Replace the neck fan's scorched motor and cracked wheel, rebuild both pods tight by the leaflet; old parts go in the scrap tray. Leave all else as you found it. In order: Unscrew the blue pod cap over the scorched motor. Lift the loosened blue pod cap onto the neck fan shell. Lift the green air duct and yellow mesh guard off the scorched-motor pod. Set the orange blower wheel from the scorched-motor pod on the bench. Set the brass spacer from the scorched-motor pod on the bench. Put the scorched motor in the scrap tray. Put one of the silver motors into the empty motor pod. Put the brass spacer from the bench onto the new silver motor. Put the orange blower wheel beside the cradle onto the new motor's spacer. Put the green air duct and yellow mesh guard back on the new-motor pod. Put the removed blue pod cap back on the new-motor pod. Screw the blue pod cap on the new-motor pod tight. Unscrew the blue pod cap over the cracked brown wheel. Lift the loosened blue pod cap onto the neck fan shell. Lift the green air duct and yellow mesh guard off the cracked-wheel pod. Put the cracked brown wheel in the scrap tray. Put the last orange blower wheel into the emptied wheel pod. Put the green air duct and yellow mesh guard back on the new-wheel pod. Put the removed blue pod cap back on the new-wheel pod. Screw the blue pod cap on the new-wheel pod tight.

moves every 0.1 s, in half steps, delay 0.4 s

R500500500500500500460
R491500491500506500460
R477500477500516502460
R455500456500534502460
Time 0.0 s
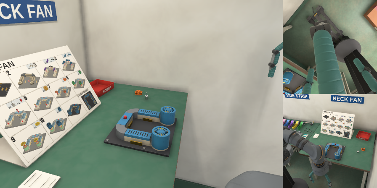C525 R625551387501600500596499472128e601466335

R433498438500554500460
R422498426498572500466
R418498424498586500500
R420500424498596500500
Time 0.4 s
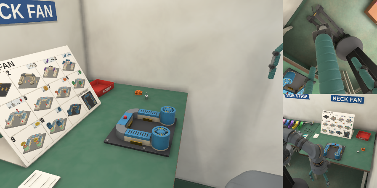C525 R622551384500600500593500464114e600465332

R420500424498602502500
R418500424498604502500
R418498424496604502500
R420498424496602502500
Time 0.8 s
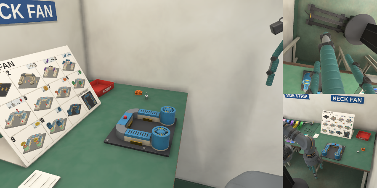C525 R606551369500600501560500420078e587459318

R420500424496598502500
R429500433496580500500e423508440
R446500449498556500500e417504466
R456500461498540502500e424498479
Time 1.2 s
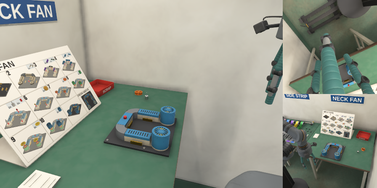C525 R588551353500600501488501401075e571457302

R460500465498534502500e438498481
R464498463498530500500e447500475
R464498463498526500500e453500472
R473500473498518500500e470498480
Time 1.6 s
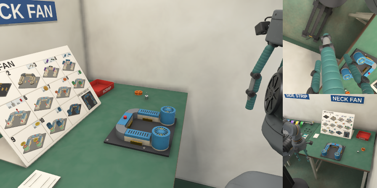C525 R575551340500600501439501421076e555458289

R487500488
hold
R502500502498500500500
hold
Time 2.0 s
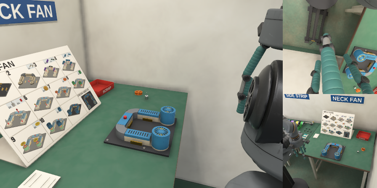C525 R567551332500600501423500436075e542458283

hold
B501500503
B505500510
B510500519
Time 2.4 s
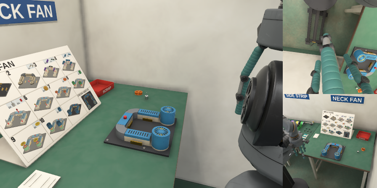C525 R566551332500600500422500437075e541458282

B516500529
B521499539
B526498548
B531498556
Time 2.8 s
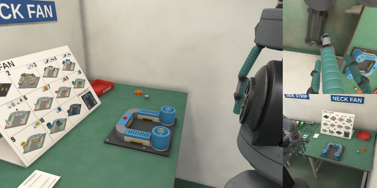C525 R565551333500600500424500436075e541458282

B535496563
B538493569
B541491574
B543489578
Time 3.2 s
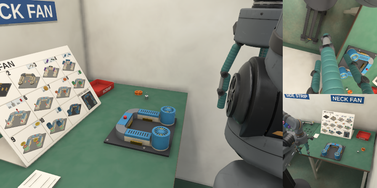C525 R558551341500600500432500427075e540458287

B544485581
B544482582
B544480582
B542477580
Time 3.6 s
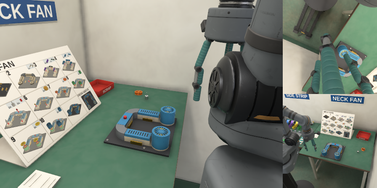C525 R546551352500600500449500414075e539458296

B538475578
B534475575
B531475570
B527475564
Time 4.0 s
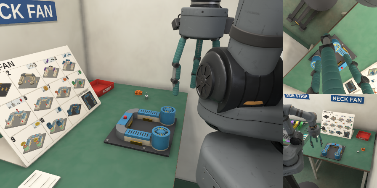C525 R534551363500600500471500404075e541458306

B522477557
B518480550
B514483541
B510487532
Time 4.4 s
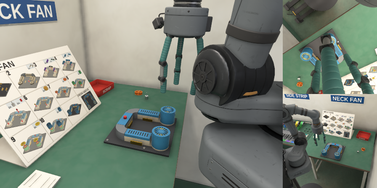C525 R526551368500600500493500400075e545458315

B507491522
B504495512
hold
hold
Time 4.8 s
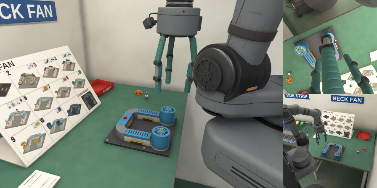C525 R522551369500600500507500400075e548458320

hold
hold
hold
R500504500
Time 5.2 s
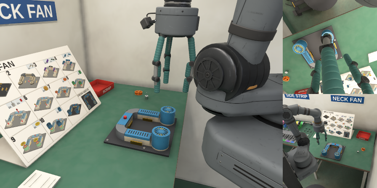C525 R521551369500600500510500401075e549458321

R500516500e500516500
R500534500e500534500
R500544500e500544500
R500546500e500542500
R500538500e500542498
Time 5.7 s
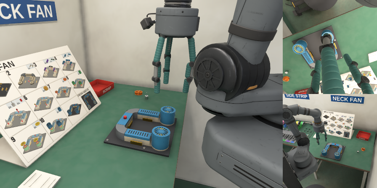C525 R521552369500600500510500401075e549458321

R500522500e502532498
hold
hold
hold
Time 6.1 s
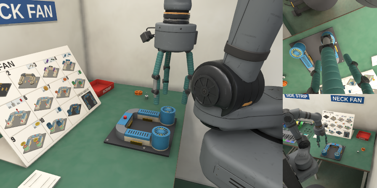C525 R521561369500600500510500401075e549466321

R500502500
hold
R498512502500508500500
R494530503500520500500
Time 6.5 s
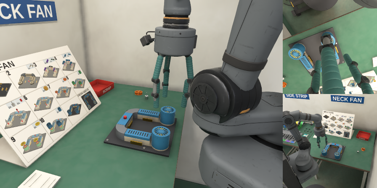C525 R521563369500600500510500401075e549470321

R487556507500544500500e468492528
R485578508500574500500e455494543
R487592507500592500500e455504553
R493596505502596498500e461516554
R498584504502580498500e470522547
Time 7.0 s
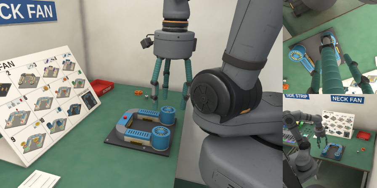C525 R521566370500600500503500400075e548469323

R500562502502552500500
R500536500502526502460
R500514500502508500460
R502502500502502500460
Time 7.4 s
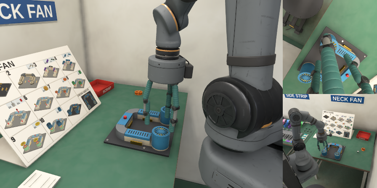C525 R518584371501600499446499416075e539470335

R500500500502500500460
R500500500500500500460
R500500500500498500490
R500500500500498500490
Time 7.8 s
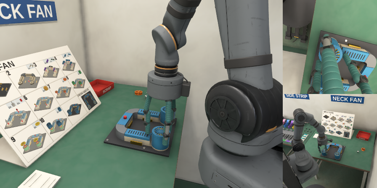C525 R518593371500600499426500432067e535473340

R500500502500500500490
hold
hold
hold
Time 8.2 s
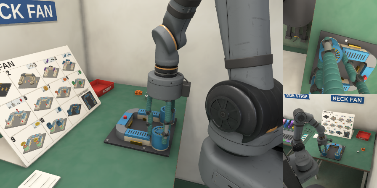C525 R518593371500600500426500432056e536473340

hold
R500500502500466500500
R500500502500432500500
R498500500500406500500
R498500500500392502500
R498500502500386502500
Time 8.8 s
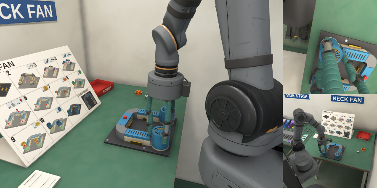C525 R518593371500600500426500432056e536473340

R500500502500388502500
R500500502500388502500
R498500502500388502500
R498500502500388502500
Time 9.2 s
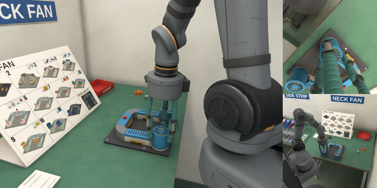C525 R518593371500600500480500402056e535473340

R498500502500388502500
R498500502500388502500
R498500502498388502500
R498500502498386502500e503508490
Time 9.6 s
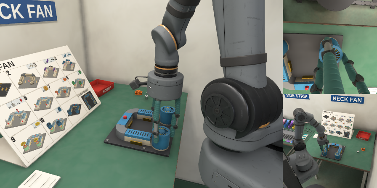C525 R518593371501600500559500419056e535472341

R498500502498386502500
R498500502500388502500
R498502502500390502500
R498500502498388502500
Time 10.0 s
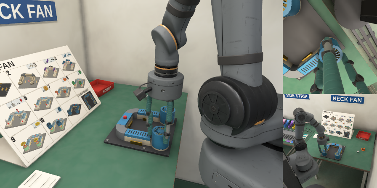C525 R518593371501600501599499489056e535471341

R498500502498388500500
R498500502498388500500
R498500502498388500500
R498500502498388500500
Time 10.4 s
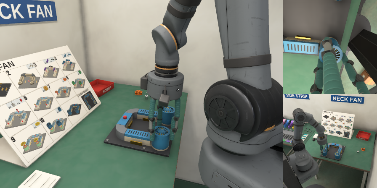C525 R518593371500600501575499566056e536472340

R500500502498388500500
R500500502498388500500
R500500502498390500500
R498500500498400500500e501508490
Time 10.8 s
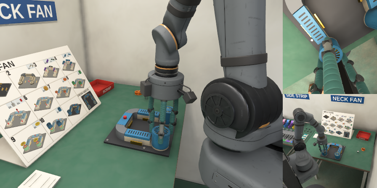C525 R518593371500600501502499600056e535472340

R498500500500418500510
R498502500500452500509
R498500502498482500500
R500500502
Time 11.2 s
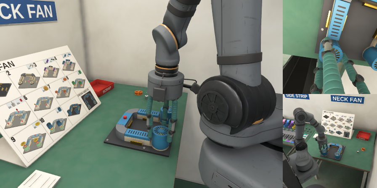C525 R518593371500600500428500569056e535471341

hold
R500502500500502500500
R500500500500508500500
R500500498500544500500
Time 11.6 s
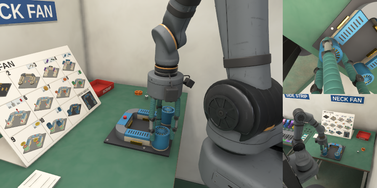C525 R518593371500600500407500536057e536472340

R500500500500584500500
R500500500500602500500
R500500500500606500500
R500500500500606500500
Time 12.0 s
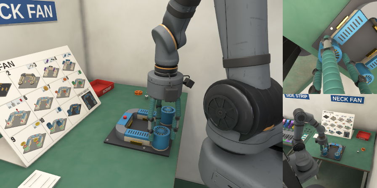C525 R518593371500600500407500538065e535473340

R500500498500606500500
R500500500500606500500
R500500500498606500500
R500500500498606500500
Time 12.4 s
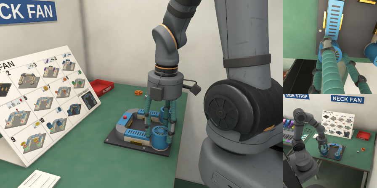C525 R518593372500600500452500588065e536473340

R500500500500606498500
R500500500500606498500
R500500500500606500500
R500500500500606500500
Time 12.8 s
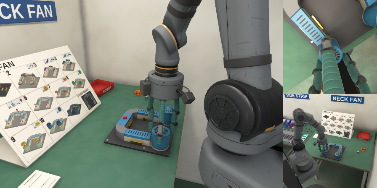C525 R518593371500600500529500596065e536473340

R500500500500604500500
R500500500500604500500
R500500500500606500500
R500500500500606500500
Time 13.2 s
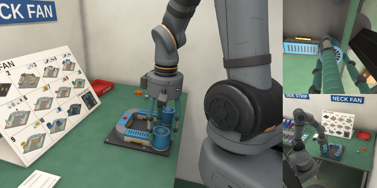C525 R518593371500600500588500547065e536473340

R500500500500606498500
R500500500500606498500
R500500500500598500500
R500500500500562500500
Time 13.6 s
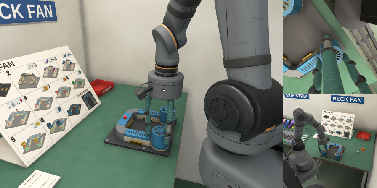C525 R518593371500600500596500471065e536473340

hold
hold
R500500500500500500500
hold
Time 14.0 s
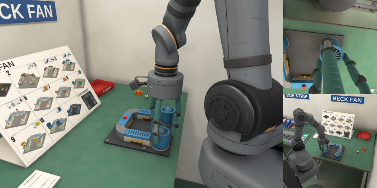C525 R518593371500600500549500413065e536473340

R500500500500500500460
R500500500500500500460
R500500500500500500460
R500500500500500500460
R500500500500500500460
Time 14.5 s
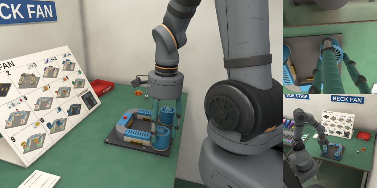C525 R518593371500600500540500408065e536473340

R500500500500500500460
R500500500500500500460
hold
hold
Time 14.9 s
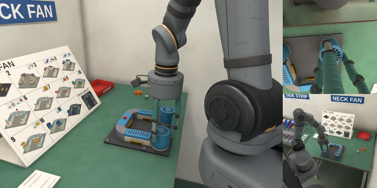C525 R518593371500600500540499408056e536473340

hold
R500500500500494500500
R500500500502466500500e501504492
R500500500502434500500e505508491
R500500500500408500500
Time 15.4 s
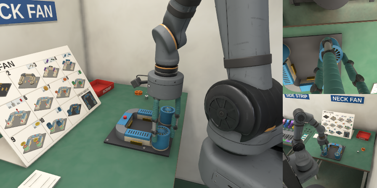C525 R518593371500600500540500408056e536473340

R500500500500394500500
R500500502500390502500
R500500502500390502500
R498500500500388502500
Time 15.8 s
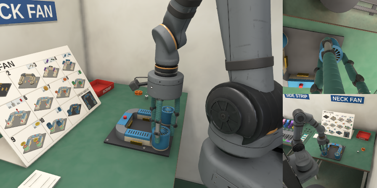C525 R518593371500600500568500426056e536473339

R498500500500388502500
R500500502500388502500
R500500502500388502500
R498500502500388502500
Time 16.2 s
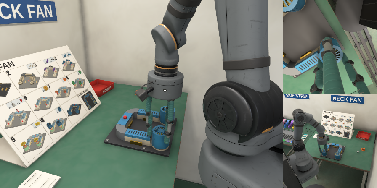C525 R518593371501600500600499499056e536473339

R498500502500388502500
R498500502500388502500
R498500502500388502500e501506494
R498500502500388502500
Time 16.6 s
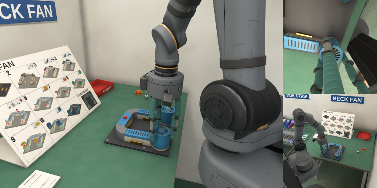C525 R518593371500600500568500573056e536473339

R498500502500388502500
R498502502500388502500
R498502502500390502500
R498502502500400502500
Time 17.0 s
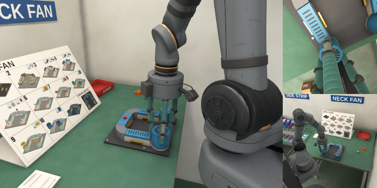C525 R518593371501600500492500600056e536473339

R498502502500418502500
R498502502500452502500
R498502502500482502500
hold
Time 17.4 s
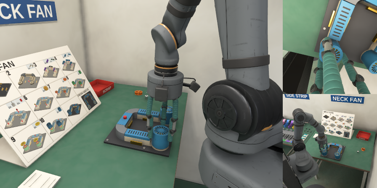C525 R518593371501600500422501562056e536473339

hold
R498502502498500502510
R498502502498500502509
hold
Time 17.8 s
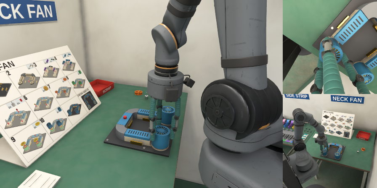C525 R518593371501600501407500536056e536472339

hold
hold
hold
hold
hold
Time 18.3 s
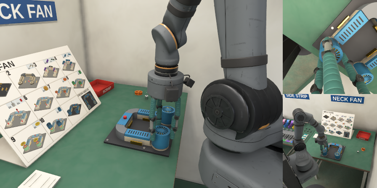C525 R518593371501600501406500535056e536472339

R500500498500510500500
R500500498500546500500e501506490
R500500500500582500500e510510487
R502500498500602500500
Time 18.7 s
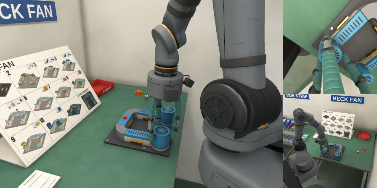C525 R518593372500600500407500536065e536472340

R500500500500606500500
R500500502500606498500
R500500500500606498500
R500500500500606500500
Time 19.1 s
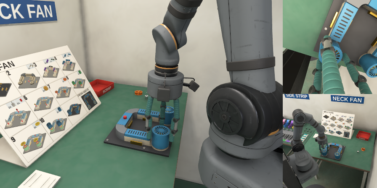C525 R518593371500600500429500570065e536473339

R500500500500606500500
R500500500500606500500
R500500500500606500500
R500500500500606500500
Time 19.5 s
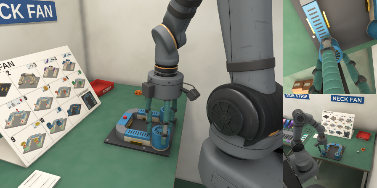C525 R518593371500600500500500600065e536474338

R500500500500606500500e504504497
R500500498500604500500
R500500498500604500500
R500500500500606500500
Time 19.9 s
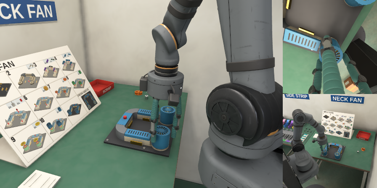C525 R518593371500600500571500571065e536474338

R500500500500606500500
R500500500500606500500
R500500500500606500500
R500500500500606500500
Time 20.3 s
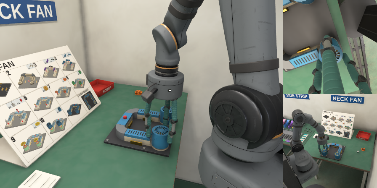C525 R518593371500600500600500501065e537474338

R500500500500598500500
R500500498500562500500
hold
hold
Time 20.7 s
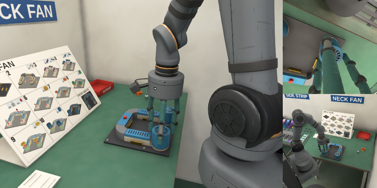C525 R518593371500600500571500430065e537474338

R500500502500500500460
R500500502500500500460
R500500500500500500460
R500500500500500500460
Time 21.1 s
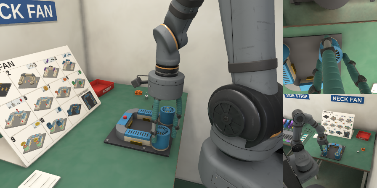C525 R518593371500600500540500408065e537474338

R500500500500500500460
R500500500500500500490
R500500500500494500490
R500500500500466500490
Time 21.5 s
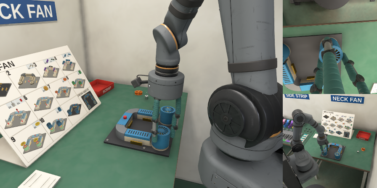C525 R518593371500600500540500408057e537474338

R500500500500434500500
R500500500500408500500
R500500500500396500500e504506498
R500500500500390500500
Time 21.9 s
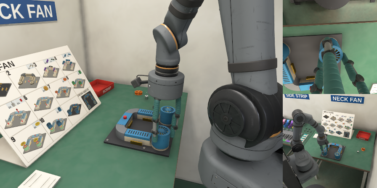C525 R518593371500600500544500410056e537474338

R500500500500388500500
R498500500500388500500
R498500500500388502500
R500500500500388502500
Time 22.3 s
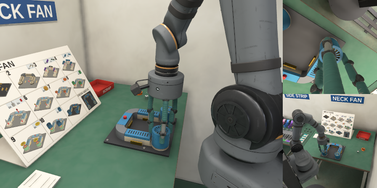C525 R518593371500600500591500459056e537474338

R500500500500388502500
R500500500500388502500
R500500500500388502500
R500500500500388502500
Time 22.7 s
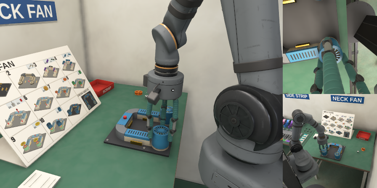C525 R518593371500600500592500539056e537474338

R500500500500388502500
R500500500500388502500e502504500
R500500500498388502500
R500500500498388502500
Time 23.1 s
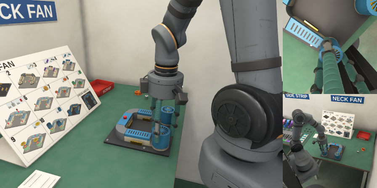C525 R518593371501600500533500594056e537474338

R500500500498390502500
R498500500498400502500
R500500500498418502500
R500494500500450500500
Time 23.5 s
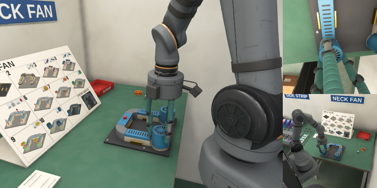C525 R518592371501600501452500588056e537474338

R500490500
R500492500
hold
hold
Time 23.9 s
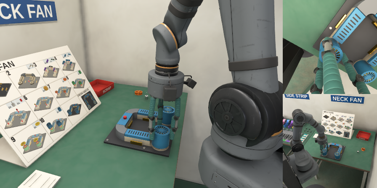C525 R518592371500600500408500540056e537473338

R500482500
R500462500
R500448500
R498446504500502500500
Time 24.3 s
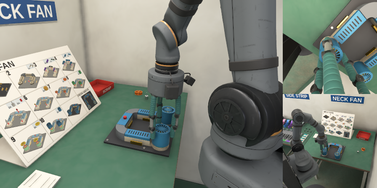C525 R518591371500600500407500536056e537473337

R487456521498514500500
R475472539498530500500
R462488566498554500500
R454502581500576500500
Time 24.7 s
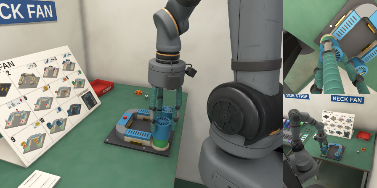C525 R518583371500600500407500537056e540471332

R457526577500584500500e459528572
R464550566502584502500
R477566544504574502500
R487570525504558502500
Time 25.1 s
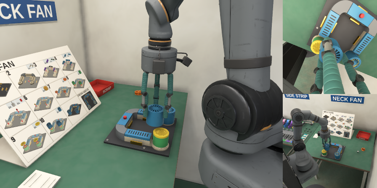C525 R512577382501600499422501563056e538472336

R495556509502536500500
R500534502502518500512
R500514498
hold
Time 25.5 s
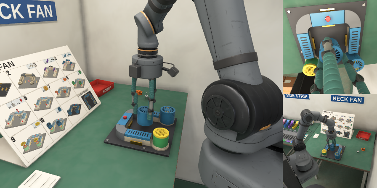C525 R506588394501600499468501595056e529478352

R500500500500500500500
hold
hold
hold
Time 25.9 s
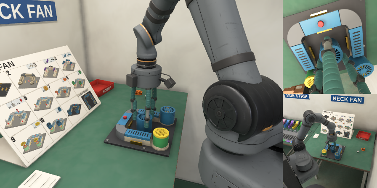C525 R505595394500600500480500598063e527482356

hold
R500484500
R500466500500500502495
R502450498500504502500
R505444493500512500500
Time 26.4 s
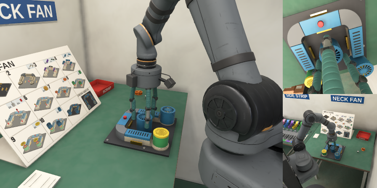C525 R505595394500600500481500598068e527482356

R513452473500534498500
R526466451498556498500
R536482436498576500500
R540494432500586500500
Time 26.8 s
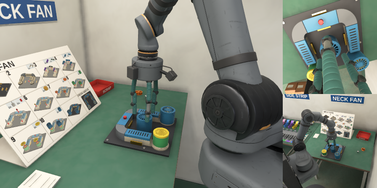C525 R506586394499600500483500599063e529479353

R541508430498586500500
R536516434498578498500
R526524453498556498500
R513528475498532498500
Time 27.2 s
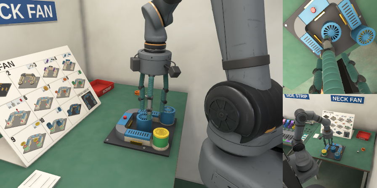C525 R511580384499600500528500596063e534474342

R505520493498514500500
hold
R500500500500500500500
hold
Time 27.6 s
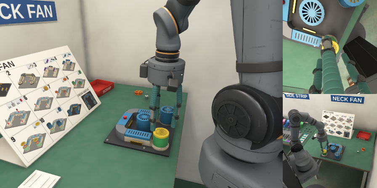C525 R518584371499600500570500572063e540472332

hold
R500520500
R500538500
R500544500
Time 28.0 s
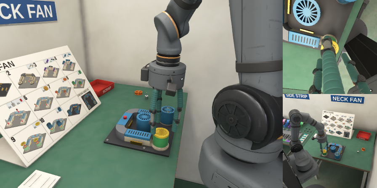C525 R518586371500600500573500569063e540472333

R500538500e492516519
R500522498
hold
R500500500
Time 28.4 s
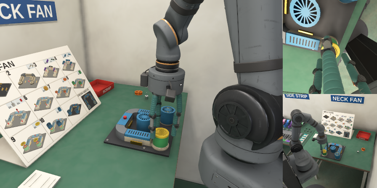C525 R518591371500600500572500569063e538473336

R500502502500500498482
R502500500
hold
hold
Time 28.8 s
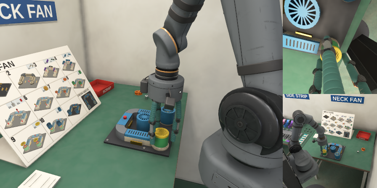C525 R518595371500600500572501569063e537476339

hold
hold
hold
hold
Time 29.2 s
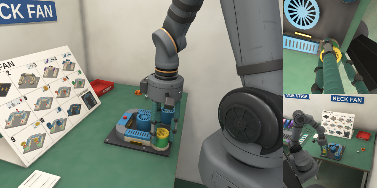C525 R518595371500600500572500569050e537476339

R500480500
R498458500
R500446500
R501450506
R505466529500500500500
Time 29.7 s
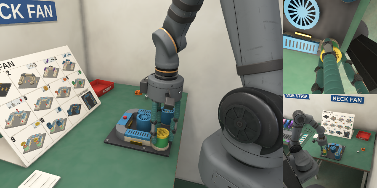C525 R518595371500600500572500569049e537476339

R509486556
R513508574
R515526578
R513550560
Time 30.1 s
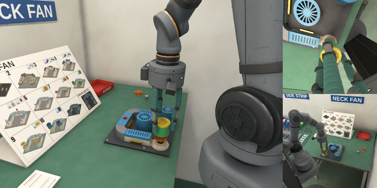C525 R519584372500600500572500569049e540472332

R508566533
R505558513
R502536502502500502512
R500516500
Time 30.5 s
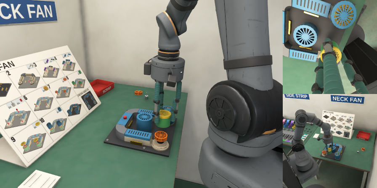C525 R521587387500600499572500569049e538474343

R500504500502500500500
hold
R498500498
hold
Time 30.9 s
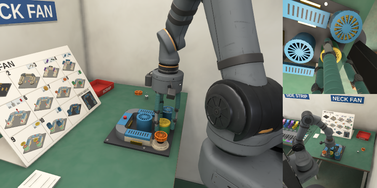C525 R522598390500600499572501569053e535479354

hold
hold
R500484500
R500466500500500500493
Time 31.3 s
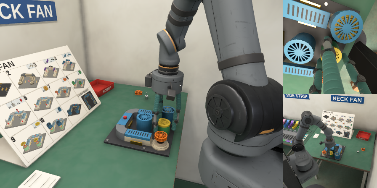C525 R522598390500600500572500569061e535479353

R500452500
R499448494
R495456475
R490472452
R486488432
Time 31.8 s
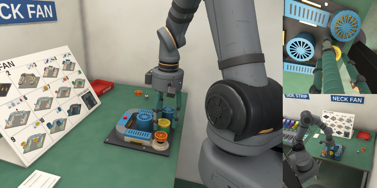C525 R522594390500600500572500569061e536477351

R485500424
R489512438
R493518461498500500500
R496514483
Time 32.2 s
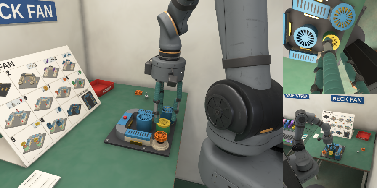C525 R521585385500600501572500569054e538474342

hold
hold
hold
R500514500
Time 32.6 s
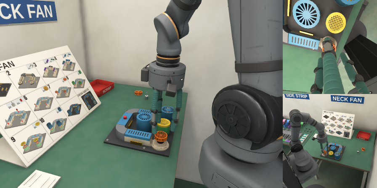C525 R519587372500600501572500569054e539472334

R500526500
R500530498
R500524498
R500514498
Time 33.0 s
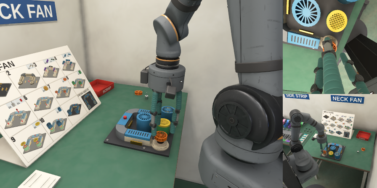C525 R518588371500600500572500569054e539473334

hold
hold
R502500500500500500481
hold
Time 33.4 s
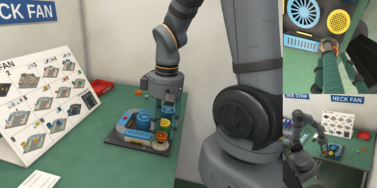C525 R518593371500600500572500569054e537474338

hold
hold
hold
hold
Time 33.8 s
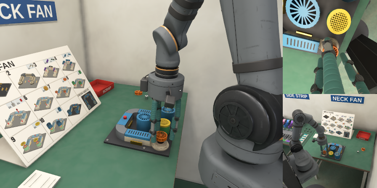C525 R518594371500600500572500569053e537474338

hold
hold
R498484500
R494470499
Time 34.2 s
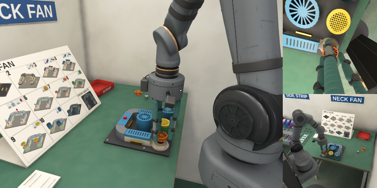C525 R519594371500600500572500569040e537474338

R473474489
R448488478
R421496466
R402500458e461518487
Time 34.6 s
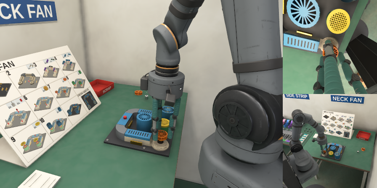C525 R518592371500600500572500569040e537474337

R399512454e453522490
R404526456e446528496
R427550469
R454566480
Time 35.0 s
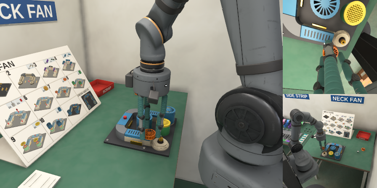C525 R506589366501600500572499569040e534474334

R479556491
R494536497500500502511
R502518500
hold
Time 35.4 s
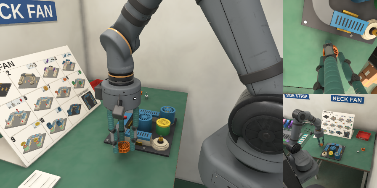C525 R488597358501600500572499569040e523480333

hold
hold
hold
R500482500500500500476
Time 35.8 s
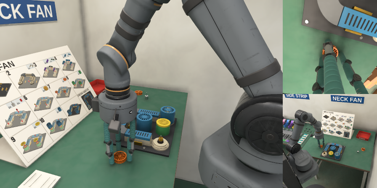C525 R486604357500600500572500569049e517484336

R500462500
R509438505
R521422511
R544430519
R567448528500500500500
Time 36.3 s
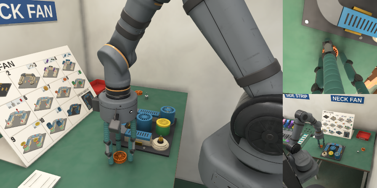C525 R486602357500600500572500569051e518484335

R582472536
R590492539
R590506541
R584514538
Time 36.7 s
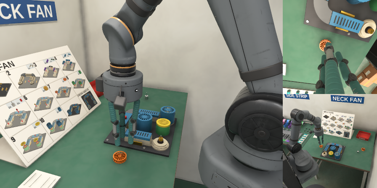C525 R491588359500600500572500569027e527476331

R563522528
R539526515
R517520506
hold
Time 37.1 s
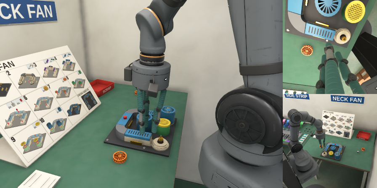C525 R509584367499600500572501569027e537472331

hold
hold
R500516498
R500532498
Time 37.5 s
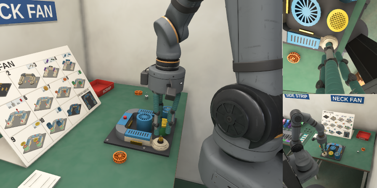C525 R518589371499600500572501569027e539473335

R500536498e492514517
R500528500
R502516498
hold
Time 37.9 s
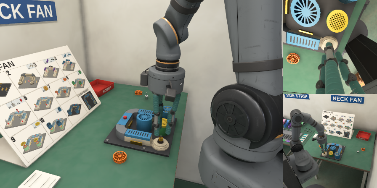C525 R518590371500600500572500569027e538473336

hold
R500500500500500500482
hold
hold
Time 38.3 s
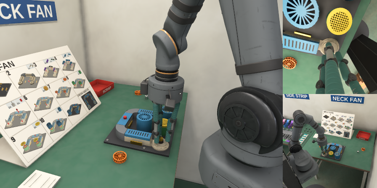C525 R518596370500600500572500569027e536476339

hold
hold
hold
hold
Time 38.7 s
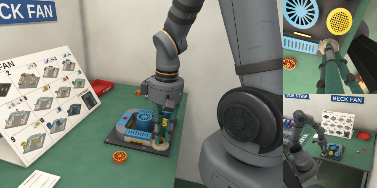C525 R518596370500600500572500569020e536476339

hold
R500478500
R498456498
R490438487
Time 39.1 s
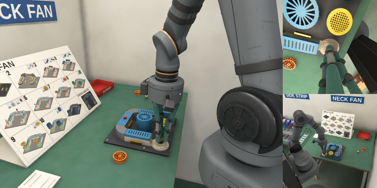C525 R518596371500600500572500569013e536476340

R475436473
R455458452
R443490437
R445532439
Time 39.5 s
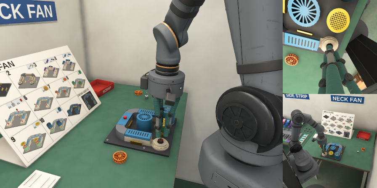C525 R518590370500600500572500569013e538474336

R457564453
R475584473
R490586487
R497564496
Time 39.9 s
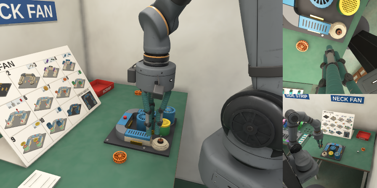C525 R508584360501600501572499569013e540472327

R500538498500500502512
R502516500
R502506500
hold
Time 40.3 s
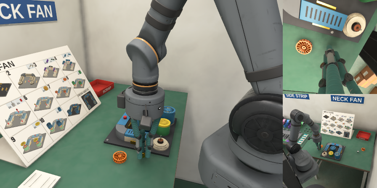C525 R504601354501600500572500569013e529477332

hold
hold
R500482500500500500506
R500460500
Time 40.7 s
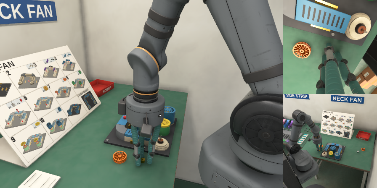C525 R504604354500600500572500569025e526479335

R503434506
R512420514
R527428529
R541448547
R551476560
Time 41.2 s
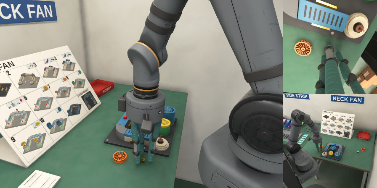C525 R504600354500600500572500569031e529477332

R557502565
R545522548
R525528527e497512526
R511520511e496512516
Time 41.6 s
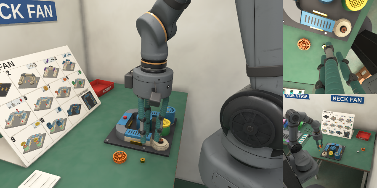C525 R509585360499600500572500569031e539472328

hold
hold
hold
R500518498
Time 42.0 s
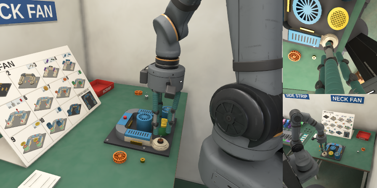C525 R518588370499600499572501569031e539473334

R500538498
R500546500
R500538502502502500500
R500522498
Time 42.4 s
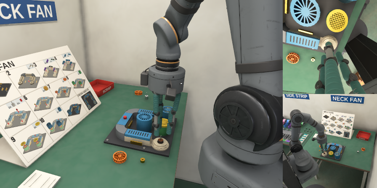C525 R518589371500600500572500569031e539473335

R500506498
hold
R500500502500500500481
R500500500
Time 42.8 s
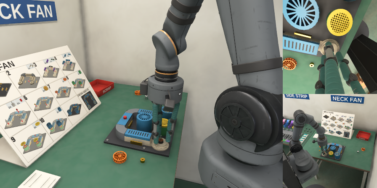C525 R518597371500600500573500569031e535476340

hold
hold
hold
hold
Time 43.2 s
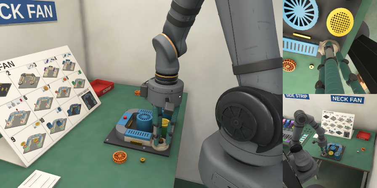C525 R518598371500600500573500569031e535476341

hold
hold
R500478500
R498456502500498500500
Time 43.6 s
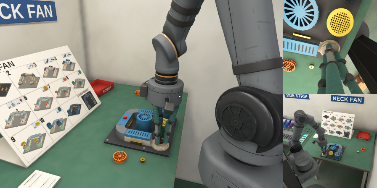C525 R518598371500600501573500569017e535476341

R490436517502496502500
R477430538503494504500
R462446566505492505500
R450470585505492505500
R442490596507492507500
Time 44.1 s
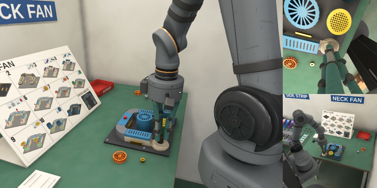C525 R518594371500600501572500569017e537474338

R442498600509490507500
R442500598511488509500
R442500598513488510500
R442500600513488510500
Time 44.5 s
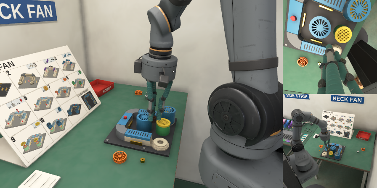C525 R511582383497600504569499573017e536473339

R442500600513488510500e473532555
R442500600513488510500
R442498598515488510500
R440498600515488510500
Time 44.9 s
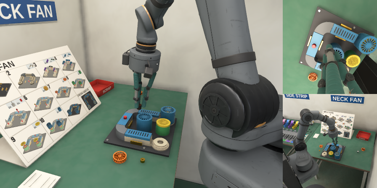C525 R499582404492599510563497578017e529477353

R440500600515488510500
R442500600515486510500
R442500598515486508500
R442500598515488508500
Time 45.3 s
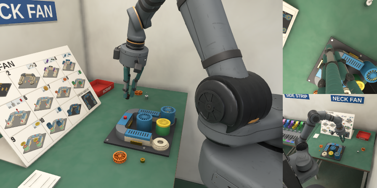C525 R487582424486598517556494583017e523484366

R440500600515490508500
R440498600515490508500
R442498600515490508500
R442498600513490508500
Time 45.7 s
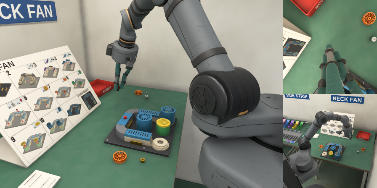C525 R475582445479595524548489587017e517491379

R442500598513490508500
R442508596511492505500
R445518590511492505500
R460530566
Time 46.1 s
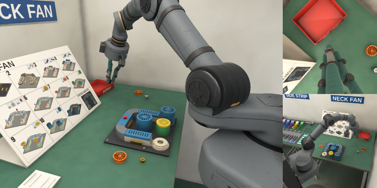C525 R462582466474591531542482589017e511501394

R477534538505496505500
R490520515
R496506503
hold
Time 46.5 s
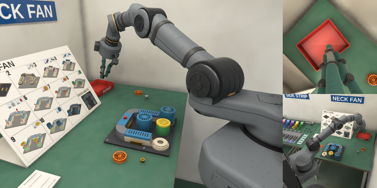C525 R451583485470589536537477590017e507516411

hold
hold
R500500500
R502506504502500502500
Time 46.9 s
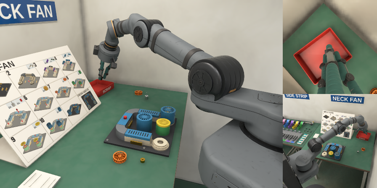C525 R448588490467587537536475590017e507522415

R503520510504500502500
R503534512e498528502
R501548508e498532500
R500546504e498524500
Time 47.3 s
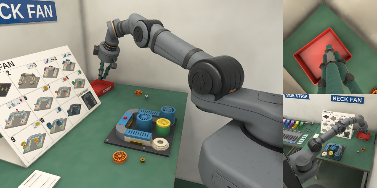C525 R448588491467587537536475590017e507522415

R502532502502502500500e496514498
R500516500502502500511e497510494
R500506498500500500500
R500502500
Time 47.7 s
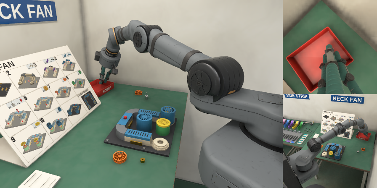C525 R448596492467586538536474590017e506527416

hold
hold
hold
hold
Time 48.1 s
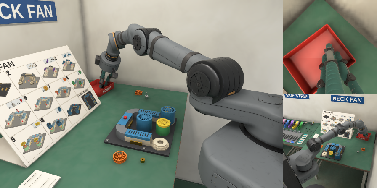C525 R448599492467586539537474589025e506529415

hold
R500480500
R500458500500500500503
R502448500
R506452497498502500500
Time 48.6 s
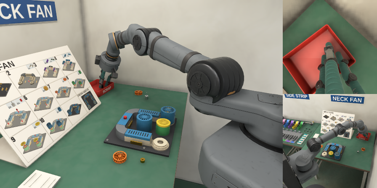C525 R448600492467586539537474589028e506529415

R526466485494506499500
R554480472488510499500
R577490461482518496500
R592496453475524493500
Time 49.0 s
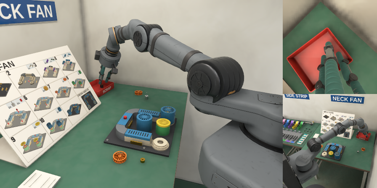C525 R449593492467586539537474589031e507525415

R599502449471530492500
R603504450469534490500
R601502448467534486500e527478497
R601502448468536484500e526480501
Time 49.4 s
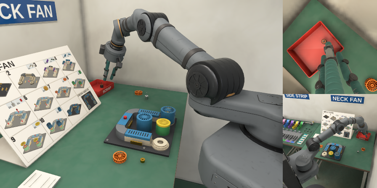C525 R459587487470589535543480588031e510515411

R601502448470536484500e528478501
R603504448474534485500
R596506451478528485500
R584512456484522486500
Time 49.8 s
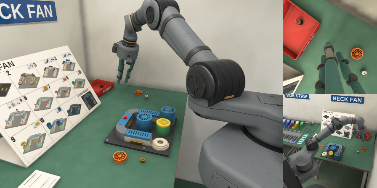C525 R480587477482596521562495578031e517507409

R558520471489514491500
R532524484493508493500
R513518493
hold
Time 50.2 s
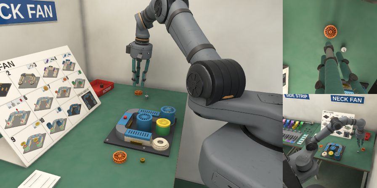C525 R501588466495600505579501561031e524501408

hold
R500500500500500500500
R500504500
R502518502
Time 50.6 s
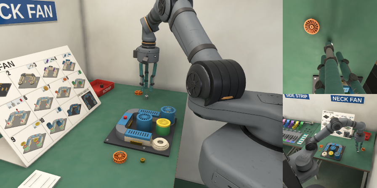C525 R509592461500600500583500556031e526501407

R503534504
R504542502
R502540502
R500524500
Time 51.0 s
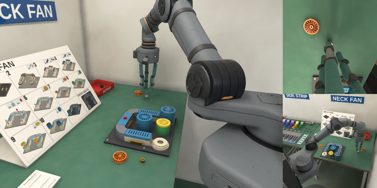C525 R509592461500600500583500556031e526501407

R500508500
hold
R500500500500500500481
hold
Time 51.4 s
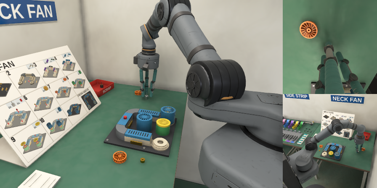C525 R510600462500600500583500556031e525505409

hold
hold
hold
hold
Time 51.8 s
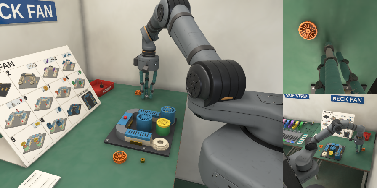C525 R510601462500600500583500556030e525505409

hold
hold
R500478498
R501452494
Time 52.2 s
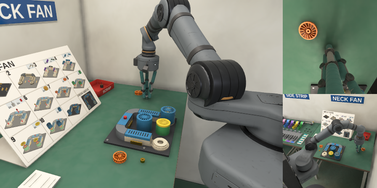C525 R510601462500600500583500556016e525505409

R503430476500498500500
R506424450
R507442420500496500500
R508470396498494500500
R510490386498494498500e503462404
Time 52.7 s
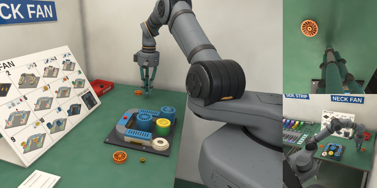C525 R510595461500600500583500556016e526503408

R512498385498494498500
R512500385498494498500
R512500385498494498500
R512500385496494498500
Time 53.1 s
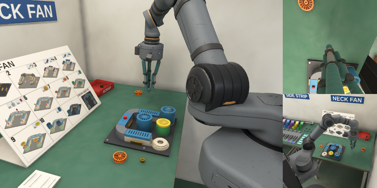C525 R511584443499600501581500559016e528490393

R512500385496494498500
R512500385498492500500
R512500385498492500500
R512500387498494498500
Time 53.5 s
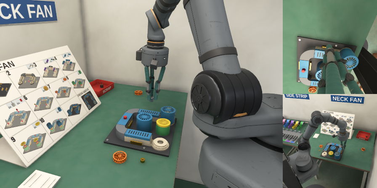C525 R514584419499600501578500562016e530482372

R511504389498496498500
R511518393498496498500
R511532405498496500500
R507542438
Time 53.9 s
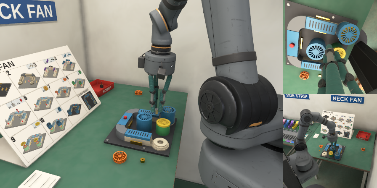C525 R516584394499600501575500566016e534476352

R504542470498498500500
R501528490
hold
hold
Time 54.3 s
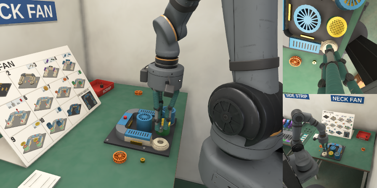C525 R518589373499600501573500568016e538473337

hold
R500510502
R500520502
R500522500
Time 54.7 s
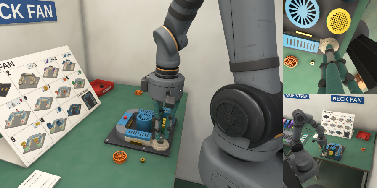C525 R518594371500600500572500569016e537474338

R500518500
R500510500
hold
R500500500
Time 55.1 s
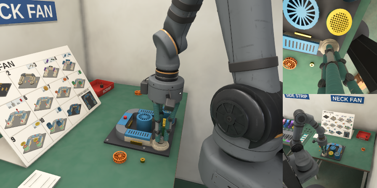C525 R518597371500600500572500569016e536475340

hold
R500500500500500500511
hold
hold
hold
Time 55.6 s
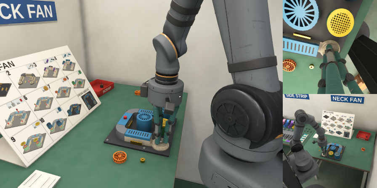C525 R518598371500600500572500569016e535476342

R500498500
R500484500
R496468498
R488456486
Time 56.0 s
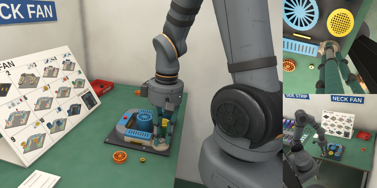C525 R518598371500600500572500569028e535476342

R475454473
R459468453
R447488437498500498500
R447514439
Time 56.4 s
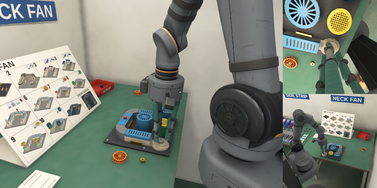C525 R518594370499600500573500569028e536474339

R454532450
R472540468
R488538484e479518508
R498524496
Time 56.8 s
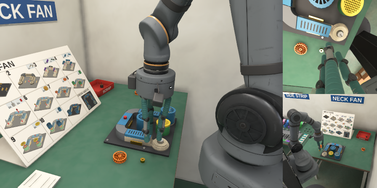C525 R509588360501600500572499569028e537472330

hold
hold
hold
R500516500
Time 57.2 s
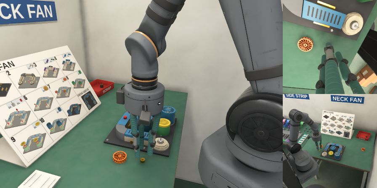C525 R503596354501600500572499569028e531476330

R500530500
R500536500
R500530502
R500516500
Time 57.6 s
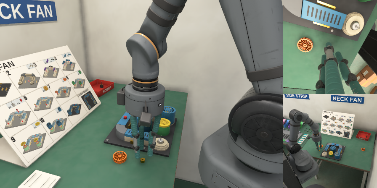C525 R503597354500600500572500569028e531476331

R500504500
R500500500
R500500500502500500482
hold
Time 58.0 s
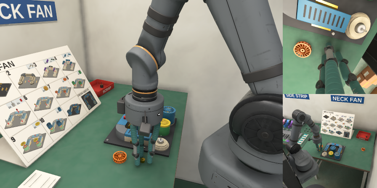C525 R503604354500600500572500569028e526479334

hold
hold
hold
hold
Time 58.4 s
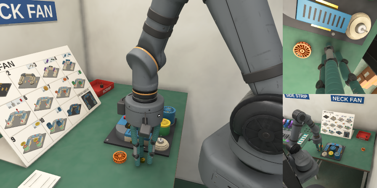C525 R503604354500600500572500569025e526479334

hold
R500500500500500500496
hold
hold
hold
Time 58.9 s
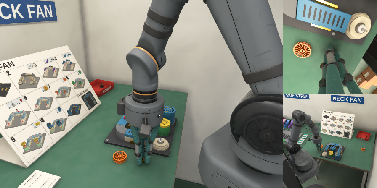C525 R503604354500600500572500569013e526479334

hold
R500482500
R502462502
R507440507498500500500
R514426516
R526432531
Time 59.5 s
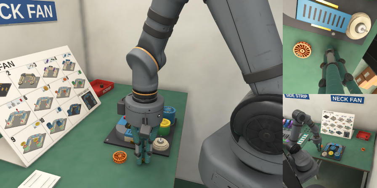C525 R503603354500600500573500569013e526479334

R541452547
R553480561
R555504563500500500500
R543520547
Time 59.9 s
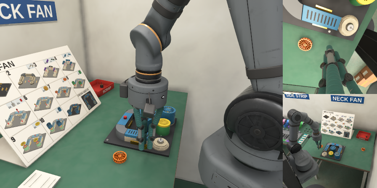C525 R506590357499600500572500569013e534474329

R525524527
R511518509
hold
R500500500
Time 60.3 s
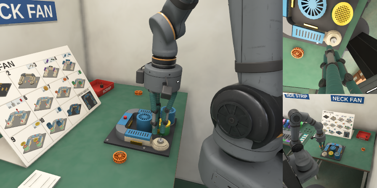C525 R516587369499600499572501569013e539472332

hold
hold
R500508500
R500516500
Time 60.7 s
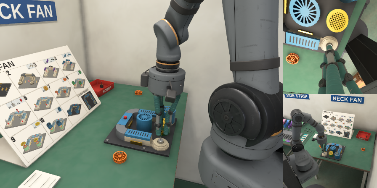C525 R518590371500600500572500569013e538473336

R500524500
R500524500
R500520500e495510511
R500514500e500512504
R500508500
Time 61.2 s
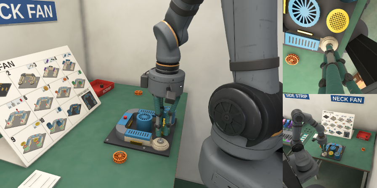C525 R518591371500600500572500569013e537473337

hold
hold
R500500500500500498512
hold
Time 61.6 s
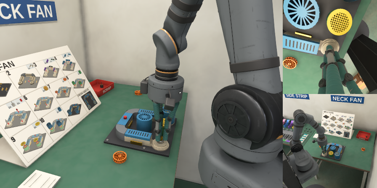C525 R518596371500600500572501569013e536475340

hold
hold
R500498500500500500529
R500482500
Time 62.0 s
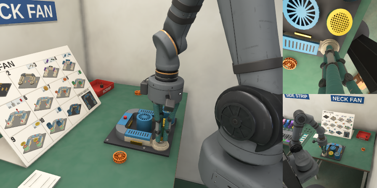C525 R518596371500600500572500569013e536475340

R496464498
R479454489
R458454481
R433468472
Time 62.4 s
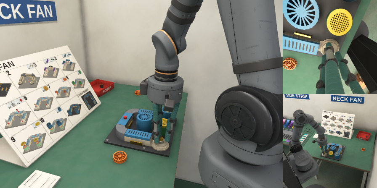C525 R518596371500600500572500569028e536475340

R416484464
R408500459
R408510459
R420530462
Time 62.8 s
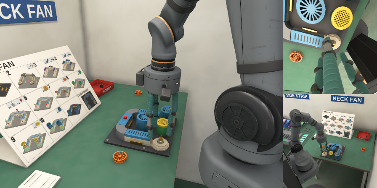C525 R514587369500600500572499569053e538473333

R437548470
R462554483
R483546494
R496526498
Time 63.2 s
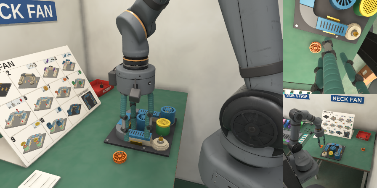C525 R495586361501600501573499569054e530475331

R500508500
hold
hold
R500514500
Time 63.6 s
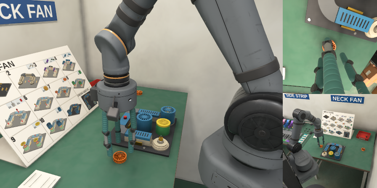C525 R486596357501600500572499569053e520480334

R500526500
R500530500
R502526500
R502516500
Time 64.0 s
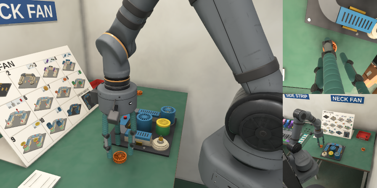C525 R486597357500600500572500569054e520480334

Re502504498
hold
R500498500500500500482
hold
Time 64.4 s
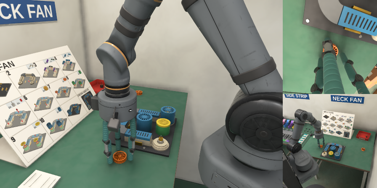C525 R486603357500600500572500569053e517483336

R500500500
hold
hold
hold
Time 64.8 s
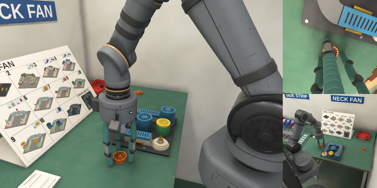C525 R486603357500600500572500569053e517484336

hold
hold
R500478500e504480498
R506454503e521468490
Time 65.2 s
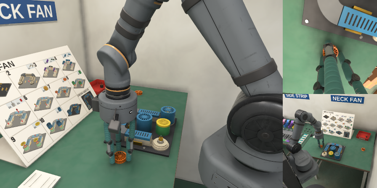C525 R486603357500600500573500569040e517484336

R523434511e542464485
R546430520
R571446533500498500500
R592472543
R601492546
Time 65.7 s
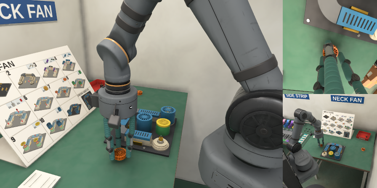C525 R486598357500600500572500569040e519480335

R599502544
R578512536
R553516525
R529512511
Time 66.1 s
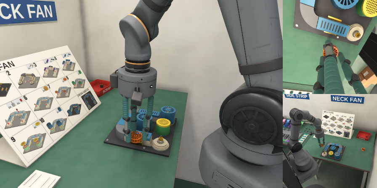C525 R500587363499600500572501570040e532473333

hold
hold
hold
R500510502
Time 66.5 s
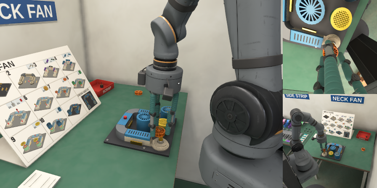C525 R517589370499600500572501569040e538472336

R500520502
R500522500500502500500
R500518500
hold
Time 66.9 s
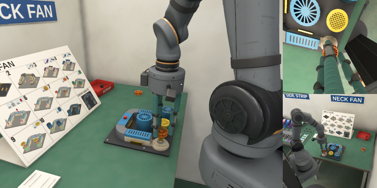C525 R518589371500600500572500569040e538472336

R500502500
hold
hold
R500502500500500500511
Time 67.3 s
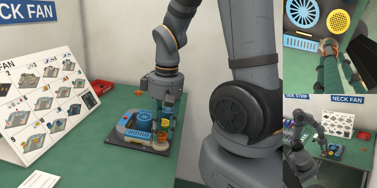C525 R518594371500600500572500569040e536473339

hold
hold
hold
hold
hold
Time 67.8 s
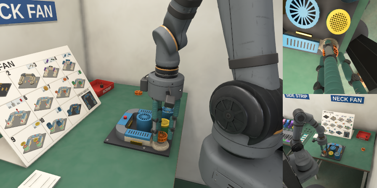C525 R518594371500600500572500569041e536473340

R500488500500500500512
R500470500
R503456512
R506452533
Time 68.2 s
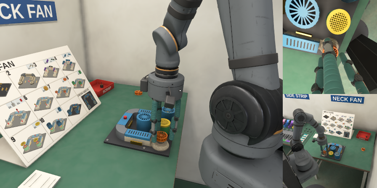C525 R518594371500600500572500569051e536473340

R511464560
R514488582
R515512578
R510526552
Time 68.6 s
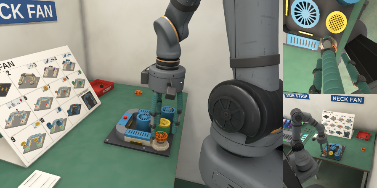C525 R519587373500600500572500569063e538471336

R505524525
R503512508
hold
hold
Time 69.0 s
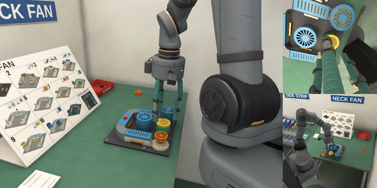C525 R522586388500600499573500569063e537472345

hold
R500520498
R500540498e493516521
R500546498e493524523
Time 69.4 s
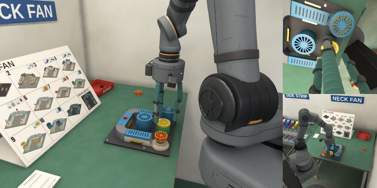C525 R522588390500600500572500569063e536473350

R500538500e493520521
R500522500
hold
hold
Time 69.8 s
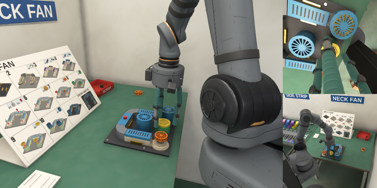C525 R522594389500600500572500569063e535475352

R500500498500500502482
hold
hold
hold
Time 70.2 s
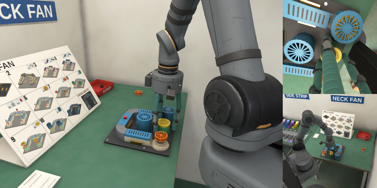C525 R522597390500600500572500569063e534477355

hold
hold
hold
hold
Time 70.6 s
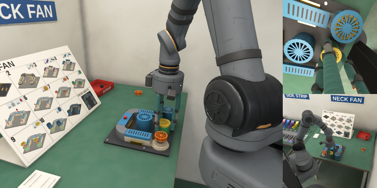C525 R522598389499600500572501569050e535477355

R500478500
R498452496
R496430479500498498500
R493424461
R488446434
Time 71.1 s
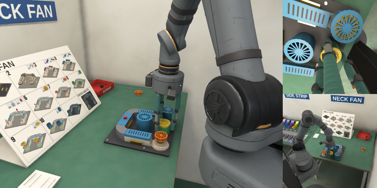C525 R522598389499600500572501569049e535477355

R484480417
R486510430
R491526455
R496522481
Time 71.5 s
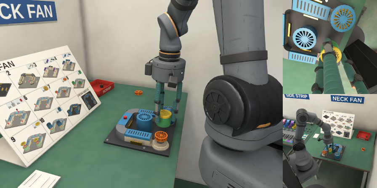C525 R521584385500600501572500570049e538472343

R498508496
hold
hold
R500510500
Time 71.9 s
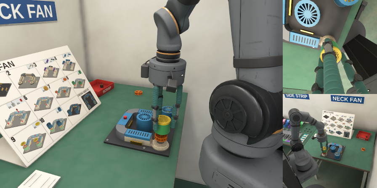C525 R519584371500600501572499569049e539470333

R500522500500502500500
R500534500
R500540500
R500534500e492516517
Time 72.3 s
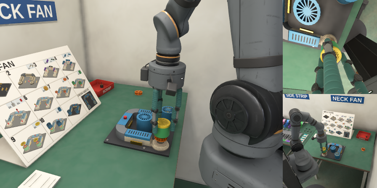C525 R519585371500600500572500570049e539471334

R500524500e497512508
Re497508506
hold
R500502500
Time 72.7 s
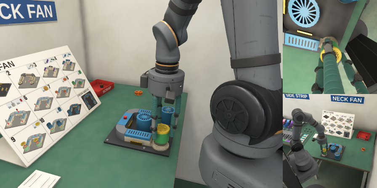C525 R518592371500600500572500569049e536472339

hold
hold
R500502500500500500512
hold
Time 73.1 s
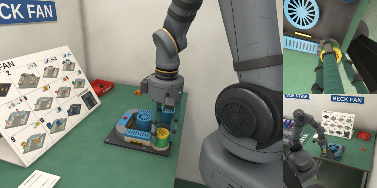C525 R518595371500600500573500569049e536474340

hold
hold
R500496500
R500480500
R500462500500498500510
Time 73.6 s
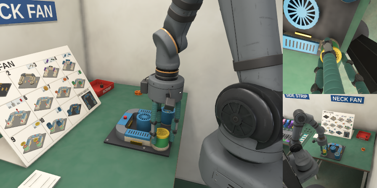C525 R518595371500600500572500569056e536474340

R500448502500496500500
R495442507498490500500
R485452526498466500500
R472468547500440500500
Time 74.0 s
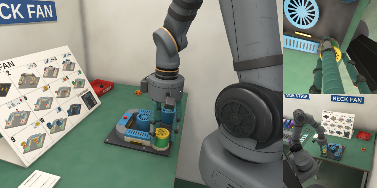C525 R518594371500600500573500569061e537474339

R464484562500420500500
R462496568500410500500
R461506570500406500500
R462514568500412502500
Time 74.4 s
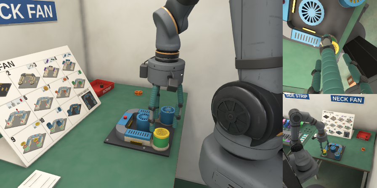C525 R517582373500600500564500577071e539471334

R472524551500434502500e474526547
R485528528502460502500e485520528
R495520507502482502500
hold
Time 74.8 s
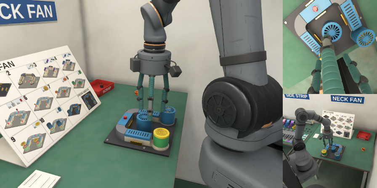C525 R509581387501600500506500600071e533473345

hold
hold
hold
hold
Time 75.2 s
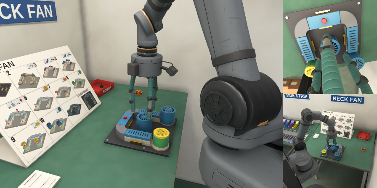C525 R505586394500600499471501596071e528477353

R500518502
R502536502
R502542500
R500534500
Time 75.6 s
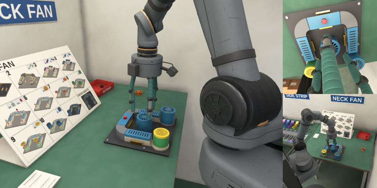C525 R505586394500600500471500596071e529477353

R500520498
hold
R500500500
R500500500500500500460
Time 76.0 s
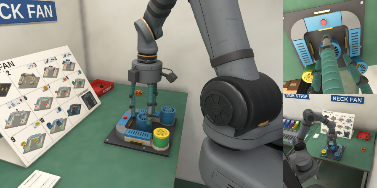C525 R506592395500600499472501596071e527479356

R500500500500500500460
R500500500500500500460
R500500500500500500460
R500500500500500500460
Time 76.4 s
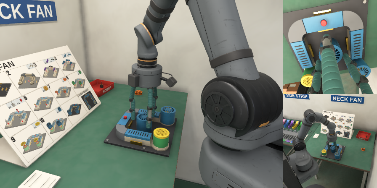C525 R506594395500600500472500596071e526480357

R500500500500500500490
R500500500500500500490
R500500500500500500490
hold
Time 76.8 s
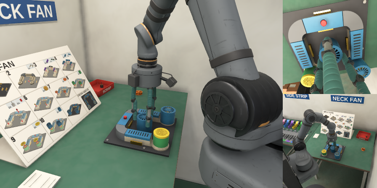C525 R506594395500600500472500596056e526480357

hold
R500480500500492500500
R502458496502478500500
R508432487502454500500
R515420474500432500500
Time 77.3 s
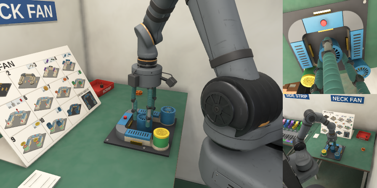C525 R506594395500600500472500596056e526480357

R526430453498418500500
R536452432498412498500
R544480419500414498500
R546502415500422498500
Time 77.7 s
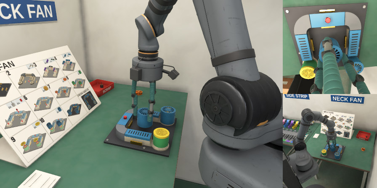C525 R506586393500600501455499589056e529476352

R536520436498444498500
R521526462498466498500
R508518483498484498500
R503506494
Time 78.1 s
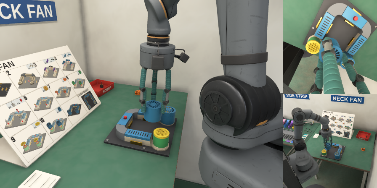C525 R513575380499600501412499547056e538470336

hold
hold
R500512502
R500528504
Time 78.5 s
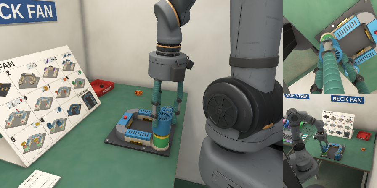C525 R518579371500600500402500519056e541469330

R500546502
R500554500
R500546500500500502500
R500530500
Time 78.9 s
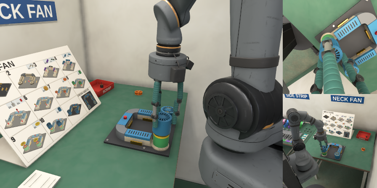C525 R518580371500600500402500519056e541469331

R502514500
hold
R500500498
hold
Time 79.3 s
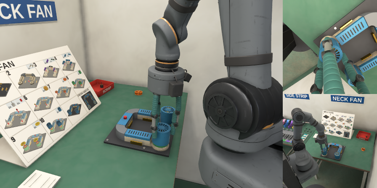C525 R518590371500600500402500518056e537471338

R500500500502506502500
R500500500502534502500e503504490
R500500500502566500500
R500500500502590500500
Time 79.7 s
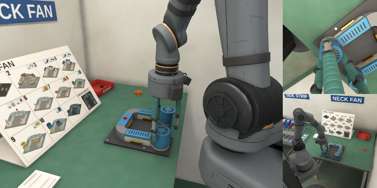C525 R518592371500600499402500519056e536472340

R500500500500604500500
R500500500500610500500
R500500500500612500500
R500500500500612498500
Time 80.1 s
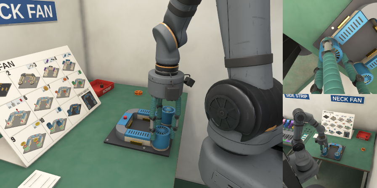C525 R518592371500600499409500542056e536472339

R500500500500612498500
R500500500500612498500
R500500500498612498500
R500500500498612498500
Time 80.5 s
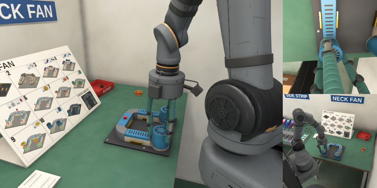C525 R518592371499600500467500594056e536472339

R500500500498612498500
R500502500498612498500
R500502500498612498500
R500500500496612498500
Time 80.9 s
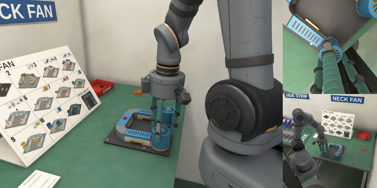C525 R518592371499600500547500588056e536472339

R500500500496612498500
R500502500496612498500
R500502500496612500500
R500502500496612500500
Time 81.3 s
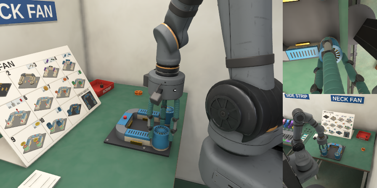C525 R518592371500600501597500525056e536472339

R500500500496612500500
R500500500496612500500
R500500498496614502500
R500502498496612502500
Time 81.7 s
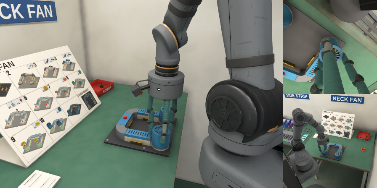C525 R518592371500600501584500446056e536472339

R500502498496610502500
R498500500496600502500
R498500500500584502510
R500500498500550502509
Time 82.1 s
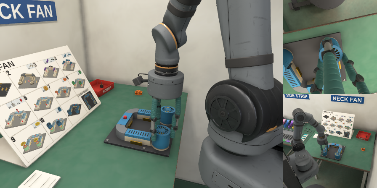C525 R518592371501600500516500401056e536472339

R500500498
R500500500498502500500
R500500502500492500500
R500500500500458500500
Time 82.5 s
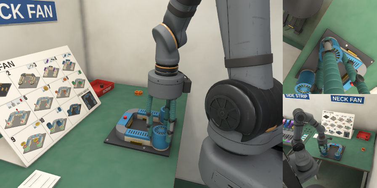C525 R518593371500600500447500415057e536472339

R500500500500420500500
R500500500500400500500
R500500500500396500500
R500500500500396502500
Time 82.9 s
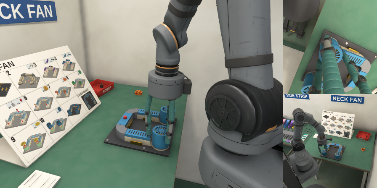C525 R518593371500600500441500419065e536472339

R500500500500398502500
R500500500500398500500
R500500500500398500500
R500500500500398500500
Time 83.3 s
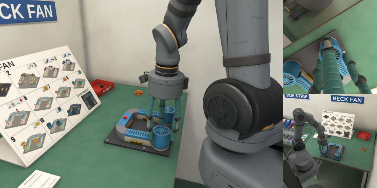C525 R518593371500600500504500400065e536472340

R500500500500398502500
R500500500500396502500
R500500500500396500500
R500500500500398500500
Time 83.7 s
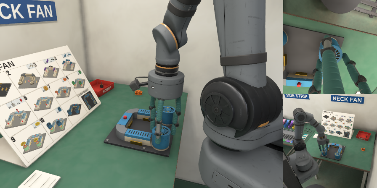C525 R518593371500600500572500430065e536472340

R500500500500398500500e504510484
R500500500500398502500
R502500496500398502500
R500500502502398500500
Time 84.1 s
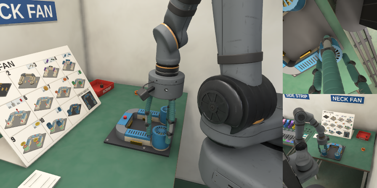C525 R518593371500600500600500500065e536471341

R498502504502398500500
R500500500500398500500
R500500498500404500500
R500500500500440500500
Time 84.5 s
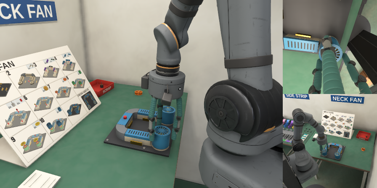C525 R519592371499600500573501568065e536472339

R500500500500478500500
hold
hold
R500500500500500500460
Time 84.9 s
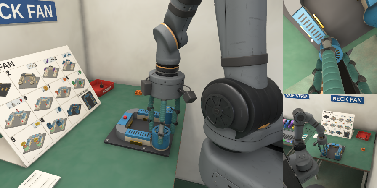C525 R518593371500600500508500600065e536472340

R500500500500500500460
R500500500500500500460
R500500500500500500460
R500500500500500500460
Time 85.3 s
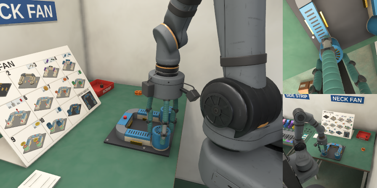C525 R518593371500600500498500600065e536472340

R500500500500500500460
hold
hold
hold
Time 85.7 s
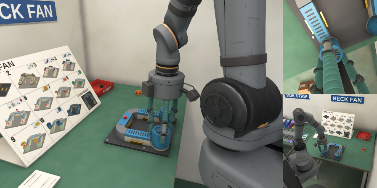C525 R518593371500600500498500600057e536472340

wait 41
R500500500500506500500
R500500500500528500500
R500500500500556500500e503508490
R500500500500582500500
R500500500500600500500
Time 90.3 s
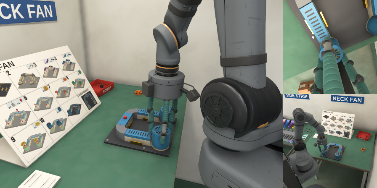C525 R518593371500600500498500600056e536472340

R500500500498610500500
R500500500498612500500
R500500500498612500500
R500500500498612498500
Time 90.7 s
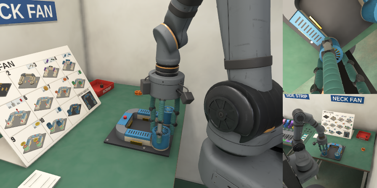C525 R518593371500600500535500594056e536473339

R500500500498612500500
R500500498498612500500
R500500498498612500500
R500500498498612500500
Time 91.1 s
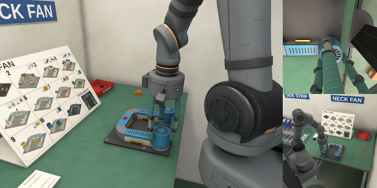C525 R518593371499600501592500539056e537473338

R500500498498612500500
R500500500498612502500
R500500500498612502500
R500500500498612502500
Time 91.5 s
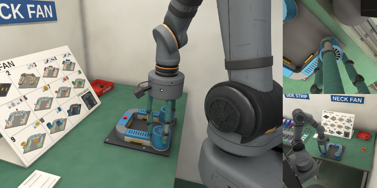C525 R518593371500600501591500458056e536473338

R500500500498612502500
R500500500498608502500
R500500500500592502500
R498500500500572502510
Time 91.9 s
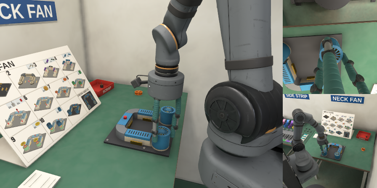C525 R518593371500600501531501405056e536473338

R498500500500542502509
hold
hold
R500500500500492500500
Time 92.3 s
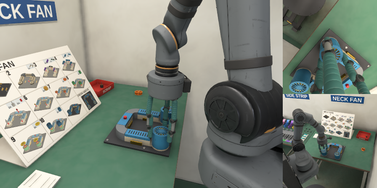C525 R518593371500600500456500410056e536473339

R500500500500458500500
R500500500500420500500
R500500500500400500500
R500500500500396500500
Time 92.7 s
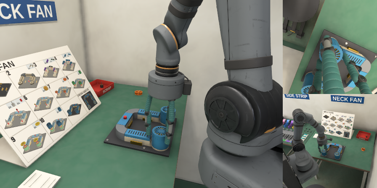C525 R518593371499600500440500420065e536473339

R502500500500396500500
R500500500500398502500
R500500500500398502500
R500500500500398500500
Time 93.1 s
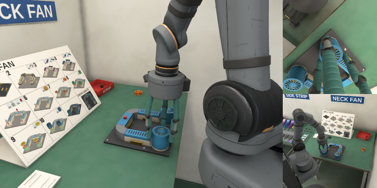C525 R518593371500600500485500401065e536473339

R500500500502398500500
R500500500500398502500
R500500500500398502500
R500500500500398500500
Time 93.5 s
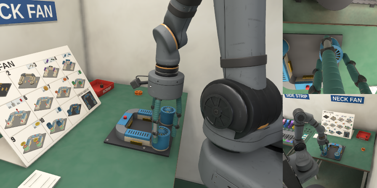C525 R518593371500600500557500418065e536472340

R500500500500396500500
R500500500500398500500
R500500500500398500500e502508486
R500500500500398500500
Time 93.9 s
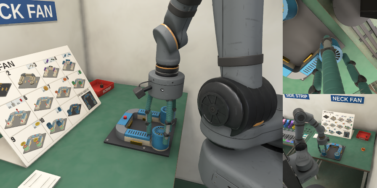C525 R518593371500600500598500480065e536472340

R502500496500398500500
R500500502500398500500
R500502504500396500500
R500500500500404502500
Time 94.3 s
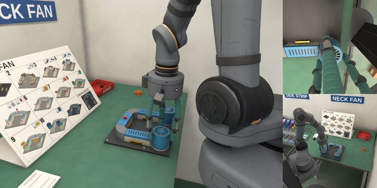C525 R518593371500600500585500553065e536472340

R500500498500440502500
R500500500500478500500
hold
R500500500500500500460
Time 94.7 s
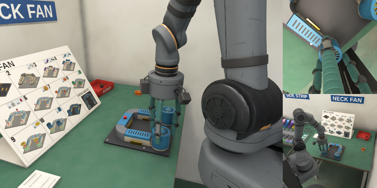C525 R518593371500600500524500597065e536472340

R500500500500500500460
R500500500500502500460
R500500500500502500460
R500500500500500500490
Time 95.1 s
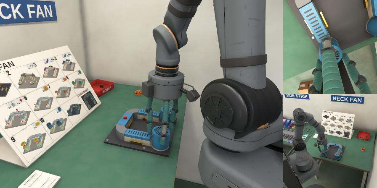C525 R518593371500600500498500600065e536472340

R500500500500500500490
R500500500500500500490
hold
hold
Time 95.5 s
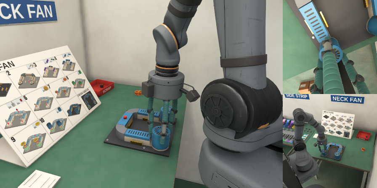C525 R518593371500600500498500600056e536472340

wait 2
R500500500500542500500e501506492
R500500500500584500500e508512487
R502500500500600500500
R500500502500602498500
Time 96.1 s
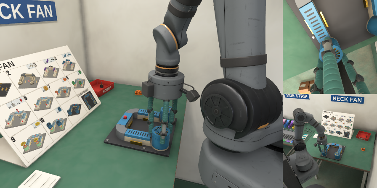C525 R518593371500600500498500600056e536472340

R500500502500602498500
R500500500498602500500
R502500500498602500500
R500500500498602498500
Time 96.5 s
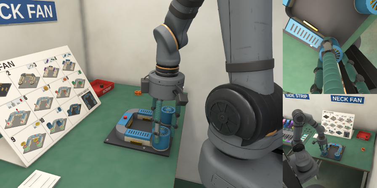C525 R518593371500600500553500585056e537474338

R500500500498602498500
R500500500498602500500
R500500500498602500500
R500500498498602500500
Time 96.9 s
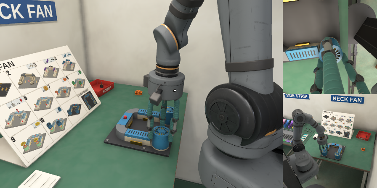C525 R518593371499600500597500525056e537474338

R500500498498602500500
R500500498498602500500
R500500500498602500500
R500500500498602500500
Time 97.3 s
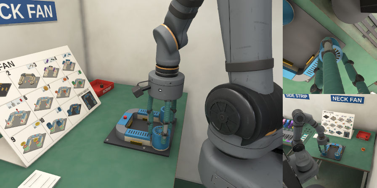C525 R518593371500600501588501452056e537474338

R500500500498602502500
R500500500498600502500
R500500500498582502500
R500500498498560502500
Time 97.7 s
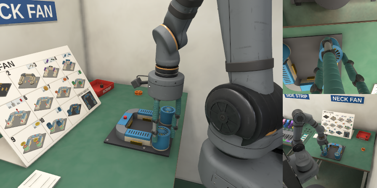C525 R518593371500600501531501405056e537474338

R500500498498542502500
R500500498498530502500
R500500498498522502500
R500500500498518502500
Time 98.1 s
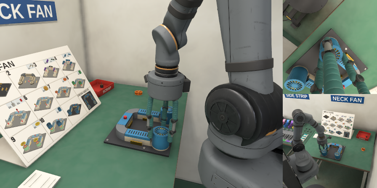C525 R518593371501600501467501406056e536474338

hold
hold
hold
R504500500500508502512
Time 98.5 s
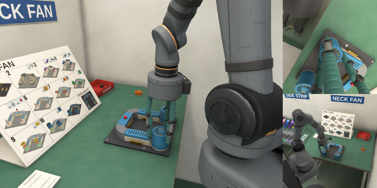C525 R518593371500600501450501413056e536474338

hold
hold
hold
hold
hold
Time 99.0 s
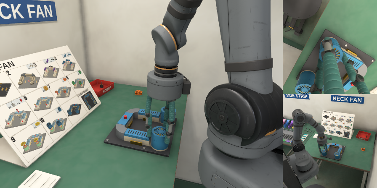C525 R518593371500600500448500415057e536474338

R500490500
R500472500
R500454502500500500503
R500442502
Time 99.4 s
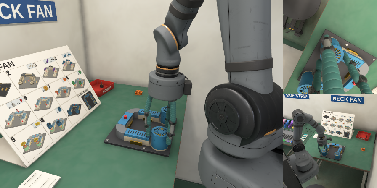C525 R518593371499600500446500416068e537474338

R504446517498506500500
R511458540498512500500
R518474567498520498500
R522488585500526498500
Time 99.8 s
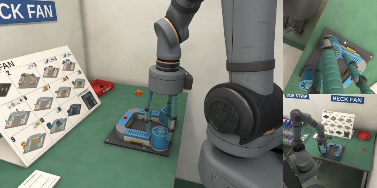C525 R518588371499600500446500416068e539472334

R525496592500532500500
R525500594500534500500
R524508589500530500500
R522518583502526500500e493520572
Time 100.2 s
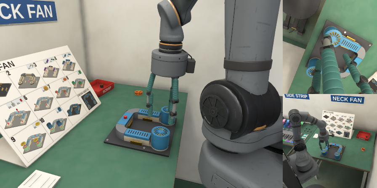C525 R521578379500600500439500421071e540471334

R518524565502520500500e497520558
R510530533502510500500e497516538
R503526512502504500500e498508520
R500514500e500504504
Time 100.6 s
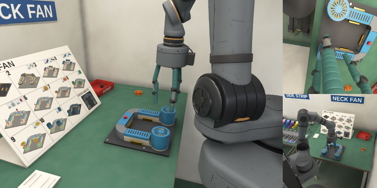C525 R526578398500600499422499437071e538473350

Re500500498
hold
hold
R502518498e496492514
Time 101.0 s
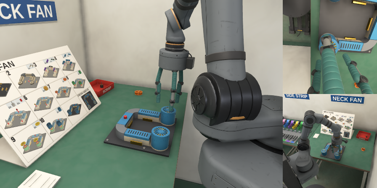C525 R529584408499600499416499445071e537477360

R502534496
R502542496
R502540498
R500522500
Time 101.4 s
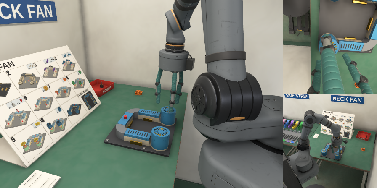C525 R529584407499600500416499445071e538477360

hold
hold
R500500498500500498460
R500500500500500498460
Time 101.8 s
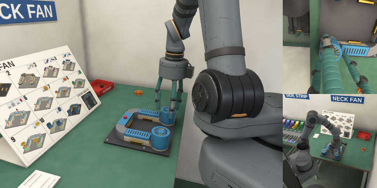C525 R529592407499600500416499445071e537478365

R500500500500500500460
R500500500500500500460
R500500500500500500460
R500500500500500500490
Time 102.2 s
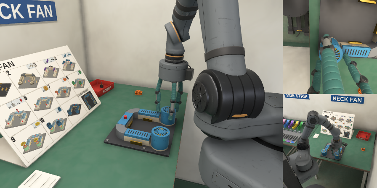C525 R529593407500600500416500445070e537478365

R500500500500500500490
R500500500500500500490
hold
hold
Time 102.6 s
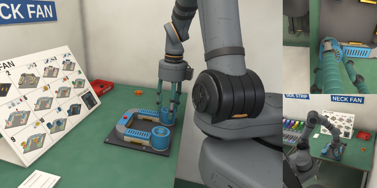C525 R529593407500600500416500445056e536478365

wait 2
R500500500500472500500
R500500500500442500500
R502500500502414500500
R502500500502396500500
R502500500502388502500
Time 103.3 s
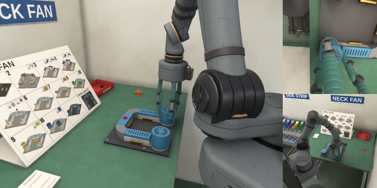C525 R529593407500600500416500445056e536478365

R502500500502388502500
R500500500502388502500
R500500500500388502500
R500500500500388502500
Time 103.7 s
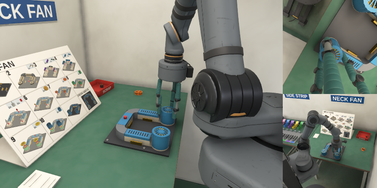C525 R529593407500600500460500408056e536477366

R500500500500388502500e500504496
R502500500500388502500
R502500498500388502500
R502500500500388502500
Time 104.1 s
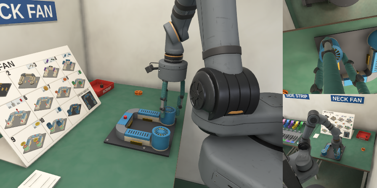C525 R529593407501600500540500409056e536477367

R502500500500388502500
R502500500500388502500
R502500500498388502500
R502500500498388502500
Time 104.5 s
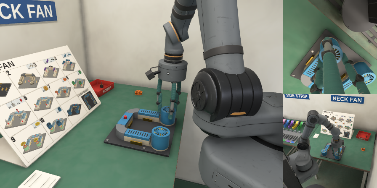C525 R529593407501600500595499468056e536477366

R502500500500388502500
R502500500500388500500
R502500500498390500500
R502500500498388500500
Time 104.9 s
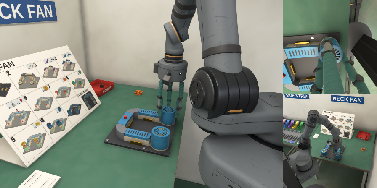C525 R529593407500600501587499549056e536476367

R502500500500388500500
R502500500500388500500
R502500500500390500500e500504500
R502500500500406500500
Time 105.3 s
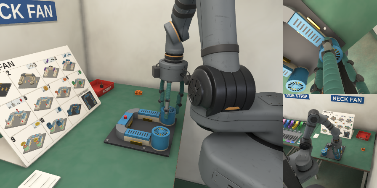C525 R529593407500600501524499597056e536475367

R502500500500428500510
R502500502500460500509
R502500502500486500500
hold
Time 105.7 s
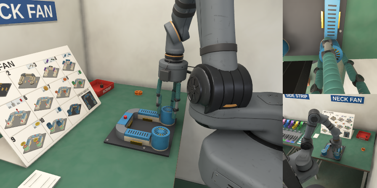C525 R529593407500600500445500583056e536475368

R498500500500508500500
R498500500500544500500
R500500500500584500500
R500500500500604500500
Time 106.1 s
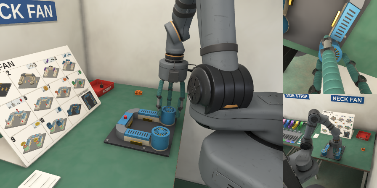C525 R529593407500600500420500560065e537475368

R500500500498608500500
R500500500498608500500
R500500500500606500500
R500500498500606500500
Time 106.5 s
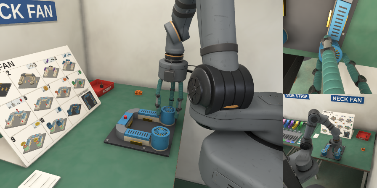C525 R529593407500600500442500582065e536475368

R500500500500608500500
R500500500500608500500
R500500500500606500500
R500500500498606500500
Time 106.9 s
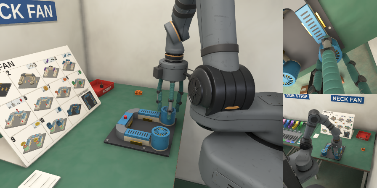C525 R529593407500600500518500598065e536475368

R500500500498608500500
R500500502500608500500
R500500500500608500500e501506492
R500500498500606500500
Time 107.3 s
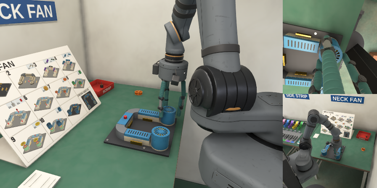C525 R529593407500600500583500556065e536476367

R500500498500606500500
R500500500500608498500
R500500502500608500500
R500500500500606500500
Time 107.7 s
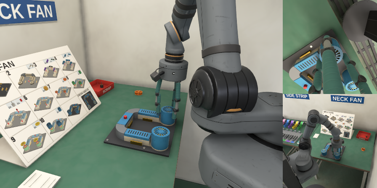C525 R529593407500600500598500480065e536476367

R500500500500600500500
R500500500498564500500
hold
R500500500500502500500
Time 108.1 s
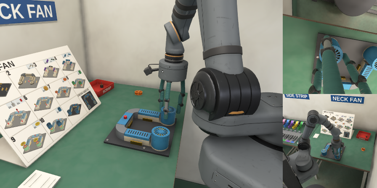C525 R529593407500600500554500416065e536477366

hold
R500500500500500500460
R500500500500500500460
R500500502500500500460
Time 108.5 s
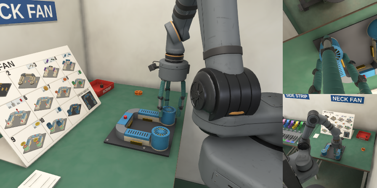C525 R529593407500600500509500400065e537477366

R500500500500498500460
R500500500500500500490
R500500500500500500490
R500500500500496500490
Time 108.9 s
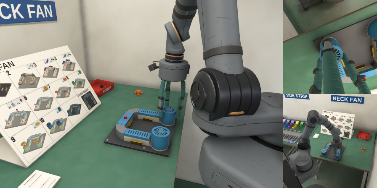C525 R529593407500600500509500400058e537477366

R500500500500474500500
R500500500502448500500
R500500500502422500500
R500500500502404500500
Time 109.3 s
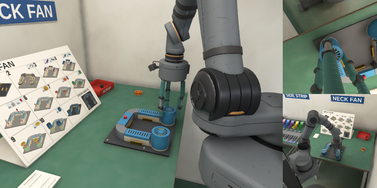C525 R529593407500600500509500400056e537477366

R500500500502396500500
R500500500502394500500e498504496
R500500500502394500500
R500500500502396502500
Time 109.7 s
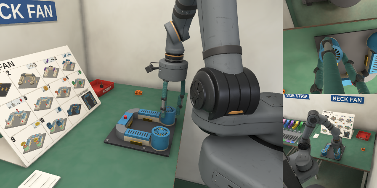C525 R529593407500600500543500410056e536477366

R500500502502396502500
R500500502502394502500
R500500502502394502500
R500500502500396502500
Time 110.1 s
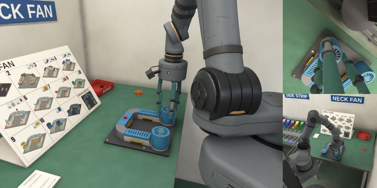C525 R529593407501600500594499466056e536477366

R502500502500396502500
R502500500500394502500
R502500500500394502500
R502500500500396502500
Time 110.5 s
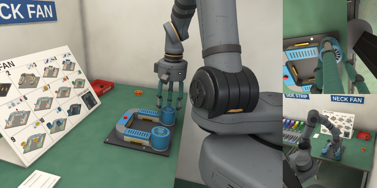C525 R529593407501600500591499542056e536476367

R502500500500396502500
R502500500500396502500e502504498
R502500500500394502500
R502500500500398502500
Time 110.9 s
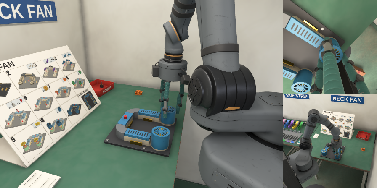C525 R529593407501600500535499594056e536475367

R502500500498412502500
R502500500498432502500
R502500500500462502500
hold
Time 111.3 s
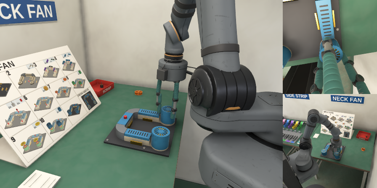C525 R529592407501600501459500591056e536475367

hold
R502500502498500502510
R502500502498500502509
hold
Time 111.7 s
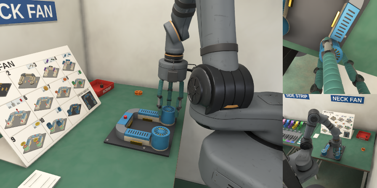C525 R529592407500600501420500560056e536475367

R500502498500502500500
R498502498500508500500
R498500498500544500500
R500500500500584500500
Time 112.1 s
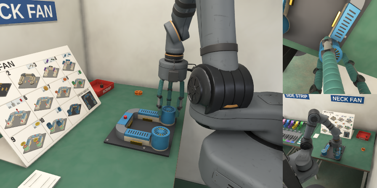C525 R529592407500600500419500559063e536475368

R500500500500604500500
R500500500500608500500
R500500500500608500500
R500500500498606500500
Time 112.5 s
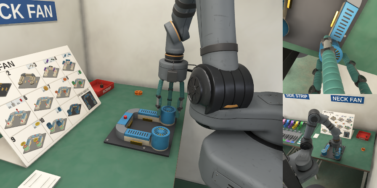C525 R529593407500600500428500570065e536475368

R500500500498606500500
R500500500500608500500
R500500500500608500500
R500500500500608500500
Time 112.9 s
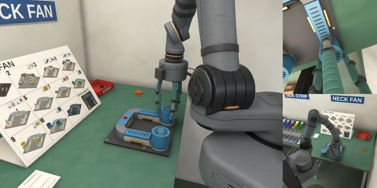C525 R529593407500600500498500600065e536475367

R498500500500606500500
R498500500500606500500e499508492
R500500500500608500500
R500498498500608500500
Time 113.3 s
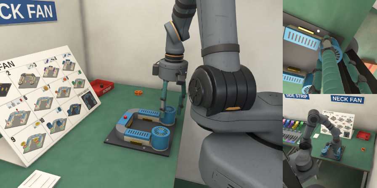C525 R529593407500600500570500571065e536475367

R500500500498606500500
R500500500498606500500
R500500500500608500500
R500500500500608500500
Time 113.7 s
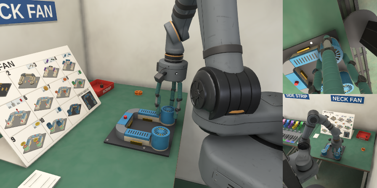C525 R529593407500600500600500500065e536477366

R500500500500606500500
R500500502500600498500
R500500500500564498500
hold
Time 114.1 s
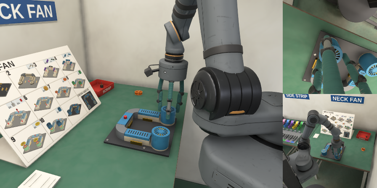C525 R529593407500600500570500428065e536477366

hold
R500500500500500500460
R500500500500500500460
R500500500500500500460
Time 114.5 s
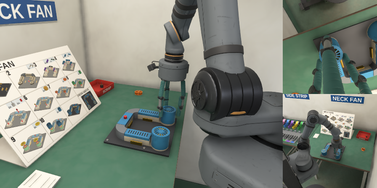C525 R529593407500600500510500401065e536477366

R500500500500498500460
R500500500500498500490
R500500500500500500490
R500500500500496500490
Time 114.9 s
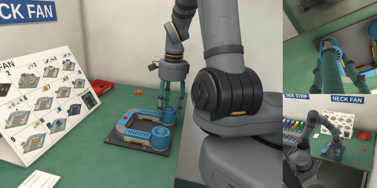C525 R529593407500600500509500400057e536477366

R500500500500474500500
R500500500500448500500
R500500500500422500500
R500500500500404500500e500500498
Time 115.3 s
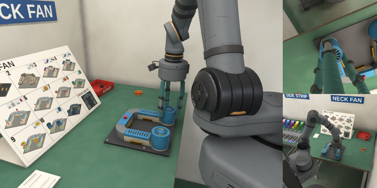C525 R529593407500600500509500400056e536477366

R500500500500396502500
R500500500500396502500
R500500500500396502500
R500500500500396502500
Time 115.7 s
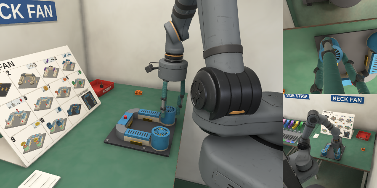C525 R529593407500600500543500410056e536476366

R500500500500394502500
R500500500500394502500
R500500500500394502500e500504496
R500500500500396502500
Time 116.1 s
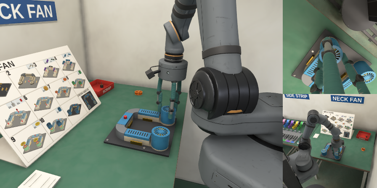C525 R529592407500600500594500465056e536476366

R500500498500396502500
R500500500500396502500
R500500500500394502500
R500500500500394502500
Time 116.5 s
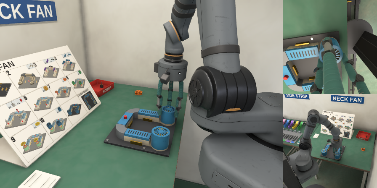C525 R529592407501600500591499542056e536476366

R500500500500394502500
R500500500500396502500
R500500502500396502500
R500500502500398502500
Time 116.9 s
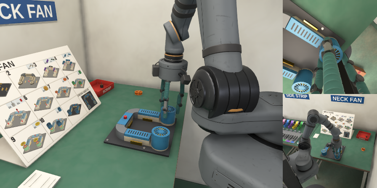C525 R529592407500600500535499594056e536476366

R500500500500412502500
R500500500500432500500
R500494500500460500500
R500490500
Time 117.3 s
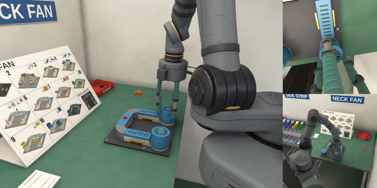C525 R529592407500600500460500592056e536475367

R500492500
hold
hold
R500480500
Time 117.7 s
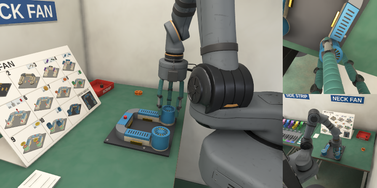C525 R529592407500600500420500560056e536474368

R500460500
R500448498
R496446498498502500500
R479456489498512500500
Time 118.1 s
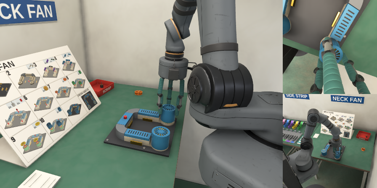C525 R529591407500600500420500560056e537474367

R458472479500526500500
R434488464500548498500
R419502456498566500500
R423526457498574500500
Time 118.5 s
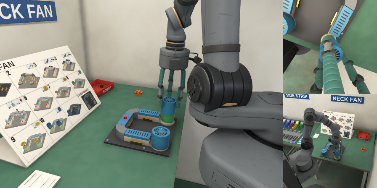C525 R529581406500600500420500560056e538471360

R436548466500572502500
R456566477500564502500
R477570487500550502500
R493556495502532502500
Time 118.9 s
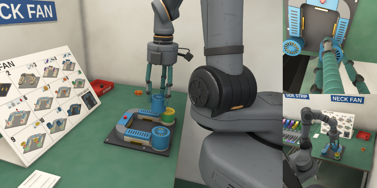C525 R516577400501600500444501583056e534471354

R500534500502516502512e493516509
R502514500
R500504500500502500500
hold
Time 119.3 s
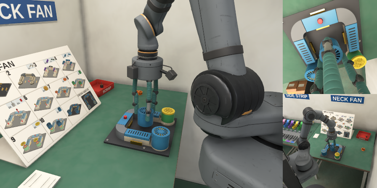C525 R506590394501600499487501599056e527475358

R500500500
hold
hold
hold
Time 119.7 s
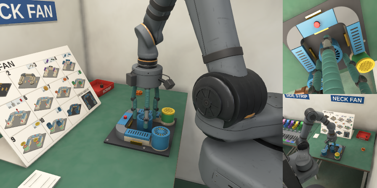C525 R506594394500600500494500600068e526477359

R500478500
R502454502500502500495
R509434505500512500500
R521430513500528500500
R549446528500556500500
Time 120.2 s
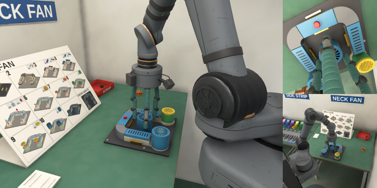C525 R506594394500600500494500600068e526477359

R577470543498580500500
R591498551498590500500
R585520546498584498500
R557536531500560498500
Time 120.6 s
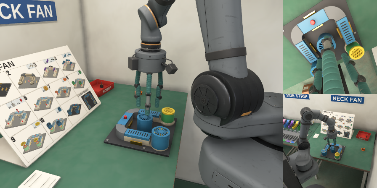C525 R509580396500600501509499600063e531473353

R528540515500536498500
R510528503
hold
R500500500502500500500
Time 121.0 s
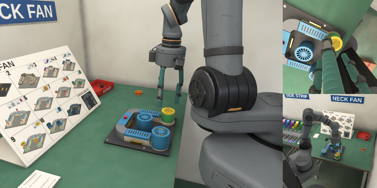C525 R527581406500600500565500576063e537472358

hold
hold
R500520500
R500540498
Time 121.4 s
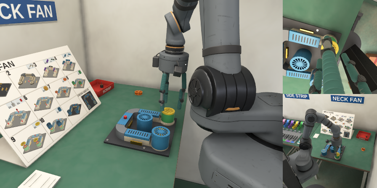C525 R529586407500600500573500569063e537474363

R500546498
R500540500
R500524498
R500508500500500500500
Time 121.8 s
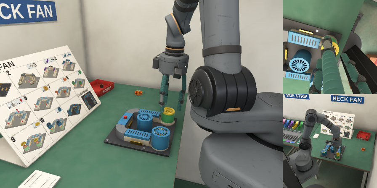C525 R529588407500600500573500569063e537474363

hold
R500498500500500500482
hold
hold
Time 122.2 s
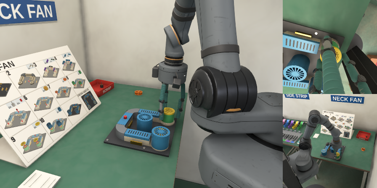C525 R529595407500600500573500569063e536477369

hold
hold
hold
hold
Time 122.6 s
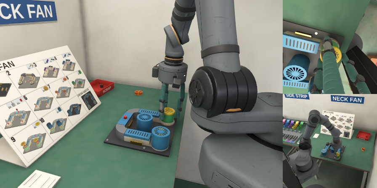C525 R529595407500600500573500569055e536477368

hold
R500480500
R500460500
R500446500
R497448496
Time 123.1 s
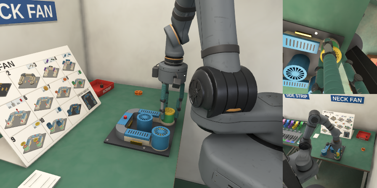C525 R529595407500600500573500569049e536477368

R489466475
R482486449
R476506431
R474524428
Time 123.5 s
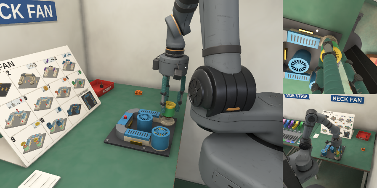C525 R529586406500600501573500569049e537474364

R480550447
R490568469498500500500e483520520
R495558487
R498534496500500500512
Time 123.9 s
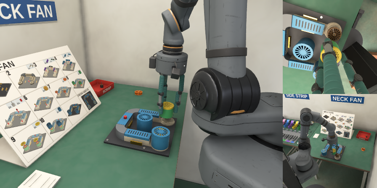C525 R525585395500600501573500569049e537472354

R500514500
hold
hold
hold
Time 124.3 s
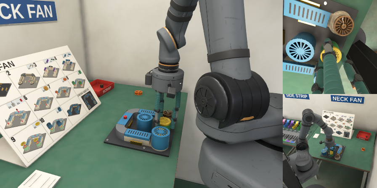C525 R522597389500600500573500569049e534475356

hold
R500484500
R500466500500500500493
R500452500
R501448506
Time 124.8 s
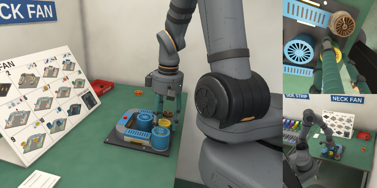C525 R522598389500600500573500569061e533476357

R509456525
R517472546
R522490565
R525502574
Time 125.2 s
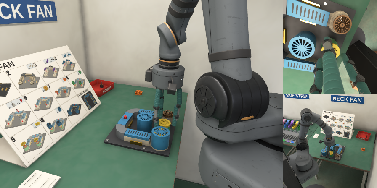C525 R522591389500600500573500569055e535473352

R521512559
R514518536
R506512515
hold
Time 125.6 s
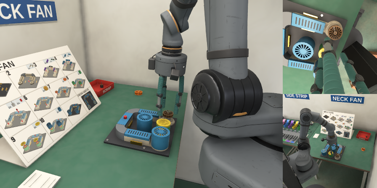C525 R526585398500600500573500569054e537473355

R500500500
hold
R500502500
R500514500
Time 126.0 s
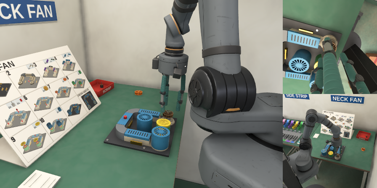C525 R529588407500600499573500569054e537475364

R500526498
R500530500
R500526500
R500514498
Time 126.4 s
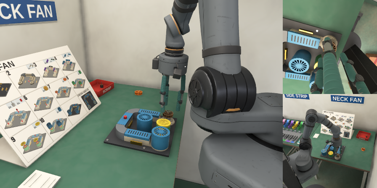C525 R529588407500600500573500569054e537475364

R500504498
R500500500
R500500500502500500481
hold
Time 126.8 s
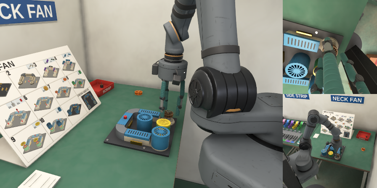C525 R529593407500600500573500569054e536476367

hold
hold
hold
hold
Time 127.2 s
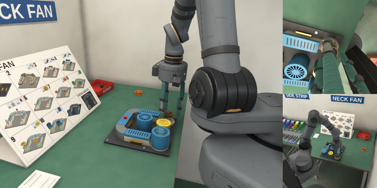C525 R529594406500600500573500569054e536476367

hold
hold
R500482502
R496462503500498502500
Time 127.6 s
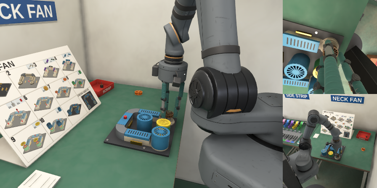C525 R529594406500600501573499569040e536476367

R478456517500496502500
R460462535502496504500
R437476555505492507500
R423488567509488507500
R417496573511488509500
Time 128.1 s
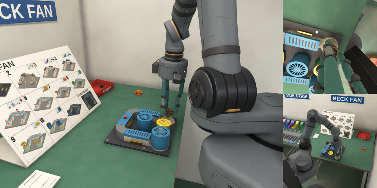C525 R529590407500600501572500569040e537475365

R415500572511486511500
R415500572513486512500
R415500574515484512500e470528535
R415500574515484512500e470530535
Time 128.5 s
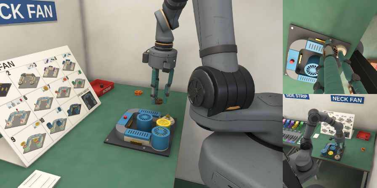C525 R517584417497600504568499573040e533476368

R415500572517484512500e470532535
R415500574517484510500
R415500574517484510500
R415500574517484510500
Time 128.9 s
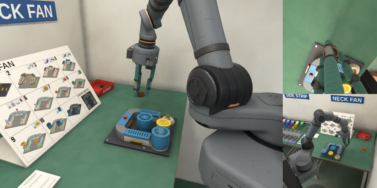C525 R499584433490599511560498580040e526482378

R415500574517484510500
R415500574517484510500
R415500574517484510500
R417500575517486508500
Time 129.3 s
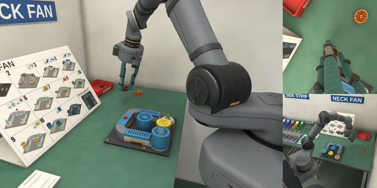C525 R481584448482596519551493586040e519489386

R417500575515488508500
R417504575515490508500
R421512571513490508500
R441522551509492505500
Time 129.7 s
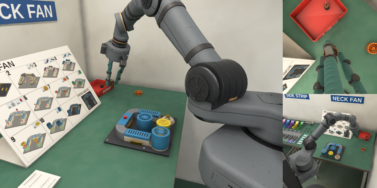C525 R463584464474593527541486590040e512498396

R464528532505496505500
R482518516503498504500
R493506505
hold
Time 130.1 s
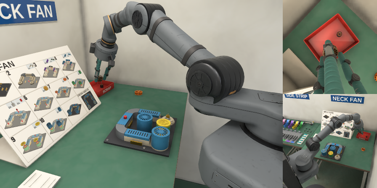C525 R446585479469589533534478591040e505513408

hold
R502516502
R502532504502500500500
R500546504
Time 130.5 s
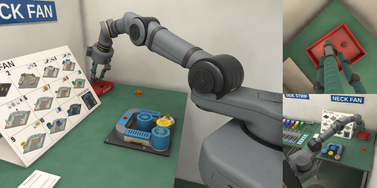C525 R441588483466587535533477591040e503520412

R500548500
R500540498
R500524500500500500511
R500510500
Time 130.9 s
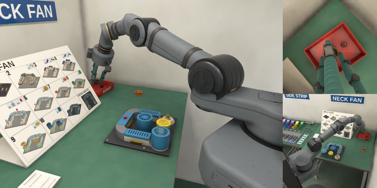C525 R441592484466587535533476591040e503521412

hold
hold
hold
hold
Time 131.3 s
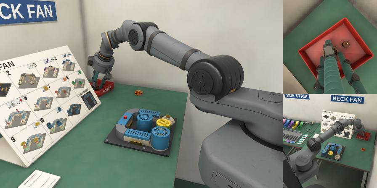C525 R441600483466587535533476591041e502525412

R502478500498502498503
R508458499496504498500
R533446496490508497500e514470504
R563452491485512494500
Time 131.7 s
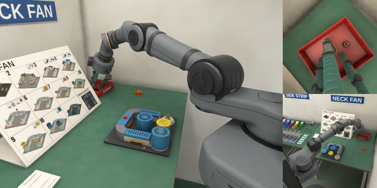C525 R441600483466587535533476591051e502525412

R592468489479520491500
R609488485473524489500
R617498486471528487500
R618502486470530484500
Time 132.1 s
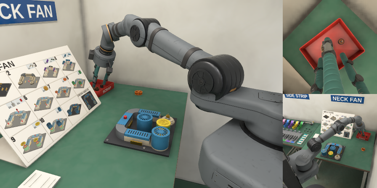C525 R446591483469589533537480591054e504521413

R621504484472530483500
R619506484474530483500
R613514483476528483500
R602526486480524483500
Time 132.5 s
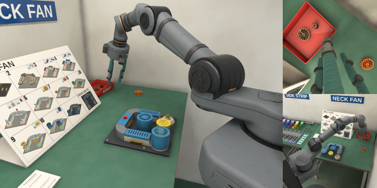C525 R468588480481596520552492585054e512512415

R574540489486516486500
R539544493491510491500
R512528497
R504510498
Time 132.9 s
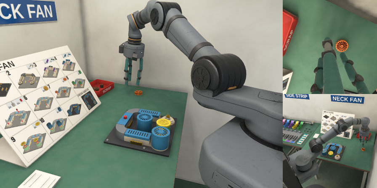C525 R492590477495600506568500573054e521509420

hold
hold
R497508508
R497518512
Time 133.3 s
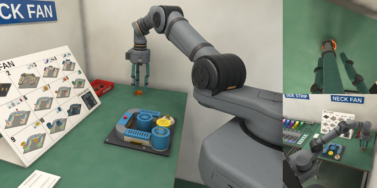C525 R500597476500600500573500569054e523511423

R497528510
R498530504
R500520500
hold
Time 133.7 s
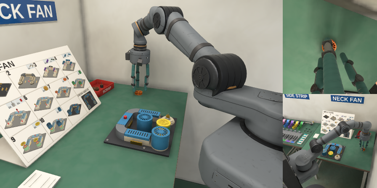C525 R500598477500600500573500569054e523512423

hold
R500498500500500500481
hold
hold
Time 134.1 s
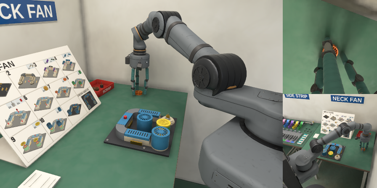C525 R499603477500600500572500569054e523515425

hold
hold
hold
hold
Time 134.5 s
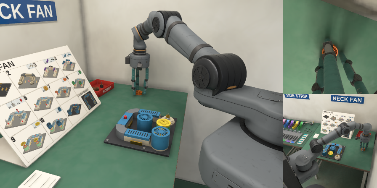C525 R499603477500600500572500569044e523515425

hold
R500480500
R500458498
R506430485e504462480
R514418467
R523428440
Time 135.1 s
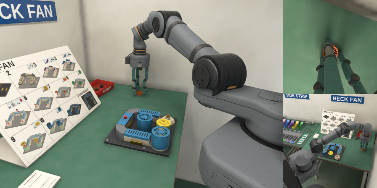C525 R499603477500600500572500569039e523515425

R534452419
R540478404
R542494398
R542500398
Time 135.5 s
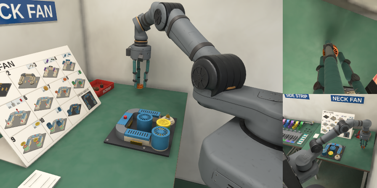C525 R501590474500600501573500569039e524507420

R542500398
R542500398
R542500398
R542500398
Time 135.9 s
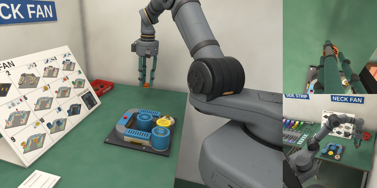C525 R508583456499600501572500569039e528490402

R544502399
R542502398
R540504404498502498500
R531510425
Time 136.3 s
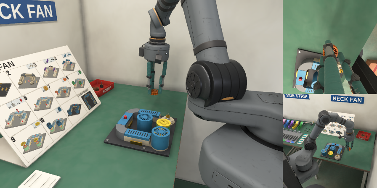C525 R517583434499600501572500569039e532480384

R520516450
R511512477
hold
R500500500498500500500
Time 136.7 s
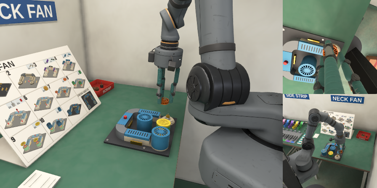C525 R526584413499600501573500569039e537473367

hold
hold
R500512500
R502522500
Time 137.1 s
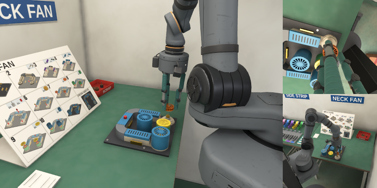C525 R529586407500600500573500568039e537472363

R502526500e495514507
R500526500e495512509
R500522498
R500518502
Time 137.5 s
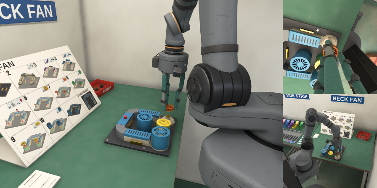C525 R529587407500600500573500569039e537473365

R500512500
hold
hold
hold
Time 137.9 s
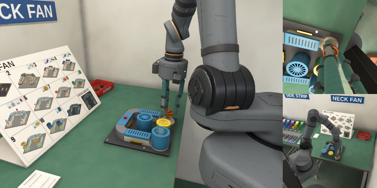C525 R529592406500600500573500568039e536475367

R500502500500500500512
hold
hold
hold
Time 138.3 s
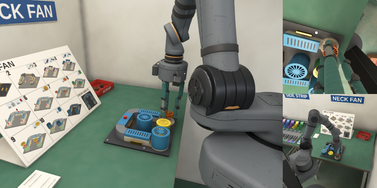C525 R529593407500600500573500569039e536475368

hold
hold
hold
R500498500
R500496500500500500512
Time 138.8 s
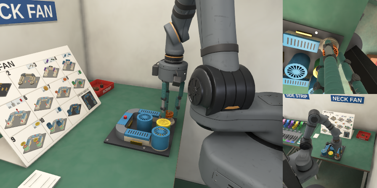C525 R529594407500600500573500569043e536476368

R500480500
R498462498
R492452479
R483456458
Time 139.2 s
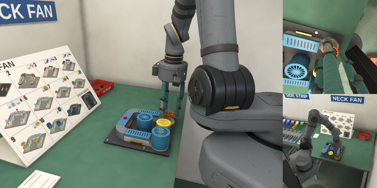C525 R529594406500600500573500569052e536476368

R474476432
R471500420
R477520437
R488528464
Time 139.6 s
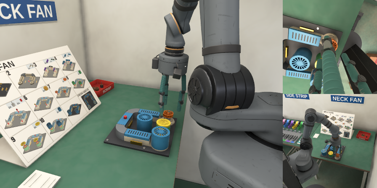C525 R528586404500600500573500568063e537473362

R495520487
hold
hold
hold
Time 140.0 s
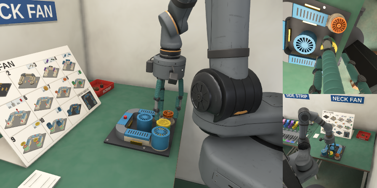C525 R523586390500600501573499569063e537471350

R500520500
R500540500e489518525
R500546500
R500538500
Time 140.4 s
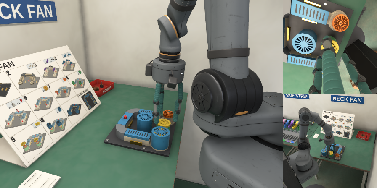C525 R522588389500600500573500569063e536471351

R502522500
hold
hold
R500500500500500500482
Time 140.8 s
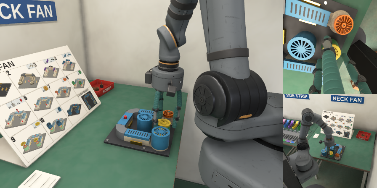C525 R522596389500600500573500569063e534474355

hold
hold
hold
hold
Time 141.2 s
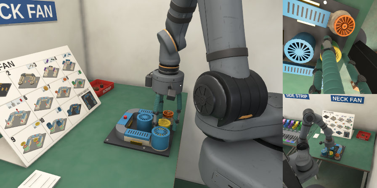C525 R522597389500600500573500569063e533475357

hold
hold
hold
hold
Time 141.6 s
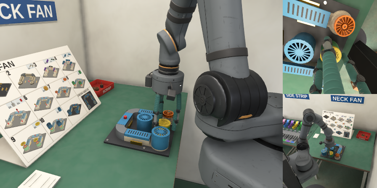C525 R522598389500600500573500569056e533475357

hold
R500478500
R502452504
R506430519
R512424538
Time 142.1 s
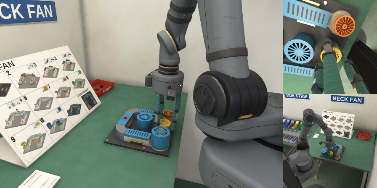C525 R522598389500600500573500569049e533475357

R521448563
R529482578
R524512567
R515526542
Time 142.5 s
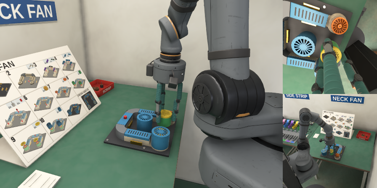C525 R523586391500600501573500569049e536472352

R506520519
hold
hold
hold
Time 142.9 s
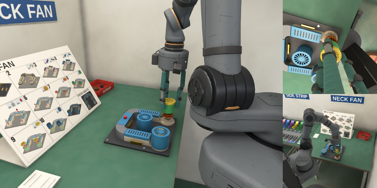C525 R528584405500600499573501568049e537472359

R502510500
R502522500
R500534500
R500540500
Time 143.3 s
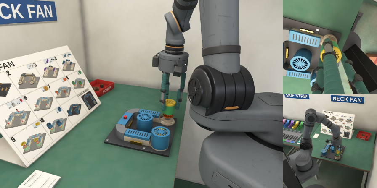C525 R529585407500600500573500568049e537473363

R500534500
R500522500
R500510500
R500504500
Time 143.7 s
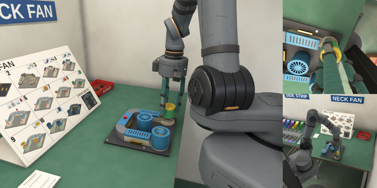C525 R529591407500600500573500569049e537475366

hold
hold
R500502500500500500512
hold
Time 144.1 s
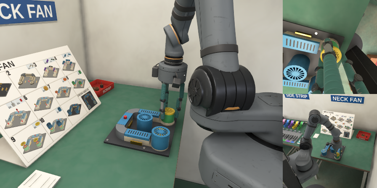C525 R529595407500600500573500569049e536476369

hold
hold
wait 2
R500490500
R500474500
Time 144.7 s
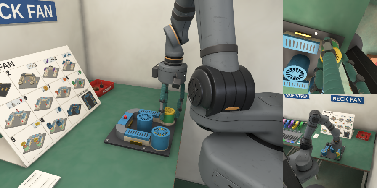C525 R529595407500600500573500569061e536477369

R500458500500498500510
R498446500500496500500
R487446492500484500500
R468456482500466500500
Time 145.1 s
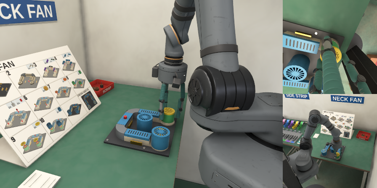C525 R529595407500600500573500569061e536476369

R447472472500444500500
R432488464500424500500
R426500459498414500500
R426510459498416500500
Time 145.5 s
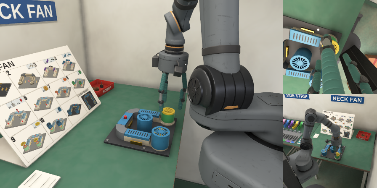C525 R528584406500600500569500572071e537473361

R442520467500432502500
R464528480500458502500e478512499
R483524490500480502500
hold
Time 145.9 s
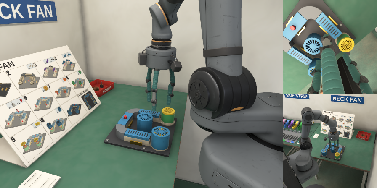C525 R515580399501600500525500597071e534472355

hold
hold
hold
R500518500
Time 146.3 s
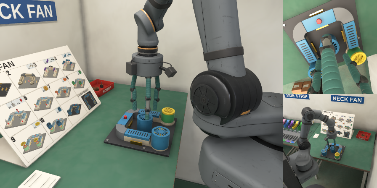C525 R506585394501600500489500599071e529474355

R502536500
R502542500
R502534500
R500520500
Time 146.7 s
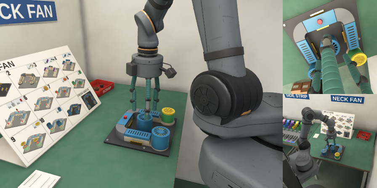C525 R506585394500600500489500599071e529474355

hold
R500500500
R500500500500500500460
R500500500500500500460
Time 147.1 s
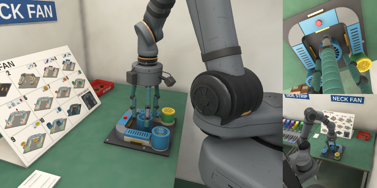C525 R506593394500600500489500599071e526476359

R500500500500500500460
R500500500500500500460
R500500500500500500460
R500500500500500500490
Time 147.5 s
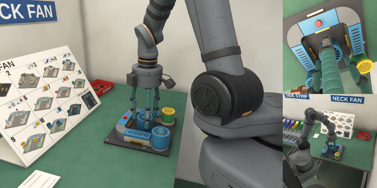C525 R506594394500600500489500599070e526477360

R500500500500500500490
R500500500500500500490
hold
hold
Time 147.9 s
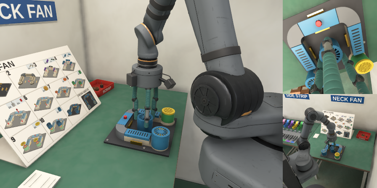C525 R506594394500600500489500599056e526477360

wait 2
R502480500500492500500
R504458502500480500500
R513434508500460500500
R525422513500444500500
R545430526500432500500
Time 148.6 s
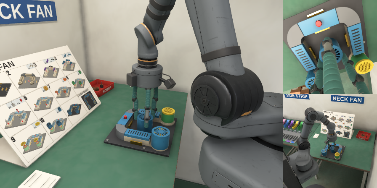C525 R506594394500600500489500599056e526477360

R564452536498426500500
R579480546498426500500
R581504546500434498500
R562520534500452498500
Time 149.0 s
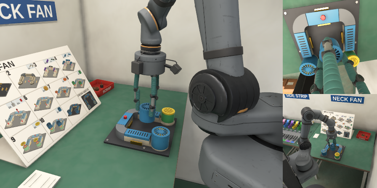C525 R509581395500600501463499593056e532472354

R536524518500472498500
R515518508502488498500
R506506503
hold
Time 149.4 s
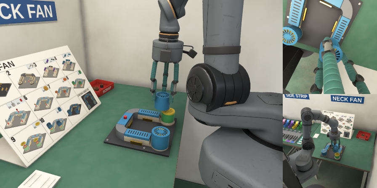C525 R524576404499600500421499562056e539470356

hold
R500512502
R500528502
R500546500
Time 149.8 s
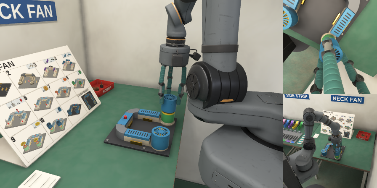C525 R529579406500600500414500551056e539470360

R500554500500500500500
R500546500
R500532498
hold
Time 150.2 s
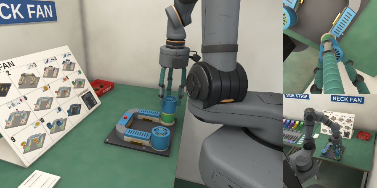C525 R529582407500600500414500551056e539471362

R502504500
hold
hold
R502502502500532500500
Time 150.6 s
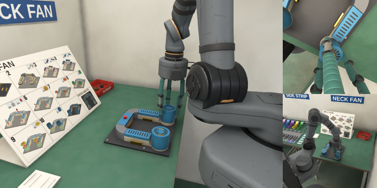C525 R529592407500600500414500551056e537473369

R502502502500568500500
R502502502500594500500
R502502502500606500500e497508492
R502502502500612500500
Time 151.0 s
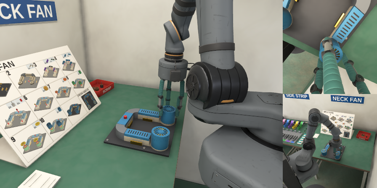C525 R529592407500600500414500551056e537473369

R502502502500614500500
R502502502500614500500
R502502500500614500500
R502502500498612500500
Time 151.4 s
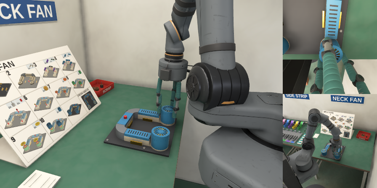C525 R529592407500600500460500591056e537474368

R502502500498612500500
R502502500498614500500
R502502500498614500500
R502502500498614500500
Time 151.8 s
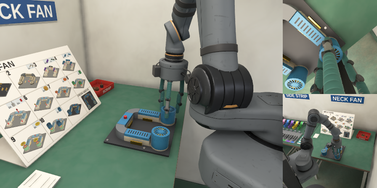C525 R529592407500600500540500591056e537475368

R500502500498614500500
R500502500498614500500
R500502500498612500500
R500502500498612500500
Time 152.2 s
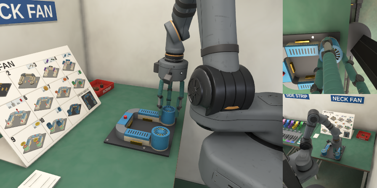C525 R529592407500600501595500532056e536475367

R500502500498614502500
R500502500498614502500e502506500
R500502500498614502500
R500500500498614502500
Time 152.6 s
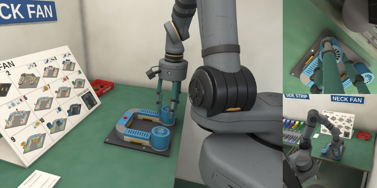C525 R529592407500600501588500452056e536476366

R500500500498612502500
R500500500498612502500
R500500502498610502500
R500500502498600502500
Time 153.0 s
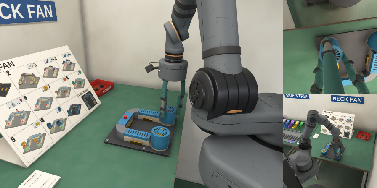C525 R529592407501600501523501403056e536476366

R500500502500582502510
R500500500500548502509
hold
hold
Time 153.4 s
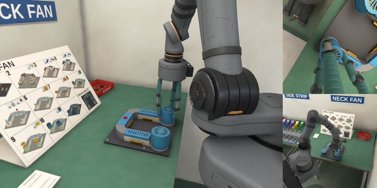C525 R529592407501600500444501417056e536477366

R500500500500494500500
R500500500500458500500
R500500500500418500500e498504498
R500502500500400500500
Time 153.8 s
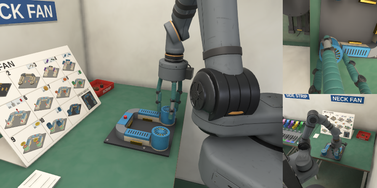C525 R529592407500600500417500445065e536477366

R500500500500398502500
R500500500500398502500
R500500502500398500500
R500500500500398500500
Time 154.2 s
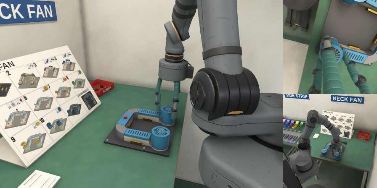C525 R529592407500600500437500422065e536477366

R500500500500398500500
R500500500502396502500
R500500500502396502500
R500500500500398500500
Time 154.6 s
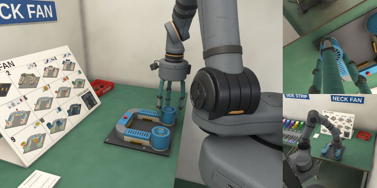C525 R529593407500600500507500400065e536477366

R500500500500398500500
R500500500500398500500
R500500500500398500500e500500500
R500500500500398500500
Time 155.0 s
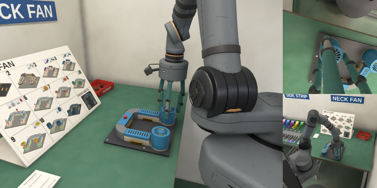C525 R529592407500600500574501433065e537476367

R500500500500398500500
R500500500500398500500
R500500500500398502500
R500500500500398502500
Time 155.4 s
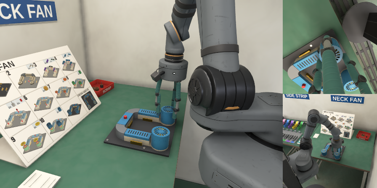C525 R529592407500600500600500503065e536475367

R502500500500404500500
R500500500500440500500
R500502500500478500500
hold
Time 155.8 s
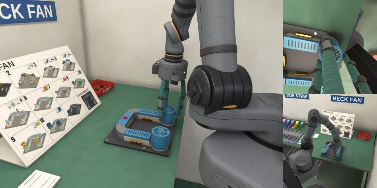C525 R529592407500600500571500571065e537475368

R500500500
R500500500500500500460
R500500500500500500460
R500500500500500500460
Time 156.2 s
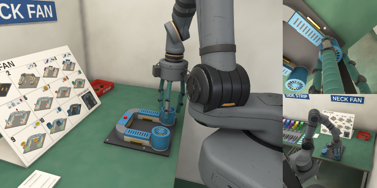C525 R529593407500600500532500595065e537474369

R500500500500500500460
R500500500500500500490
R500500500500500500490
R500500500500506500490
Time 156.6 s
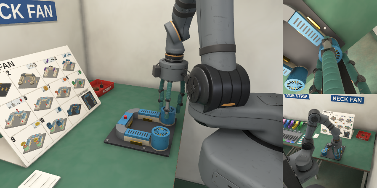C525 R529593407500600500531500595059e537474369

R500500500500528500500
R500500500500556500500e497508492
R500500500500582500500
R500500500500602500500
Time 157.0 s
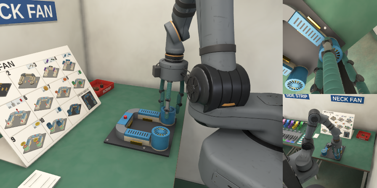C525 R529593407500600500532500595056e537474369

R500500502498610500500
R500500502498612500500
R500500500498612500500
R500500500498610500500
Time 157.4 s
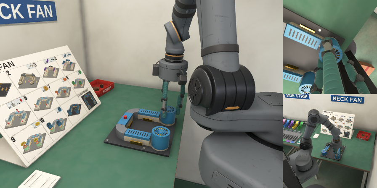C525 R529593407500600500564500577056e536475367

R500500500498610500500
R502500500498612500500
R502500500498612500500
R502500500498612500500
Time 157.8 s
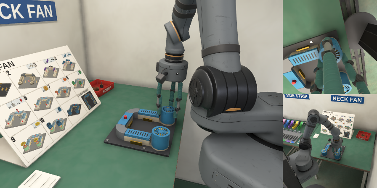C525 R529593407500600500600500505056e536476367

R502500500498612500500
R502500500498612502500
R502500500498612502500
R502500500498612502500
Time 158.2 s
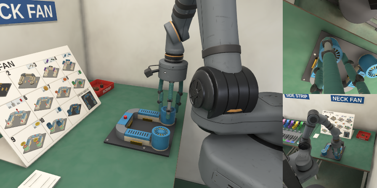C525 R529593407500600501572501430056e536476366

R502500500498612502500e500508496
R502500498498608502500
R502500498498594502500
R502500500498572502510
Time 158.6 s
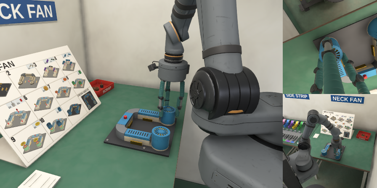C525 R529593407500600501497501400056e536476366

R502500500498540502509
R500500500500514502500
R498500500
R498500500500494500500
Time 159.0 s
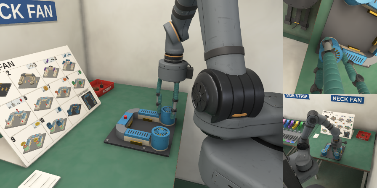C525 R529593407501600500428501431056e536477365

R500500500500458500500
R500500500500418500500
R500500500500400500500
R500500500500398500500
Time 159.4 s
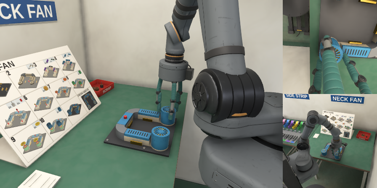C525 R529593407500600500416500445065e537477365

R500500500500398500500
R500500500500398502500
R500500500500398502500
R500500500500396500500
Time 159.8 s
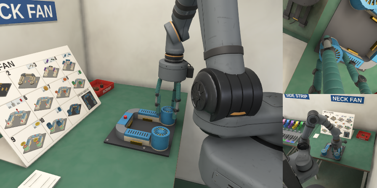C525 R529593407500600500452500412065e536477366

R500500500500396500500
R500500500500398500500
R500500500500398502500e501504494
R500500500500398502500
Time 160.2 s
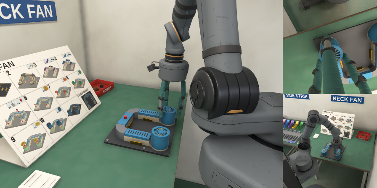C525 R529593407500600500526500403065e536476367

R500500498502398500500
R502500502502398500500
R500500500500398500500
R500500500500398500500
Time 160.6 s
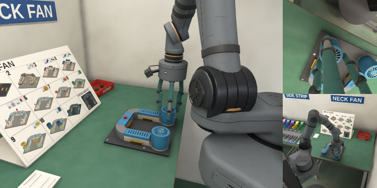C525 R529593407500600500586500448065e536476367

R500500500500398500500
R500500500500396500500
R500500500500396500500
R500500500500404500500
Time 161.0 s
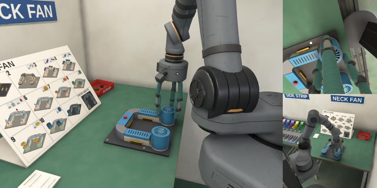C525 R529593407500600500598500521065e536476367

R500500500500440500500
hold
hold
R500500500500502500460
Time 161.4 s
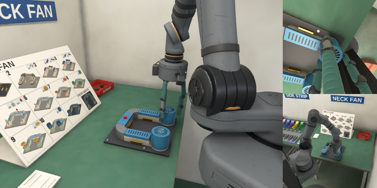C525 R529593407500600500556500583065e536475368

R500500500500500500460
R500500500500500500460
R500500500500500500460
R500500500500500500490
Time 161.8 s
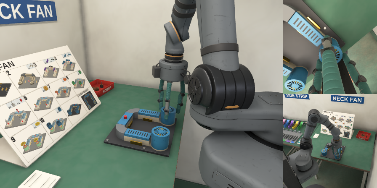C525 R529593407500600500532500595065e536475368

R500500500500500500490
R500500500500500500490
hold
hold
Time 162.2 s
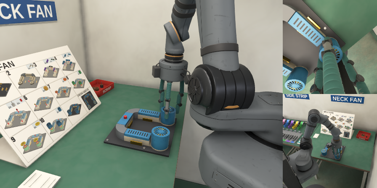C525 R529593407500600500532500595056e536475368

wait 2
R500500500500542500500
R500500500500584500500
R500500500500602500500
R500500500498602500500
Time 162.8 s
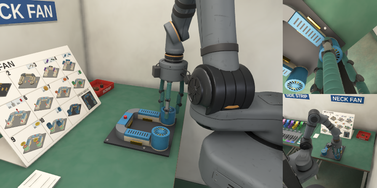C525 R529593407500600500532500595056e536475368

R500500500498602500500
R500500500498602500500
R500500500498602500500
R500500500498602500500
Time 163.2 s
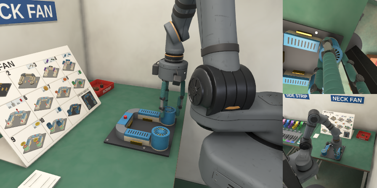C525 R529593407500600500579500561056e536475368

R500500500498604500500
R500500500498604500500
R500500500498602500500
R500500500498602500500
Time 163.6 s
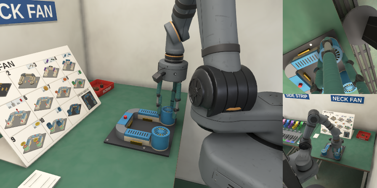C525 R529593407500600500600500491056e536476367

R500500500498602500500e500506496
R500500500498602500500
R500500500498602502500
R500500500498602502500
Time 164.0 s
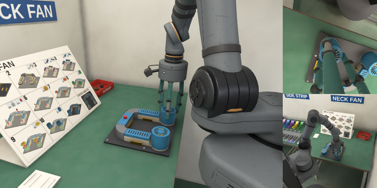C525 R529593407500600501566500425056e536476367

R500500500498602502500
R500500500498600502500
R500500500498582502500
R500500500498562502500
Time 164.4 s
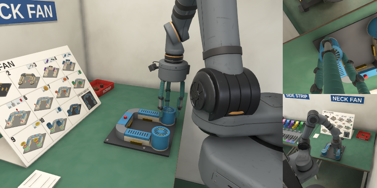C525 R529593407500600501496501400056e536477366

R502500500498542502500
R502500500498530502500
R502500500498522502500
R502500500498516502500
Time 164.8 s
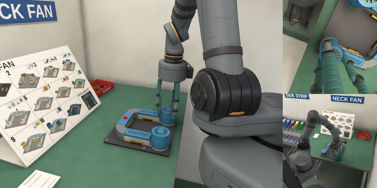C525 R529593407500600500436501423056e536477366

R502500502500512500500
hold
R500500504500506500500
hold
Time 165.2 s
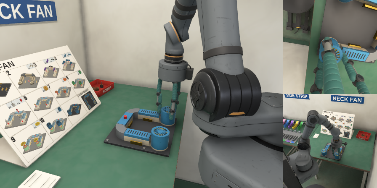C525 R529593406500600500423500437056e536477366

hold
R500500504500506500512
hold
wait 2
R500496500
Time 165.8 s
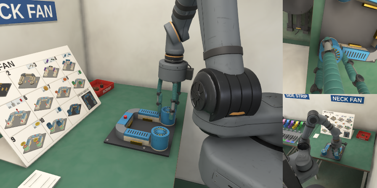C525 R529593406500600500422500438056e536477366

R500482500
R500464500500500500540
R498438496500500500540
R497418490500500500540
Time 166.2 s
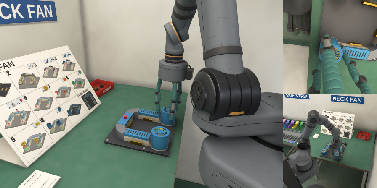C525 R529593407500600500420500440068e536477366

R493414475500500500540
R488422462498500500540
R489442460498498500540
R490462469
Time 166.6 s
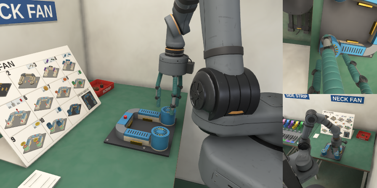C525 R529585407500600500420500440072e537474361

R494482481
hold
hold
hold
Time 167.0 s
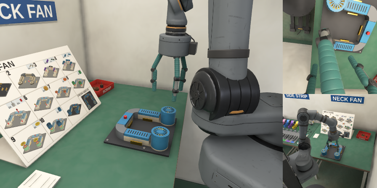C525 R527569400500600501420500440105e539470348

hold
hold
hold
hold
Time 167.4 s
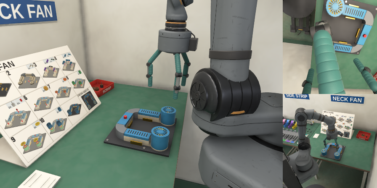C525 R526567398500600500420500440128e539470345

hold
hold
hold
hold
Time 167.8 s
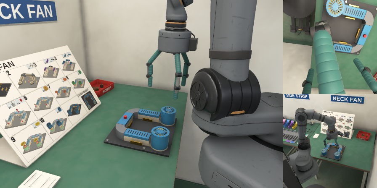C525 R526567398500600500420500440128e539470345

hold
hold
hold
hold
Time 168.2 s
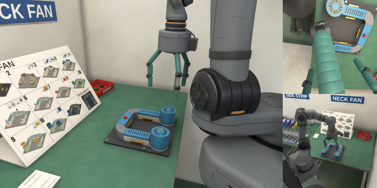C525 R526567398500600500420500440128e539470345

done
